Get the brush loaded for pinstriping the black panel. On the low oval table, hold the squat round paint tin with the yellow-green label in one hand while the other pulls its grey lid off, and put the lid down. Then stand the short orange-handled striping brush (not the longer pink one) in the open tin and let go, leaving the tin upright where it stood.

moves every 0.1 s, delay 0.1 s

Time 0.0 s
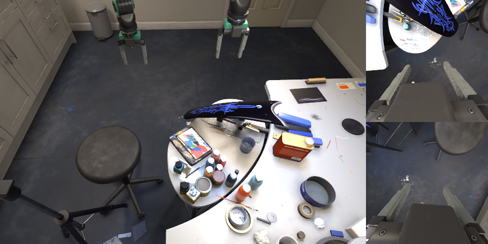C553 R445647445500600500400500495080e427543484 L546626430500600500400500495080e530522471

hold
L502500499499500499500
L510499494497498496500
L526498485493496491500
L545493473488493485500
L563486461481491479500
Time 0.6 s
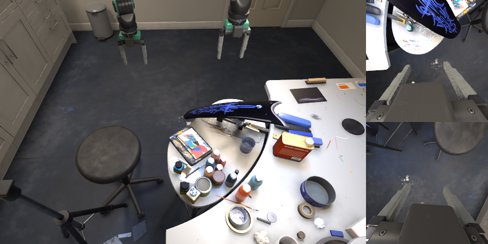C553 R445647445500600500400500495080e427543484 L549626429504600497400504493080e531522470

L578474450473490473500e507509509
L587458441466490470500e508508509
L588439434459492469500
L581420431454496470500
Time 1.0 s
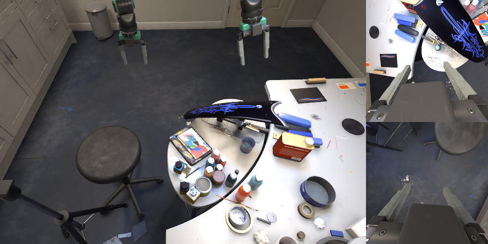C553 R445647445500600500400500495080e427542484 L572619414532591474406527478080e533525474

L566405433451502472500
L545395439451509476500
L521395448455517480500
L497403460461524484500
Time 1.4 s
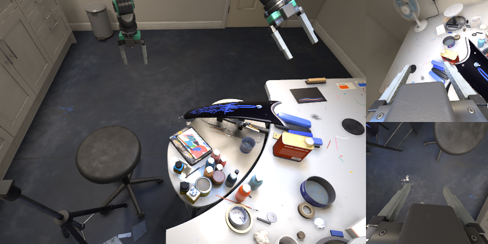C553 R445647445500600500400500495080e427542484 L597591392556551435417538459080e536529479

L479417472469528487500
L465436484478530491500
L458458495487530495500
L458477502495528497500
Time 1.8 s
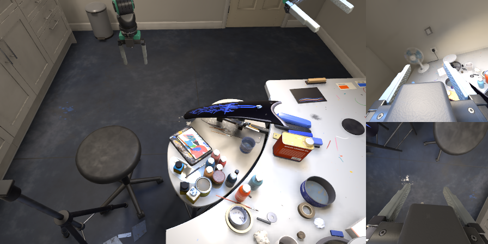C553 R445647445500600500400500495080e427542484 L594561380538512408413538468080e538534485

L464491507500524499500
L471499509504519499500
L479503509504513500500
L487503506504508500500
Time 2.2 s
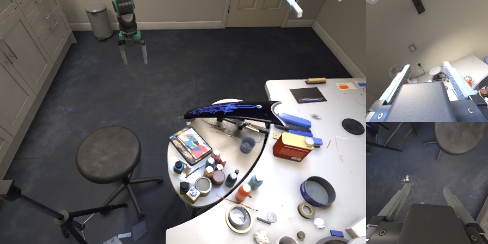C553 R445647445500600500400500495080e427542484 L581556381511509401408539493080e538538490

hold
L498501501
hold
hold
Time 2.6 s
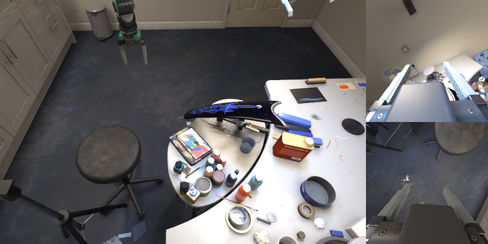C553 R445647445500600500400500495080e427542484 L578557383504512401408539501080e538539491

R522495488490492498497 L490510510506506501493
R545490477480485496500 L481521521514512502500
R567483472472479494500 L478534533522514504500
R573477476471478492500 L483540539526512505500
R575471483472478491500 L490542544527507505500
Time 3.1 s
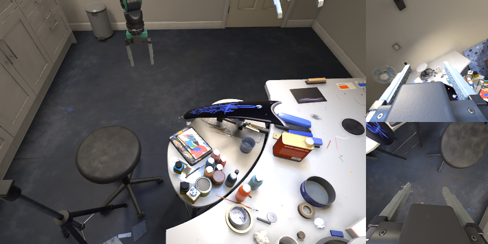C553 R457645440504599483402501482077e429546490 L573562388494524403408536515080e538541494

R575466491473478490500 L497543547528504505500
R574462500475479489500 L503541549528499505500
R572459507477479488500 L507538550528496505500
R569457514479480487500 L510534552528493505500
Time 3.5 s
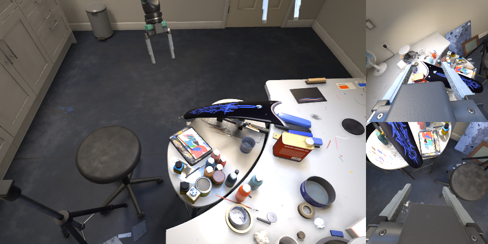C553 R482634436522588457410502457077e432549500 L571576403486552416407523530073e538544499

R565455520480481486500 L512531554527491504500
R562453526481481486500 L514528555526488504500
R558451532482482486500 L514525556526486504500
R555449536483482486500 L515522556525484504500
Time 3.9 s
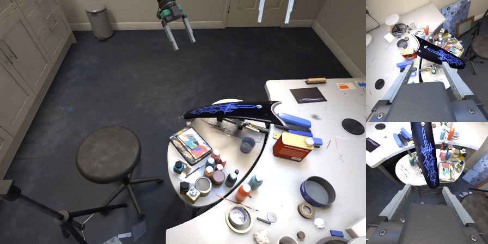C553 R504619442545571445422502438077e431552509 L574587421490575435404509526073e537546503

R548451538485483486500 L514517553523485503500
R533465528489488489500 L510511538516489502500
R517482516
hold
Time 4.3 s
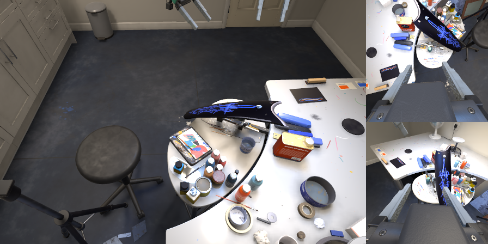C553 R521603453565552445435500424077e429554515 L579593439496589455400500510073e537547505

L500500500
hold
hold
B503503494
B509507483
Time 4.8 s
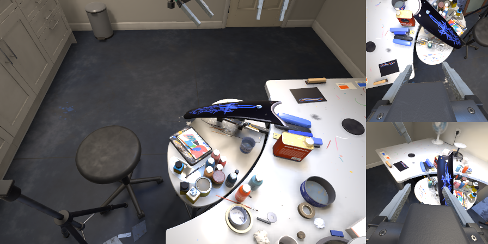C553 R522602455567550445437500423077e428554515 L579594440496590457400500508073e537547505

B517513469
B524519456
B530524445
B535527435
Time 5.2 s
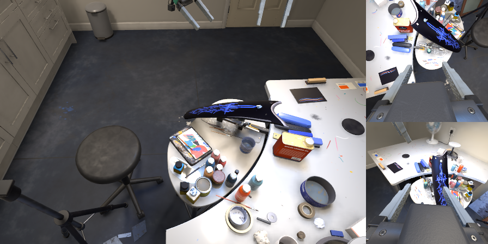C553 R521602445563550440431500427077e432554512 L577594426493590458401500516073e540547494

B540529428
B544532421
B547534417
L500500500 B547534415
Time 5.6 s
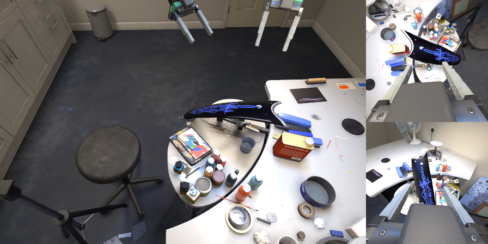C553 R516602419550550429419500442077e441554502 L567594390485590460406500534073e543547464

B547534416
B545533419
B543531424
B539528430
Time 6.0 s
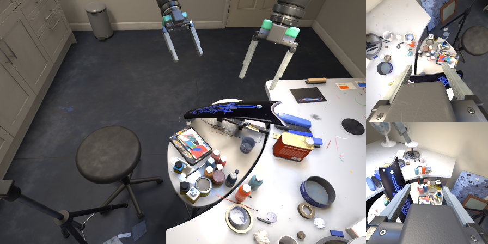C553 R503602390533550420407500462077e449554488 L546594350476590464416500555073e540547427

B534525439
B527521449
B521516461
B514511474
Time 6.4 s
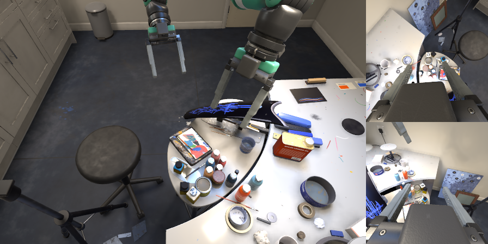C553 R488602370518550415402500479077e453554476 L524594323471590469427500569073e531547400

B507505487
hold
hold
hold
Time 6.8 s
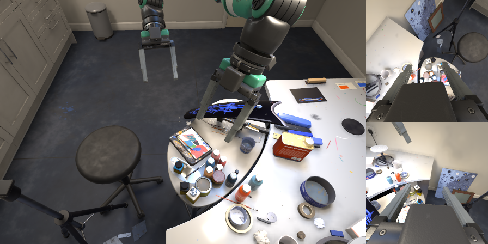C553 R483602365514550414401500484077e453554473 L517594317469590471431500572073e528547393

hold
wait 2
R500503500 L500503500
R500507500e500507500 L500507500e500507500
R500513500e500513500 L500513500e500513500
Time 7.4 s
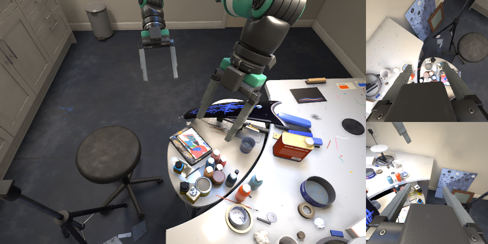C553 R483602366514550414401500484077e453554473 L517594317469590470431500572073e528547394

R500518500e500520501 L500518500e500520500
R500522500e500524500 L500522500e500523500
R500526500e500526500 L500526500e500526500
R500530500e500527499 L500530500e500527500
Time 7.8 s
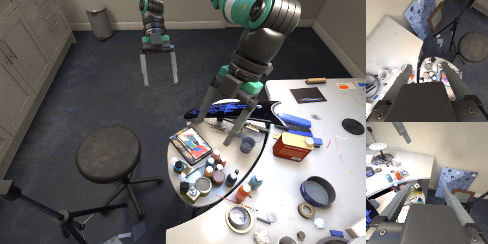C553 R483607365514550414401500484077e453560473 L517599317469590470431500572073e528552394

R500533500e501526498 L500533500e500528501
R500531500e501526499 L500531500e500527501
R500529500e500526499 L500529500e500527500
R500526500e500527500 L500526500e500527500
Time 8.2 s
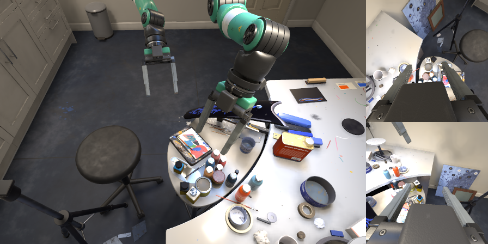C553 R483618365514550414401500484077e453569473 L517610317469590470431500572073e528562394

R500527500e500527500 L500526500e500527500
R500527500e500527500 L500527500e500527500
R500526500e500527500 L500526500e500527500
R500527500e500527500 L500527500e500527500
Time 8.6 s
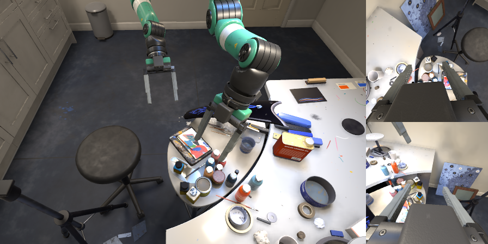C553 R483627365514550414401500484077e453578473 L517619317469590470431500572073e528571394

R500526500e500527500 L500526500e500527500
R500528500e500527500 L500527500e500527500
R500526500e500527500 L500527500e500527500
R500526500e500527500 L500526500e500527500
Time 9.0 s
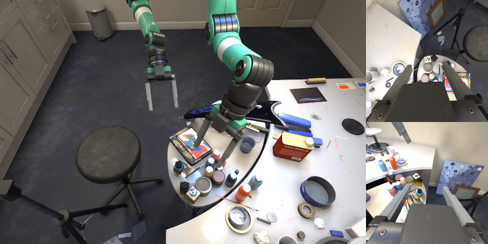C553 R483636365514550414401500484077e453587473 L517628317469590470431500572073e528580394

R500527500e500527500 L500527500e500527500
R500527500e500527500 L500526500e500527500
R500528500e500527500 L500527500e500527500
R500526500e500527500 L500526500e500527500
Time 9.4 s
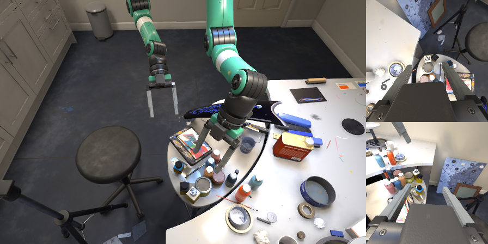C553 R483645365514550414401500484077e453596473 L517637317469590470431500572073e528589394

R500527500e500527500 L500527500e500527500
R500527500e500527500 L500527500e500527500
R500527500e500527500 L500527500e500527500
R500526500e500527500 L500527500e500527500
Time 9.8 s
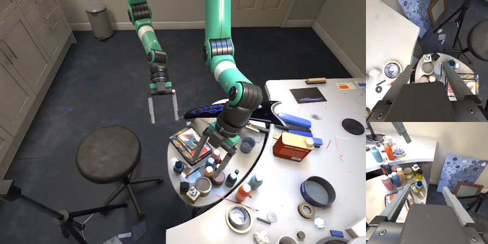C553 R483654365514550414401500484077e453605473 L517646317469590470431500572073e528598394

R500526500e500527500 L500526500e500527500
R500526500e500527500 L500526500e500527500
R500527500e500527500 L500526500e500527500
R500527500e500527500 L500527500e500527500
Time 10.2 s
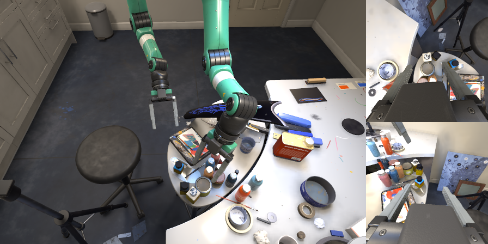C553 R483663365514550414401500484077e453614473 L517655317469590470431500572073e528607394

R500527500e500527500 L500528500e500527500
R500527500e500527500 L500528500e500527500
R500525500e500527501 L500526500e500527500
R500522500e499527502 L500522500e500526499
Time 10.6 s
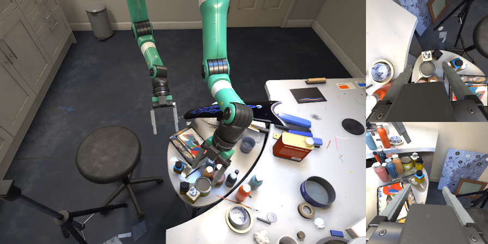C553 R483672365514550414401500484077e453623473 L517665317469590470431500572073e528616394

R500517500e499524502 L500516500e500523499
R500512500e500517501 L500511500e500516499
R500507500 L500506500
hold
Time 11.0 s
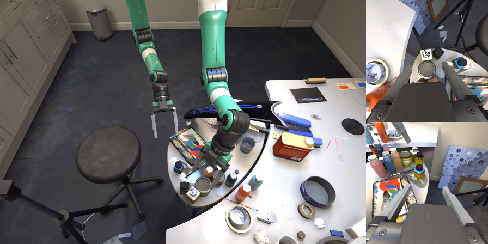C553 R483679365514550414401500484077e453632473 L517671317469590470431500572073e528624394

hold
hold
hold
L503513501
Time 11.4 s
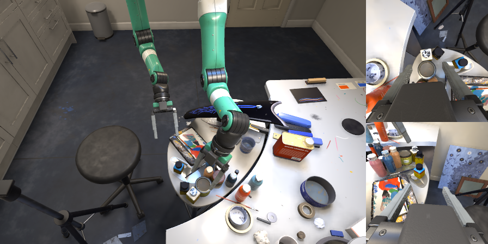C553 R483680365514550414401500484077e453632473 L517671317469590470431500572073e528625394

L505524501
L506533502500499499500
L505532502
R500500500 L503529501500499499500
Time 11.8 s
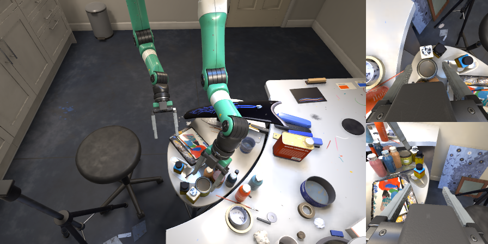C553 R483680365514550414401500484077e453632473 L518679317469591471430500572073e528625394

L501526500
L500522500
L500518500
L500511500
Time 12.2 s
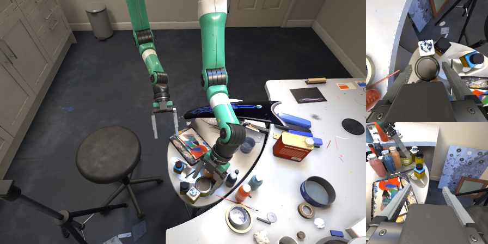C553 R483680365514550414401500484077e453632473 L519688318470591471430500572073e528625395

hold
hold
hold
L500500500500500500460
L500500500500500500460
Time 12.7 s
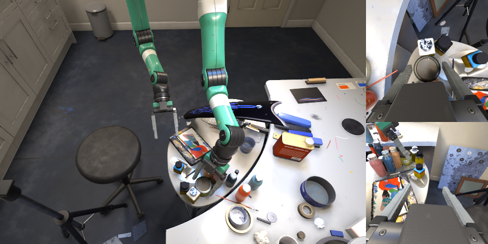C553 R483680365514550414401500484077e453632473 L519690318470591470430500572073e528625395

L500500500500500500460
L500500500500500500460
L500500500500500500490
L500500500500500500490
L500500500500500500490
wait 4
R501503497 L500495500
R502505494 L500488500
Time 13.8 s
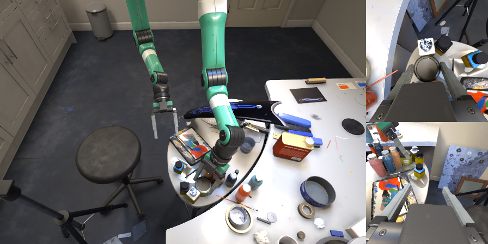C553 R483680365514550414401500484077e453632473 L519690318470591470430500572063e528625395

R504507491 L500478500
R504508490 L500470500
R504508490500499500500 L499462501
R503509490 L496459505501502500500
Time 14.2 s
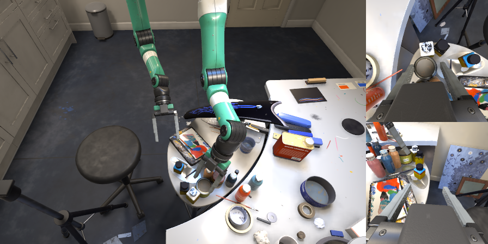C553 R484682363514550414401500484077e454631470 L519682318470591470430501571064e528626395

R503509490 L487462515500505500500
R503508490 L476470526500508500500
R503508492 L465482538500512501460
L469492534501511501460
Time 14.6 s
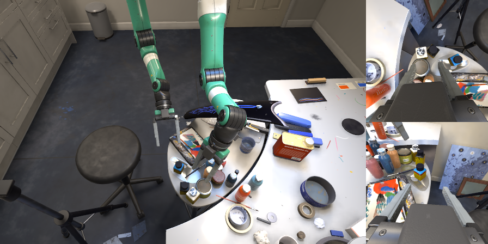C553 R486685359515550414401500483077e456628464 L514670323469591471434501575053e527627397

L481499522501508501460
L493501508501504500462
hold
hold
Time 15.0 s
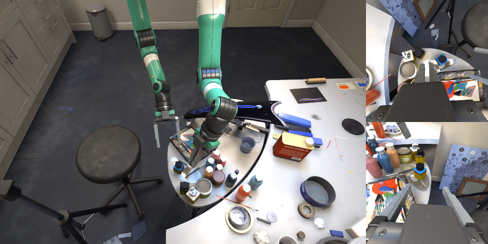C553 R486686358515550414401500483077e457627462 L508669330466591475441500581002e525629402

L500500500
L501500499500500500540
L506501493500498500540
L511503486500496500540
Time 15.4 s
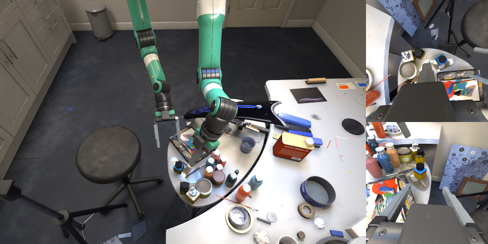C553 R486686358515550415401500483077e457627462 L508669330466591475441500581005e525629402

L515504481500494500540
L517504479500494500540
L517504479500494500532
L517504479500494500500
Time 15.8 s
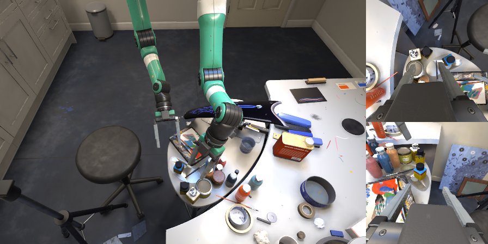C553 R486686358515550415401500483077e457627462 L512670324468591473436500577062e526628398

L517504479499494500500
L516504480499494500500
L512503486
hold
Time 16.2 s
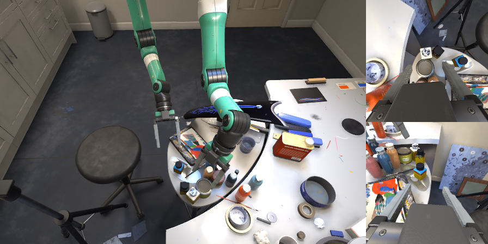C553 R486686358515550415401500483077e457627462 L518671317469591471431500573073e528625394

L502500498500499500500
hold
hold
hold
L500512500
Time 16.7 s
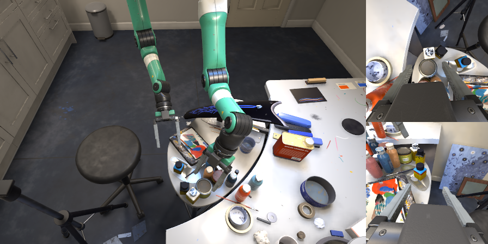C553 R486686358515550415401500483077e457627462 L519672316470591470430500572073e529624392

L500524501
L500533501
L500532501
L501528500
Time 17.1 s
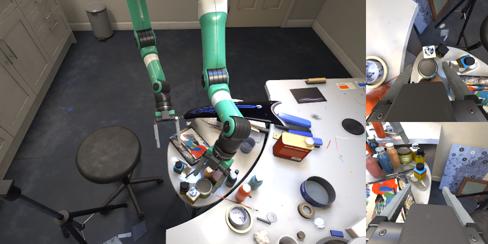C553 R486686358515550415401500483077e457627462 L519678316470591471430500572073e529624393

L501524500
L501520500
L500517500
L500511500
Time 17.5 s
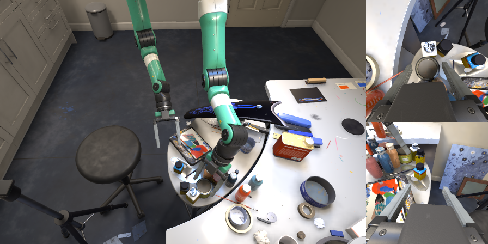C553 R486686358515550415401500483077e457627462 L519687316469591471430500572073e529624393

hold
hold
hold
L500500500500500500460
L500500500500500500460
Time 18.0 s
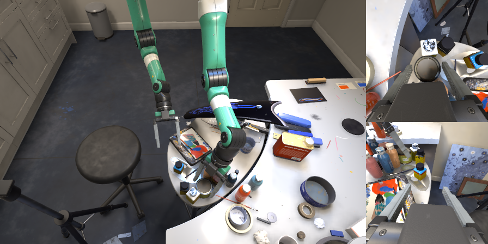C553 R486686358515550415401500483077e457627462 L519689316470591470430500572073e529624393

L500500500500500500460
L500500500500500500490
L500500500500500500490
L500500500500500500490
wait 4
R500501499 L500494501
L500487501
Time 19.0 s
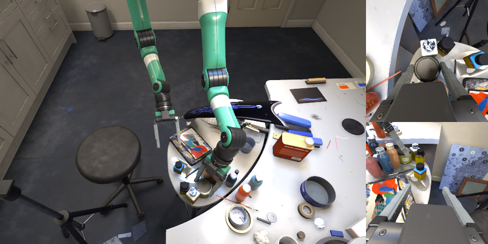C553 R486686358515550415401500483077e457627462 L519689316470591470430500572063e529624393

R500502498 L500477500
L500470500
R501502497 L498462501
L495458505500502500500
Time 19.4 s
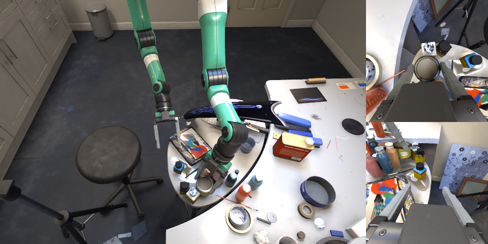C553 R486686358515550415401500483077e457627461 L519682316470591470430500571063e529625394

R501502497 L486461515500505500500
R500502498 L475469527500508500500
R500502498 L464482540500513501500
R500502499 L457492547501516501500
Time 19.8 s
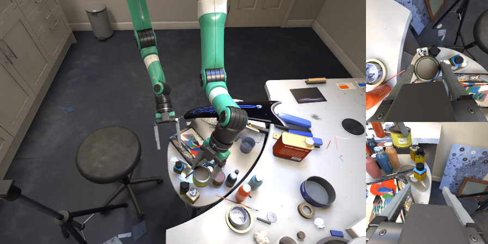C553 R486687357515550415401500483077e458626460 L514669322469591472434501575063e527626396

R500502498 L455499551501519501500
R500502498 L454502553501520500500
R500503498 L455505552500520500500
R500503498 L457507550500519501500
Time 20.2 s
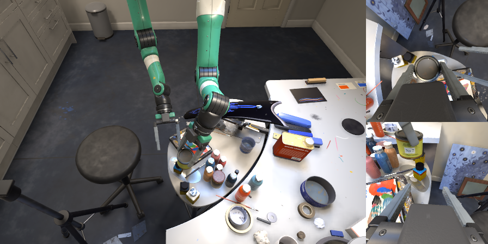C553 R486687356515550414401500483077e458625458 L499668338464591479451501587063e523631406

L460510546500517501500
R501501497 L465511541501515501500
L476509528
R500501499
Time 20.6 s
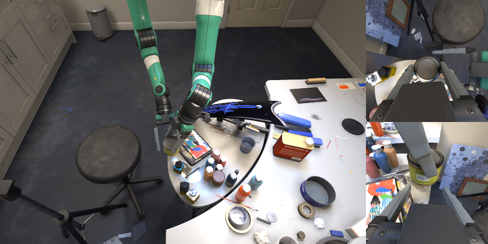C553 R486688356515550414401500483077e459624457 L486672354460591487469500595063e520634416

L497501504
L499500500500501500500
L500500500
hold
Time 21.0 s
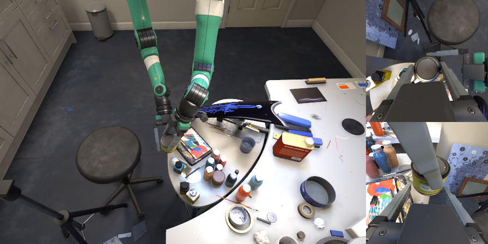C553 R486688356515550415401500483077e459623456 L484672356460591488471500596063e520635419

hold
L500508500498500500500
L500517500496500500500
L500525500
L500527500497499499500
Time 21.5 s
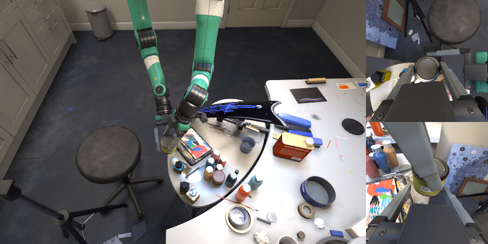C553 R486688356515550415401500483077e459623456 L484675356460590486471502596063e520635420

L500526499
L500525500
L500522500
L500518500
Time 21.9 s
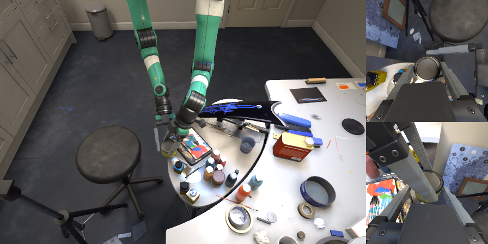C553 R486688356515550415401500483077e459623456 L484684356460590484471504596063e520635423

L500513500
L500509500
hold
L501503500
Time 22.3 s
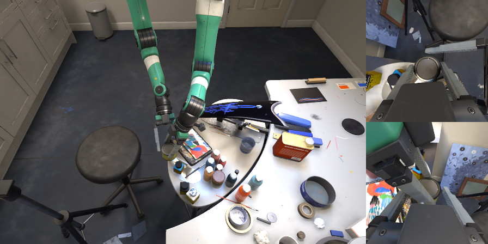C553 R486688356515550415401500483077e459623456 L484689356460590484471504595063e520636424

hold
hold
R501500500500500500460
R501500500500500500460
R501500500500500500460
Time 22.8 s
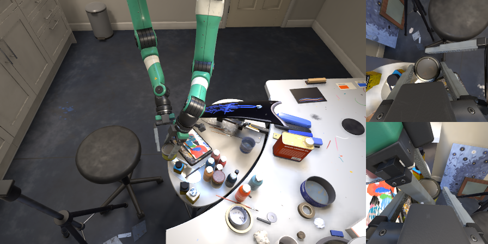C553 R486688356515550415401500483077e459623456 L484689356460590484471504596063e520635424

R500500500500500500460
R502500501500499500490
R502500501500499500490
R502500501500499500490
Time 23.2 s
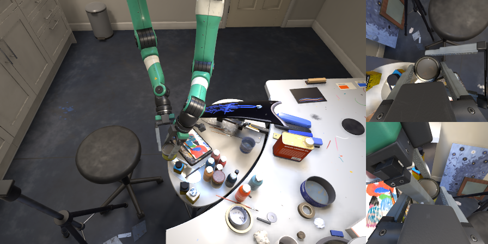C553 R486688355514550414401500483063e459623456 L484689356460590484471504595063e520635424

hold
hold
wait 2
R501502500 L500501500500501500510
R501503500 L500500500500501500508
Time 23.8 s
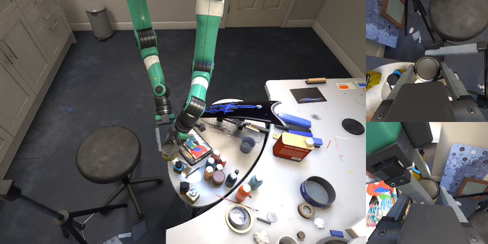C553 R486688355514550415401500483063e459623456 L484689356460590484470504595063e520636424

hold
R501503501
hold
hold
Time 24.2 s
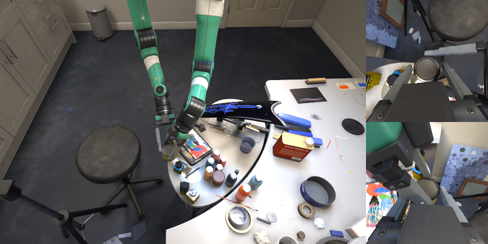C553 R486688355515549414402500483063e459623455 L484689355460590484471504596071e520635424

hold
L500496500
L500491500
L500488500
L500487499501500500494
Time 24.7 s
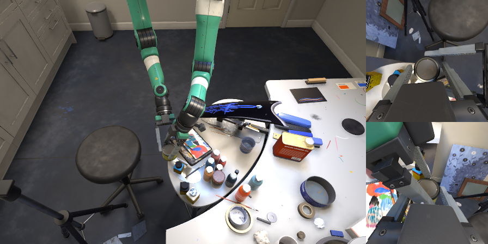C553 R486688355515549414402500483063e459623455 L484688355460590484471504596071e520635424

L500488499503500501500
L501489498504500501500
L501493499
hold
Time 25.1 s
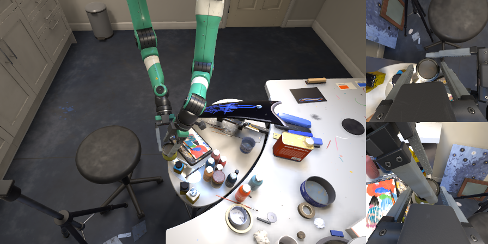C553 R486688355515549414402500483063e459623455 L484684355459590486471502596065e520635422

hold
hold
L501503501
L502506500
L502509500
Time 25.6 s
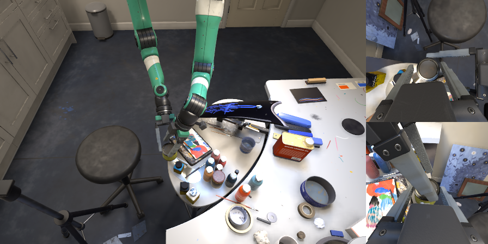C553 R486688355515549414402500483063e459623455 L484683355459590488471500596065e520635421

L501509500
L501507500
L501506501
L501504500
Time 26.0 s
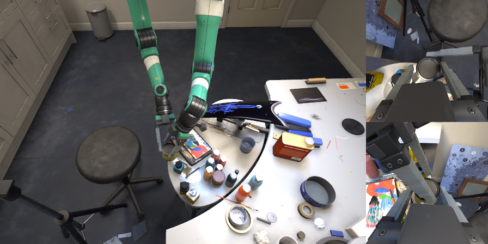C553 R486688355515549414402500483063e459623455 L484686355459590488471500596065e520635421

hold
hold
hold
L500502500500500500494
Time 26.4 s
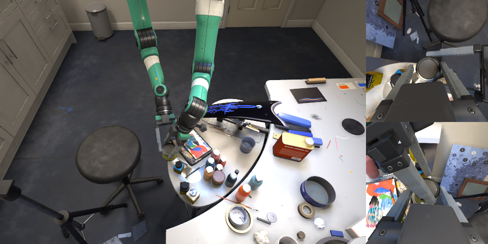C553 R486688355515549414402500483063e459623455 L485686355459590488471499596065e520635421

hold
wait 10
L501504500
L501506500
L501508499
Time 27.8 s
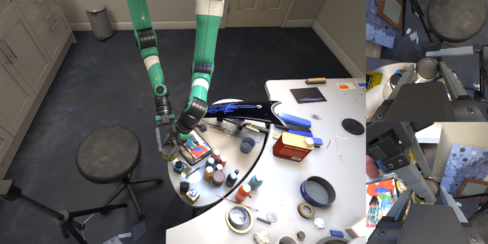C553 R486688355515549414402500483063e459623455 L484686355458590489471499596060e520635420

L501510499499499499500
hold
hold
R500503502501501500500
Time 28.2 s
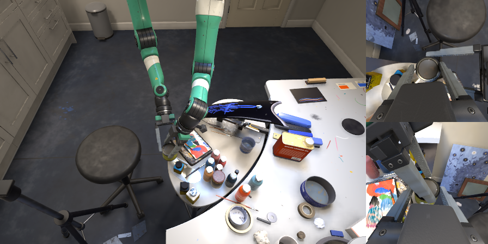C553 R486688355515549414402500482063e459623455 L484687355458590490471498596060e520635420

hold
hold
L501509500497499498494
hold
hold
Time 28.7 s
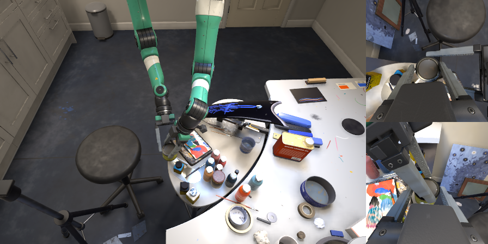C553 R486688355515549414401500483063e459623455 L484687355457590490471497596060e520635420

hold
hold
L501509500497500498505
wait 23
L501510500498499498500
hold
hold
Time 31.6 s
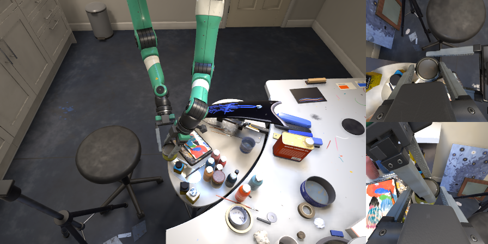C553 R486688355515549414401500483063e459623455 L484687355457590490472497596060e520635420

hold
hold
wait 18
L501509500497499498490
hold
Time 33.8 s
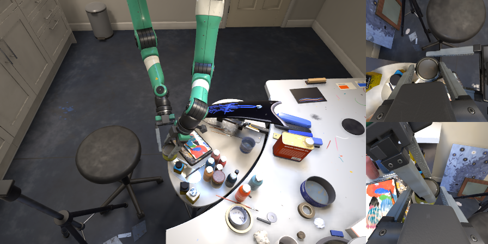C553 R486688355515549414401500483063e459623455 L484687355457590490471497596060e520635420

hold
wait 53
L501508501499500499500
L501506501500500499500
L501504501501500500500
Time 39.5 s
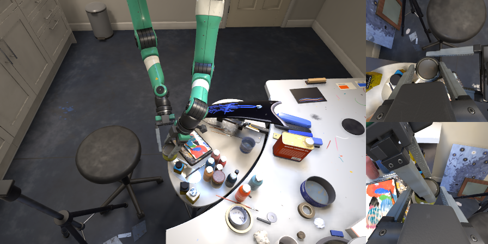C553 R486688355515549414401500483063e459623455 L484687355458590490471497596059e520635420

L500502501502500500500
L500500501504499501500
L500499501506499502500
L500499501506499502500
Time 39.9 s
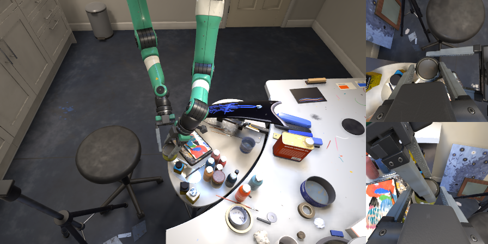C553 R486688355515549414401500483063e460623455 L485687354457590491471496596059e520635419

R500503502501500500500
hold
hold
L500500501
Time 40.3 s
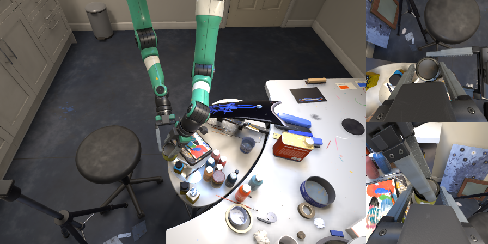C553 R486688355515549414401500483063e460623455 L485686354456590495471491595058e520634416

hold
hold
hold
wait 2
L500501501500501500510
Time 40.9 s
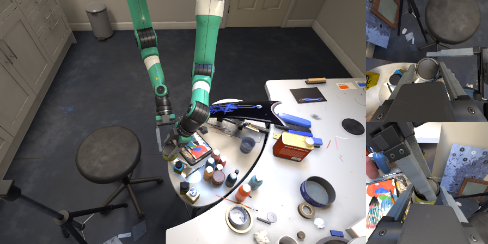C553 R486688355515549414401500483063e460622455 L485686354456590495471491595058e520634416

L500501501498501499506
L500502501496500498500
L501502501493500497500
L501502501493500497500
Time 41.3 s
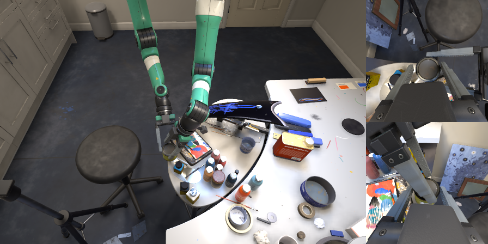C553 R486688355515549414401500483063e460622455 L484686355457590493471494595064e520634417

L501502501
hold
hold
hold
L500503500499500500491
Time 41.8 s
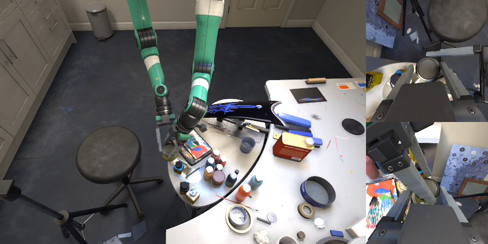C553 R486688355515549414401500483063e460622455 L485686355459590488471499596064e520635421

L500504500
hold
hold
hold
hold
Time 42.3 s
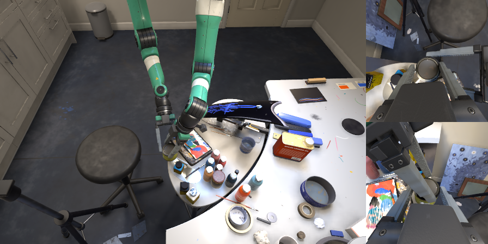C553 R486688355515549414401500483063e460622455 L485686355458590488471499596059e520635421

hold
L500504501500500499507
hold
hold
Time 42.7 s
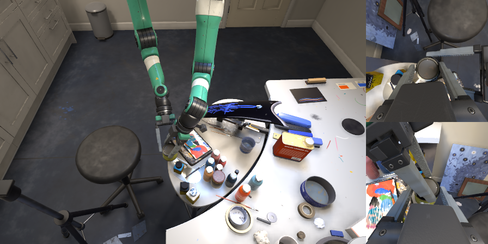C553 R486688355515549414401500483063e460622455 L485686354458590488471500596059e520635421

hold
hold
hold
L500504501499499499500
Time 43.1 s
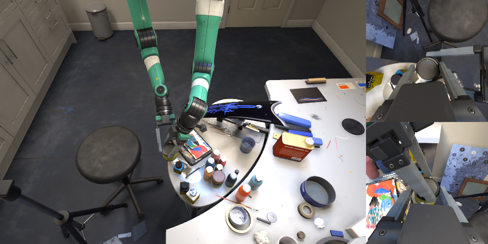C553 R486688355515549414401500483063e460622455 L485686354459590488471499596059e520635421

L501504501497499499500
L501503501496499499500
L501503501495500498500
L500503501495500498500
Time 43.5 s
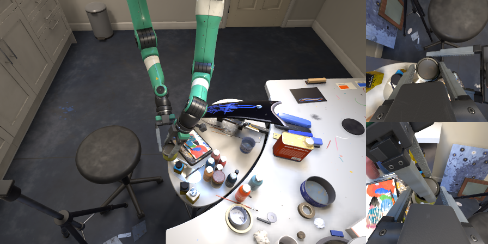C553 R486688355515549414401500483063e460623455 L485686354459590486471501596059e520635422

L500503501496500498500
hold
L501504500498500499507
hold
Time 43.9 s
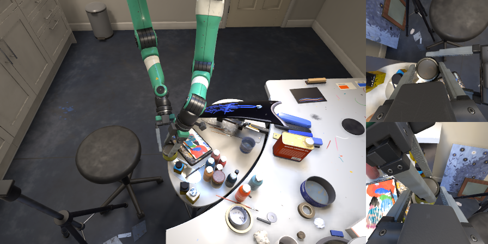C553 R486688355515549414401500483063e460622455 L484686355460590483471505596057e520635424

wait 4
L501503500
L501501500500500500500
L500499500
L500498500
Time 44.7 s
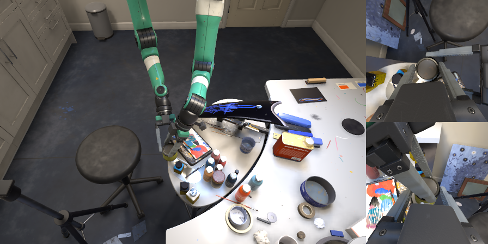C553 R486688355515549414401500483063e460622455 L485686355460590483471505596057e520636424

L500495501
L500493501
L501490500
L500489500
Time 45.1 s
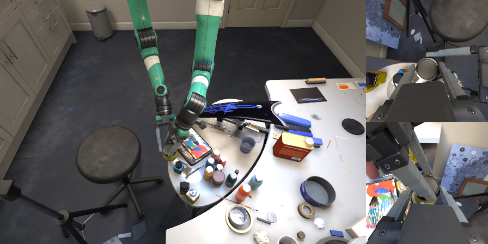C553 R486688355515549414401500483063e460622455 L485684355460590483471506596057e520636424

L500491500
hold
hold
hold
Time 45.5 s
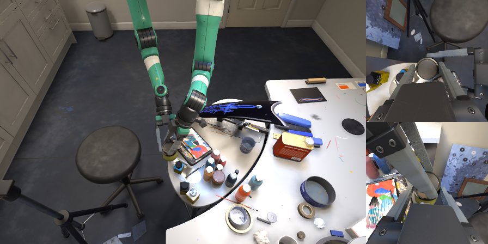C553 R486688355515549414401500483063e460622455 L484681355460590483471506596057e520635423

L507491499503502501500
L514484498505504501500
L527485496505510501500
L536495496504516500500
L539508499502521499500
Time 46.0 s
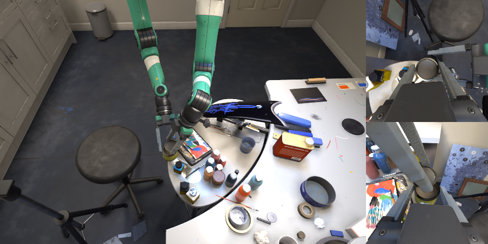C553 R486688355515549414401500483063e460622455 L488677354458590488475502597057e521635419

L537515502501524498500
L533520506500524498500
L531521507500525498500
L530521510500524498500
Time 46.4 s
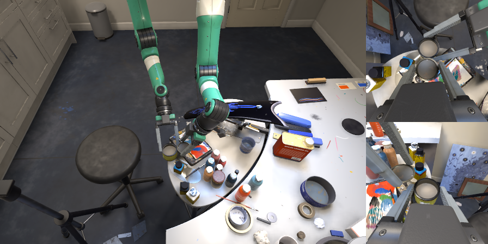C553 R486688355515549414401500483063e460622455 L501681354457590500501500600057e524633412

L529519511500525499500
L528517513500524500500
L528516514500524500500
L525515514500521500500
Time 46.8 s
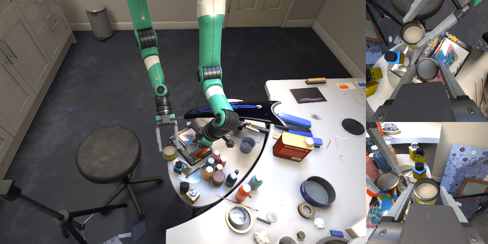C553 R486688355515549414401500483063e460622455 L511688358460591513529500596057e526632408

L522514513500518500500
L516512510500512500500
L510510507500507500500
L505507504
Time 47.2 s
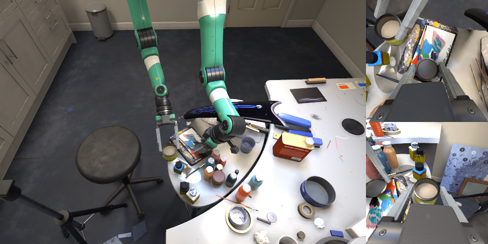C553 R486688355515549414401500483063e460622455 L518693362463590521549500587057e528631406

hold
hold
hold
L500500500500500500510
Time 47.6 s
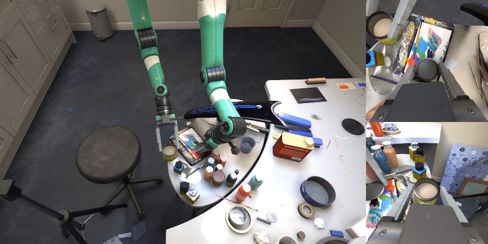C553 R486688355515549414401500483063e460622455 L520694363464591522551500586057e529631406

L500500500500500500509
hold
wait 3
L499496500
L498493498500499500500
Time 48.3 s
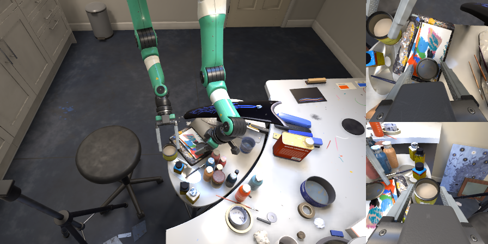C553 R486688355515549414401500483063e460622455 L520694363464591522551500586066e529631406

L494489496500497500500
L490488493499493500500
L485487491499489499500
L480487489500484499500
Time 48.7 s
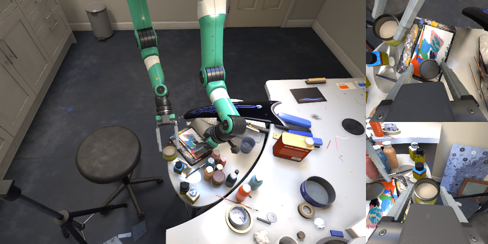C553 R486688355515549414401500483063e460622455 L518691362463591520549500587066e528631406

L477486488500481499500
L475486487500479500500
L474484488500478500500
L473483490500477501500
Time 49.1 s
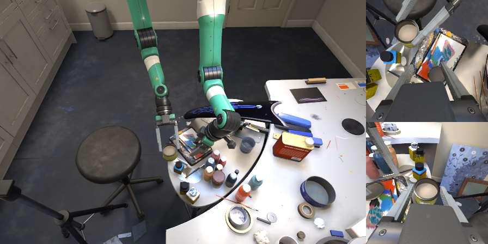C553 R486688355515549414401500483063e460622455 L511687358461591512530500595066e526632408

L473481492500477502500
L473480493500477502507
L472481495500478502500
L469483496500478502500
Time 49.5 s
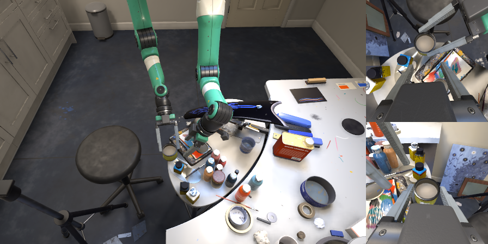C553 R486688355515549414401500483063e460622455 L502681354458591501504500600066e524633412

L465490500500479502500
L463497503499481501500
L467507506498485500500
L476514507497490499500
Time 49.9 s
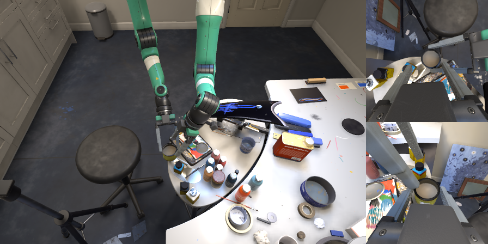C553 R486688355515549414401500483063e460622455 L491676354458590491479500598073e521634417

L487513506
L495508503
L499502500499500500500
L500501500
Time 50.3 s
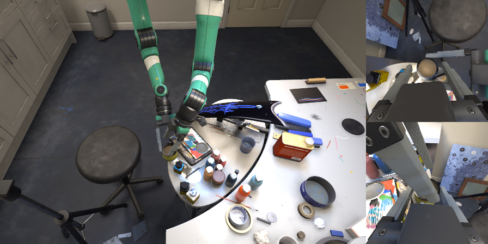C553 R486688355515549414401500483063e460622455 L484680356460591485471503596073e520635422

hold
L500501500
L501507500
L503514500
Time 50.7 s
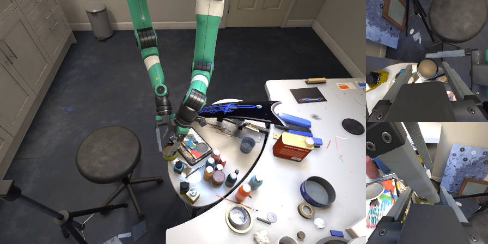C553 R486688355515549414401500483063e460622455 L484680355460590484471504596073e520635422

L503519500
L502519500
L501517500
L500514500
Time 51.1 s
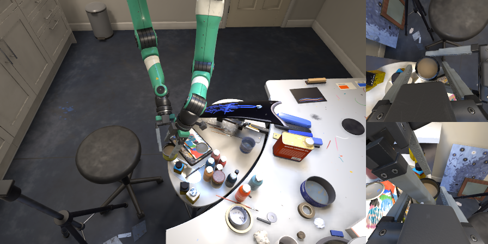C553 R486688355515549414401500483063e460622455 L485686355460590484471504596073e520635423

L500509500
hold
hold
hold
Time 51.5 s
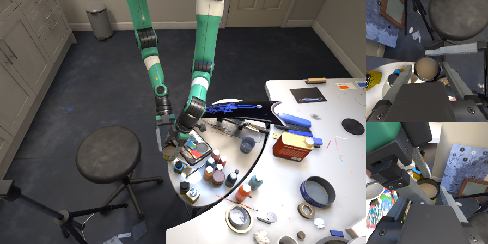C553 R486688355515549414401500483063e460622455 L485689355460590484471504596073e520635423

L500500500500500500460
L500500500500500500460
L500500500500500500460
L500500500500500500490
L500500500500500500490
L500500500500500500490
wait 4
R499502502501500500513
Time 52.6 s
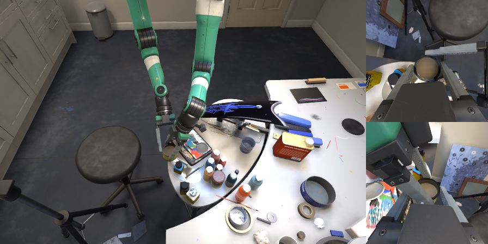C553 R486688355515549414401500483063e460622455 L485689355460590484471504596063e520635423

R499501502
hold
R500498500
hold
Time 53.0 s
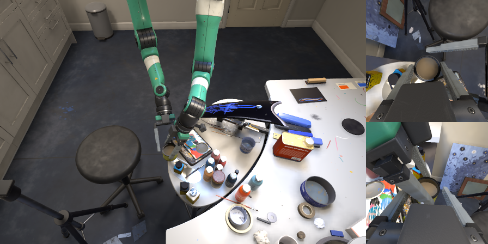C553 R486689356515550414401500483076e459623455 L485689355460590484471504596063e520635423

hold
hold
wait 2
R499499504 L500497500
R498498508 L500493500
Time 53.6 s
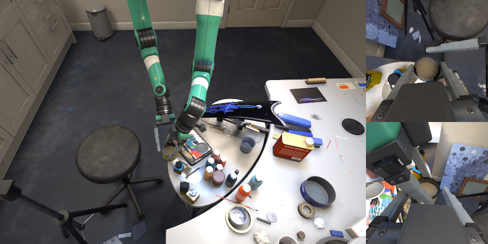C553 R486688356515550415401500483076e459623456 L485689355460590484471504596063e520635423

R497497516 L500487500501500501500
R496495521 L500482500502500501500
R494494524 L500477501
R489493524500501501500 L500473501503500500500
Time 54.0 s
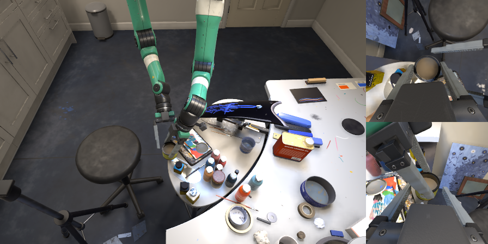C553 R485688360515550415401500483076e457627463 L485686355460590485471503596063e520635423

R476496519501504501500 L500470500
R460498514502507502500 L502469497502499500500
R445501510502510502500 L508472490500496501500
R437502511503512502500 L516478482500493501500
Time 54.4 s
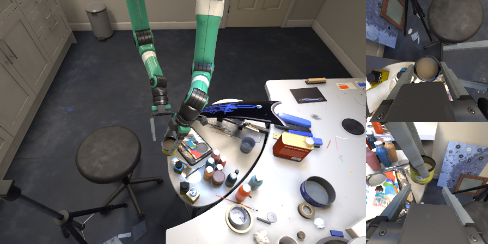C553 R479686367511551415401499486076e452632473 L485676355460591487471500596063e520635419

R434502514503513501500 L524484473500490500500
R434501517504513501500 L529488468500488500500
R435500521504513501500 L531491464500487500500
R437500525505512501500 L532493463500486500500
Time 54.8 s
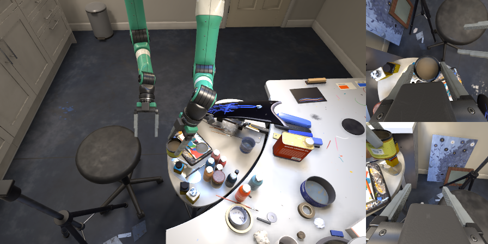C553 R457686371499554416400498500076e447634480 L492670348461590484462500592063e521633413

R439499529505512501500 L533494462500485499500
R440498533505512500460 L534495462500485499500
R443497537505512500460 L534495462500485499500
R447495541505511499460 L533496464500486500500
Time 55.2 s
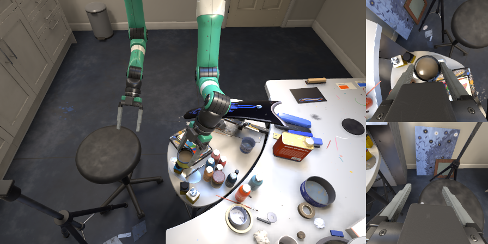C553 R437686380488559420401497513076e444636489 L503668335464590478447499585063e523631405

R451493545505510499460 L530496466499488500500
R455490548505510498462 L527498469499490500500
R460488552504509497500 L525499473499492499500
R467486551503508497500 L522500476500493499500
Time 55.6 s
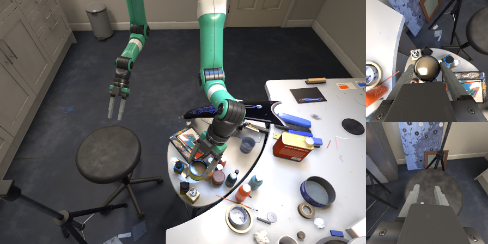C553 R420684395480564426403498524032e445636500 L513666323467590473435499576063e527627397

R478489537 L516499483
hold
R496498505
hold
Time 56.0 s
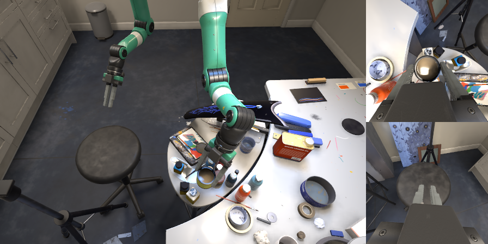C553 R411680408477567429405500530015e449635508 L519666317469591471430500572063e529624392

hold
hold
hold
L499507499499499501500
L499515499
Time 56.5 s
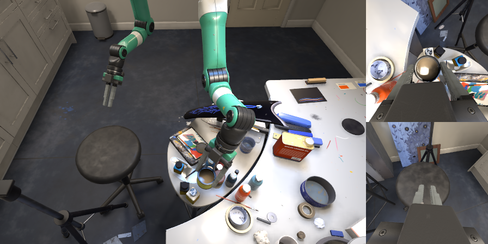C553 R411680408477567429405500531015e449635508 L519666317470591471430500572063e529624392

L499521499499499502500
L499520500499500501500
L500517500
L500513501
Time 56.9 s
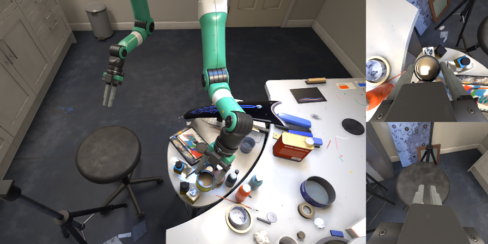C553 R411680408477567429405500531015e449635508 L519673317468590469430500571063e529625394

L501510501
L501508501
L501507501
L500506500
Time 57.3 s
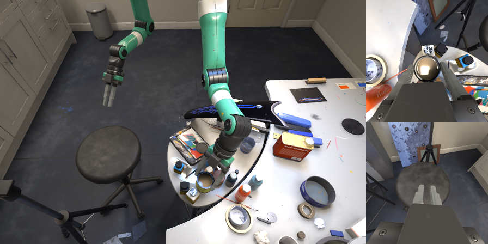C553 R411680408477567429405500531015e449635508 L519677317468590469430500571063e529625395

L500504500
L500502500
hold
hold
L500506500
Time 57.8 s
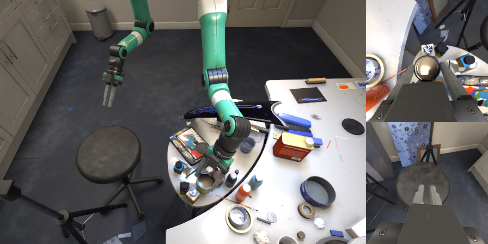C553 R411680408477567429405500531015e449635508 L519678317468590469430500571063e529625395

L500512499
L499519499
L499520499
L500520500
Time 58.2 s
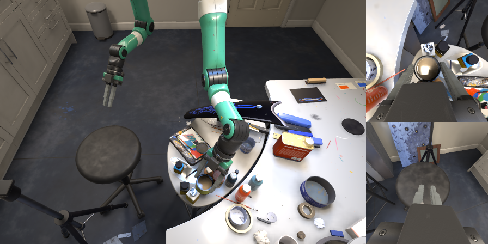C553 R411680408477567429405500531015e449635508 L519682317468590469430500571063e529625395

L500519500
L500516500
L500512500
hold
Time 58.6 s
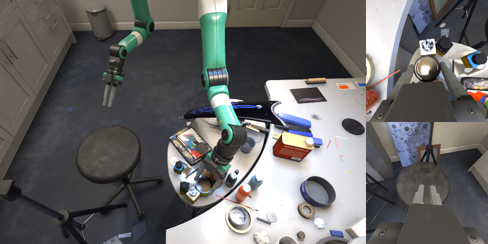C553 R411680408477567429405500531015e449635508 L519689317468590469430500571063e529625395

hold
hold
L501502500500500500511
hold
hold
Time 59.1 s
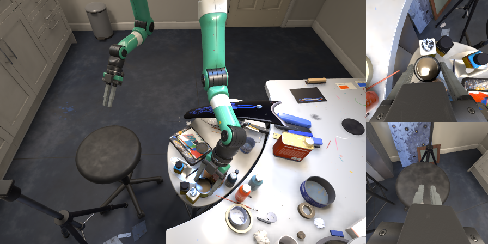C553 R411680408477567429405500531015e449635508 L519689317468590469430500571063e529625395

L500500500
hold
hold
hold
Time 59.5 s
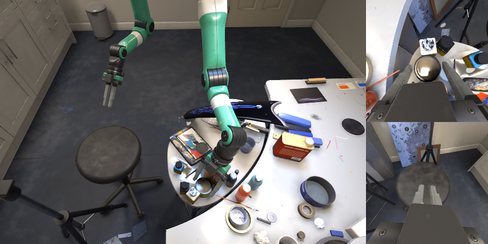C553 R411680408477567429405500531015e449635508 L519690317468590469430500571074e529625394

L500493501
L500484500
L500472500
L500464499
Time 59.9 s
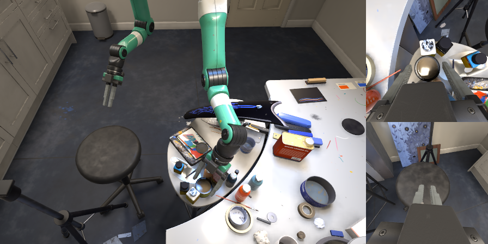C553 R411680408477567429405500531015e449635508 L519687317468590469430500571074e529625395

L500455497499500500500
L501449494497500500500
L503444486492500499500
L504441478487501498500
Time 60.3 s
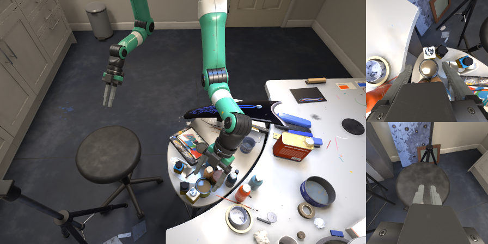C553 R411680408477567429405500531015e449635508 L519672316469589467430502571074e529625395

L505439474484501497500
L505437474482501496500
L505435476482501496500
L504435479481501496500
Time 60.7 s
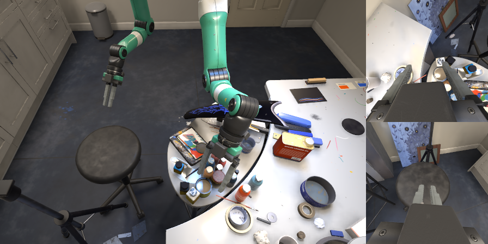C553 R411680408477567429405500531015e449635508 L521651307472583451431518570074e529623392

L503433483481501496500
L503433486481501496500
L502432490481501496500
L502432493480501496500
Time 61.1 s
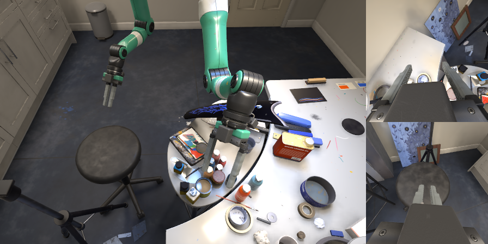C553 R411680408477567429405500531015e449635508 L522628302475571435433536565074e530621389

L501431498480501495500
L500431502480501495500
L499431506480501495500
L499435508480501496500
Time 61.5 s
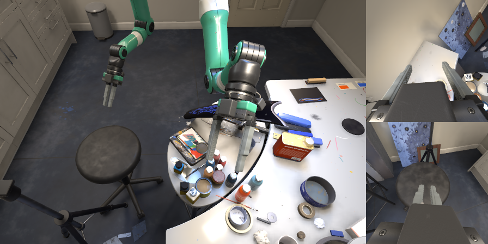C553 R411680408477567429405500531015e449635508 L523605301478556420436554555074e531619385

L499454507486500497500
hold
hold
L500499500
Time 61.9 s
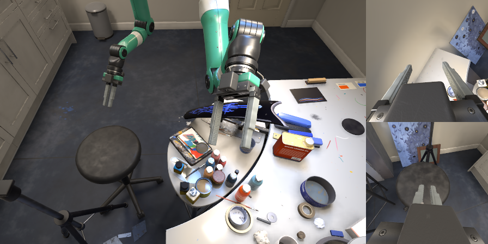C553 R411680408477567429405500531015e449635508 L522590303480544412438564546074e531616383

L500500500
hold
B500500505
B500500513
B500500524
B500500534
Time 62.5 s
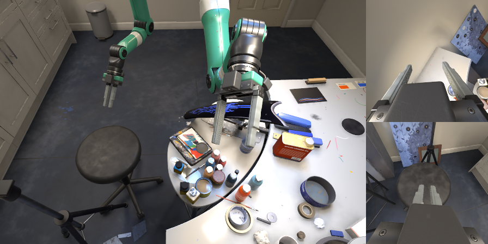C553 R412680407478567429404500529015e449635508 L526590304482544412437564545074e532616384

B500500543
B500500552
B500500560
B500500568
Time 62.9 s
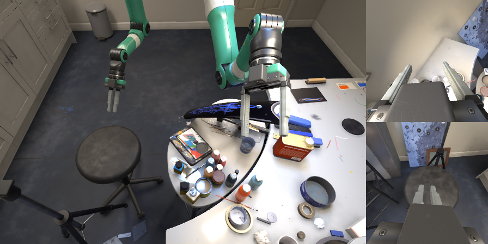C553 R420680399487567426401500517015e444635503 L545590311493544410432564537074e541616389

B500500574
B500500580
B500500584
B500500587
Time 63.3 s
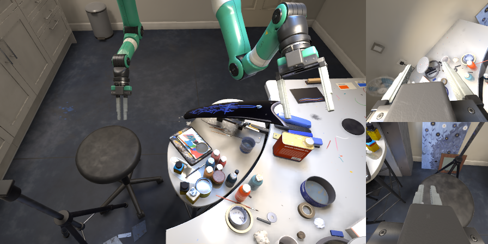C553 R435680387503567425400500496015e437635495 L576590327511544411426564522074e554616402

B500500588
B500500589
B500500589
B500500588
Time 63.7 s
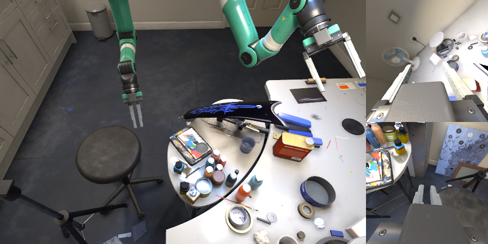C553 R455680378521567428404500472015e431635483 L606590353532544416423564504074e567616421

B500500584
B500500580
B500500575
B500500569
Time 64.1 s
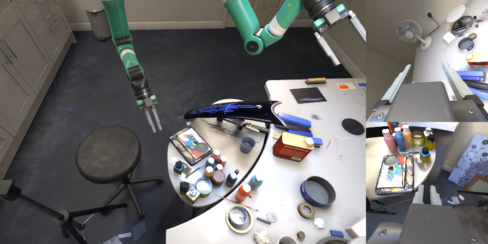C553 R476680373536567435413500451015e428635470 L628590384551544426424564486074e575616442

B500500561
B500500553
B500500544
B500500535
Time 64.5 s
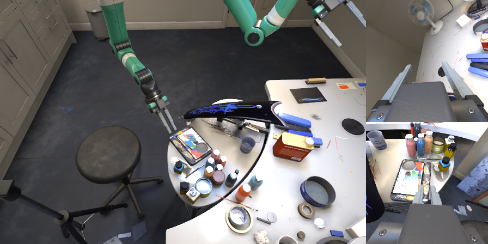C553 R491680373547567442422500437015e428635461 L639590409562544435428564474074e577616459

B500500525
B500500515
hold
hold
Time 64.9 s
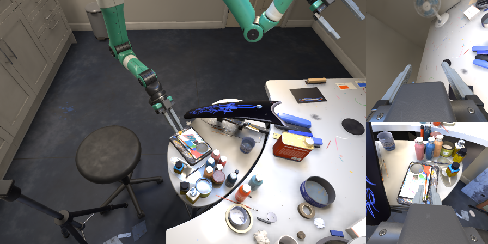C553 R496680374550567445426500432015e428635457 L643590420566544439429564469074e578616466

hold
hold
hold
R504510496502500502500
R508520493503500503500
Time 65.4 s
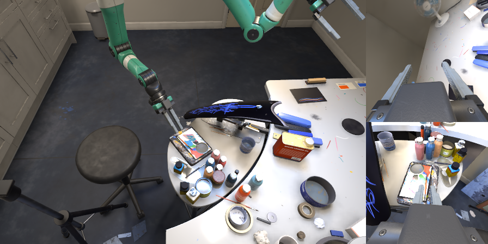C553 R496680374550567445426500432015e428635457 L642590419566544439429564469074e578616466

R510528491504501503500
R508528493503501502500
R504524497
R501520499501500501500
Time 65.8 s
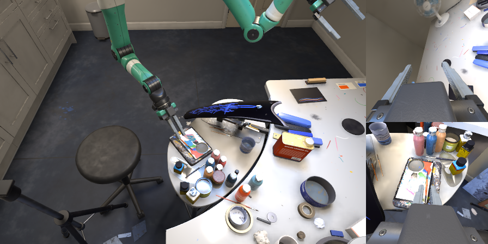C553 R499689372548570447426500433015e432636452 L643590419566544439429564469074e578616466

R500515500
R500511500
R500507500
hold
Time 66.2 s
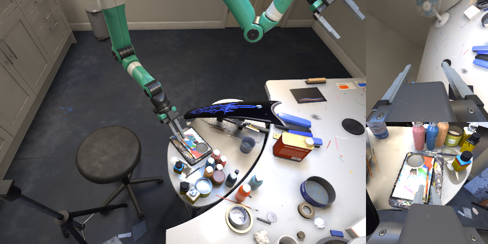C553 R499694371547571447426500433015e433636450 L642590419566544439429564469074e578616466

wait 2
R499501500500500500495
hold
R499501500500500500495
R500501501500500500497
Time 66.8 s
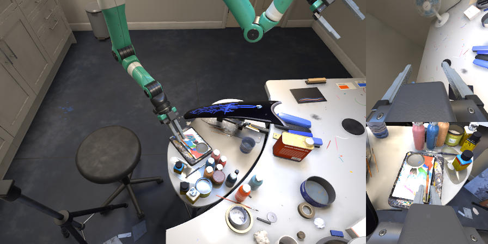C553 R499694371548571447426500433010e433636450 L643590419566544439429564469074e578616466

hold
R500501501500500501497
R500501501500500501497
hold
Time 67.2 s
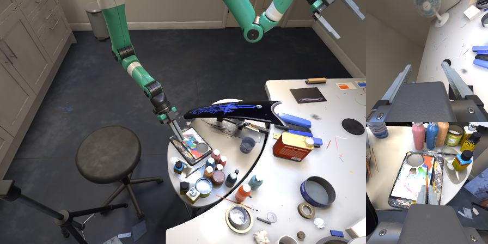C553 R499694371548570447426500433005e433636450 L642590419566544439429564469074e578616466

hold
hold
hold
R500501500501500500504
hold
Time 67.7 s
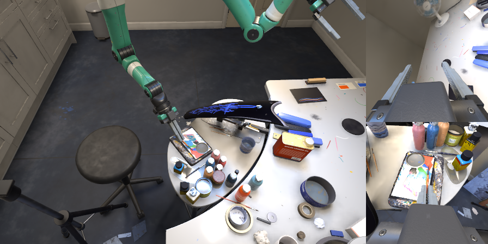C553 R499694371547571447426499433003e433636450 L642590419566544439429564469074e578616466

hold
R500501500500500500500
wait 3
R500492499499499500500
R500483497497498500500
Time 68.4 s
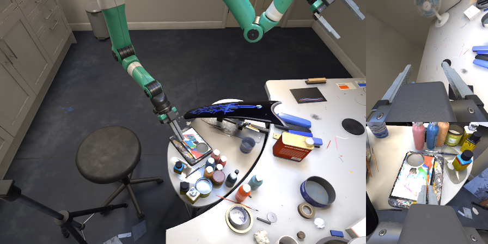C553 R499694371547571447426500433004e433636450 L642590419566544439429564469074e578616466

R501468490490495501500
R502458483483491503500
R503452474474485509500
R504452467467480515500
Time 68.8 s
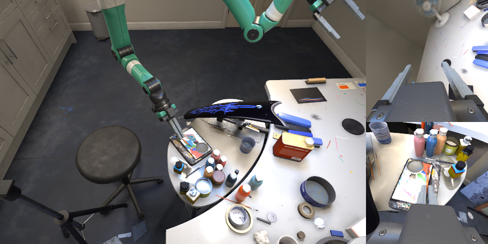C553 R499686369549567444429493430004e432636451 L642590419566544439429564469074e578616466

R504458463463476523500
R505464462462475529500
R505470463463475533500
R506474463464476535500
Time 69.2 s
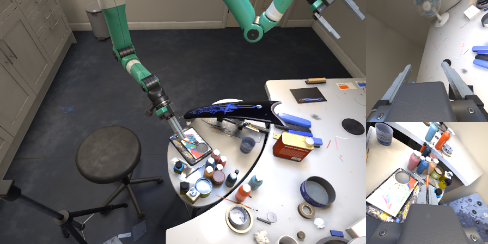C553 R501671358552553433455451425004e434636449 L642590419566544439429564469074e578616466

R507479464466476538500
R508484464468477540500
R509487465470477543500
R510490465472478544500
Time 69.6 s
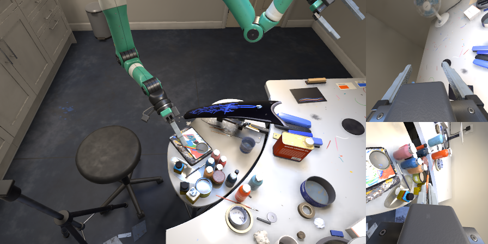C553 R503663345550547427503415447004e439636442 L642590419566544439429564469074e578616466

R511493466475477545500
R513497466478477546500
R515501466480476547500
R516504466482476547500
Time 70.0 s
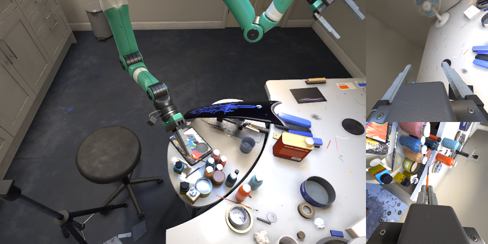C553 R507661334545549426557420482004e446634431 L642590419566544439429564469074e577616466

R516509467484475547500
R515512469487475545500
R511510479492482533500
R506506489496490518500
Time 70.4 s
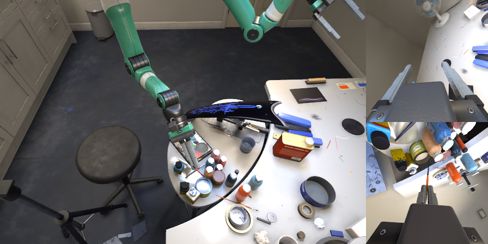C553 R512663322538557427591462517004e455628418 L642590419566544439429564469074e577616466

hold
hold
hold
R500509500
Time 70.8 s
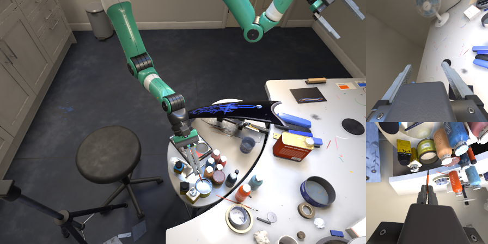C553 R514665319535560428594477526004e458626414 L642590419566544439429564469074e578616466

R499518500500500499500
R498527500
R498528500
R498527500
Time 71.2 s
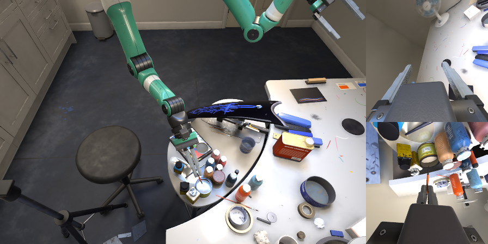C553 R514669319535560428594477526004e458626414 L642590419566544439429564469074e578616466

R498524500
R498520500
R498516501
R499510501
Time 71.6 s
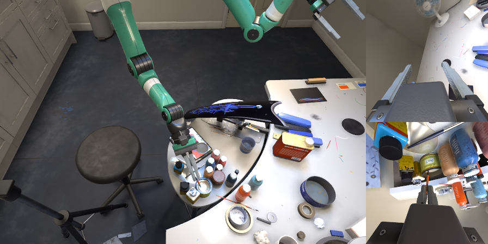C553 R513678319535560428594476526004e459625413 L642590419566544439429564469074e578616466

hold
hold
hold
hold
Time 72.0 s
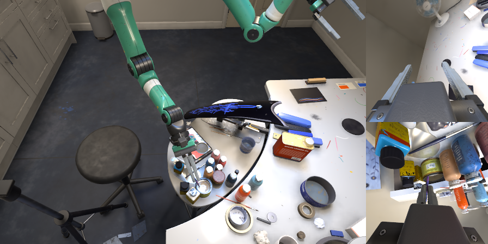C553 R513680319535560428594476526004e459625412 L642590419566544439429564469074e578616466

R500500500500500500518
hold
hold
hold
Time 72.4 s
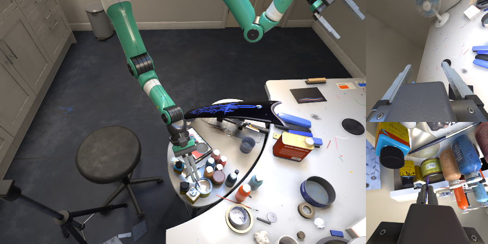C553 R513680319535560428594476526010e459625412 L642590419566544439429564469074e578616466

hold
hold
hold
R498497503
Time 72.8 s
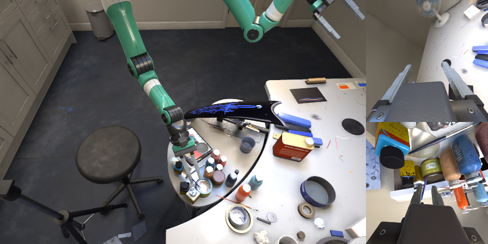C553 R513680319535560428594476526022e459625412 L642590419566544439429564469074e578616466

R496494507
R494489512
R493485515499500499500
R492480518498500499500
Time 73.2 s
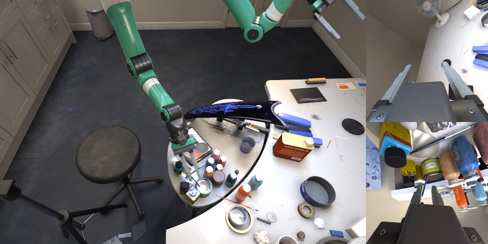C553 R512679321535560428594476526022e457627415 L642590419566544439429564469074e578616466

R490476520497500498500
R489471523494500497500
R488466524492500496500
R487462526490500495500
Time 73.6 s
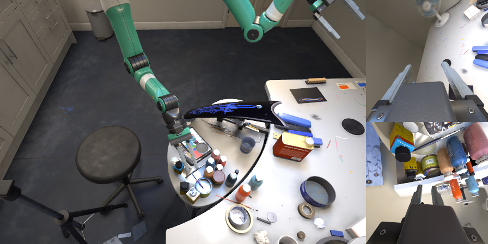C553 R509671328536557426593475527022e452631424 L643590419566544439429564469074e578616466

R487462525490500495500
R491473518492500497500
R496486509
hold
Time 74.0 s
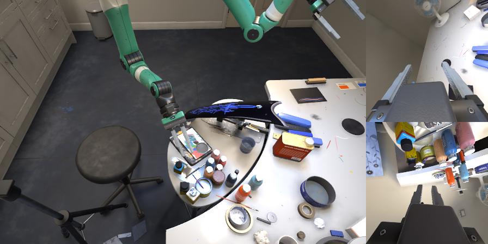C553 R504659336539547421592474530022e445635434 L642590419566544439429564469074e578616466

hold
R500500500
hold
hold
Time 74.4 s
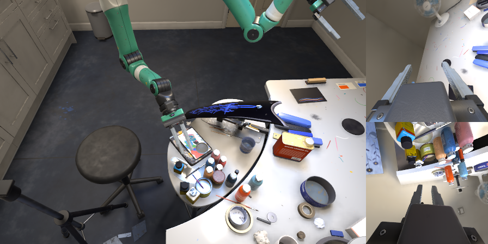C553 R504658337539546420592474530022e444635435 L642590419566544439429564469074e578616466

hold
hold
hold
hold
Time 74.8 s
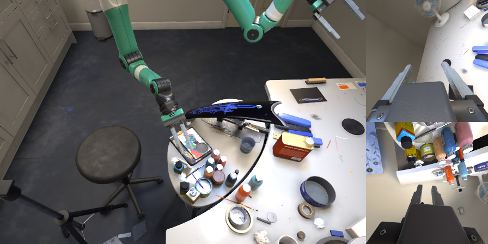C553 R504658337539546420592474530022e444635435 L642590419566544439429564469074e578616466

hold
hold
hold
hold
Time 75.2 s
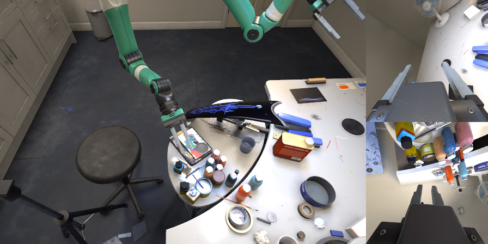C553 R504658337539546420592474530022e444635435 L642590419566544439429564469074e578616466

hold
hold
hold
hold
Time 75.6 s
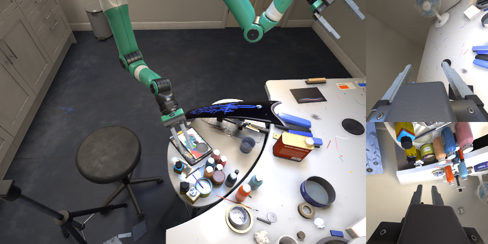C553 R504658337539546420592474530022e444635435 L642590419566544439429564469074e578616466

done
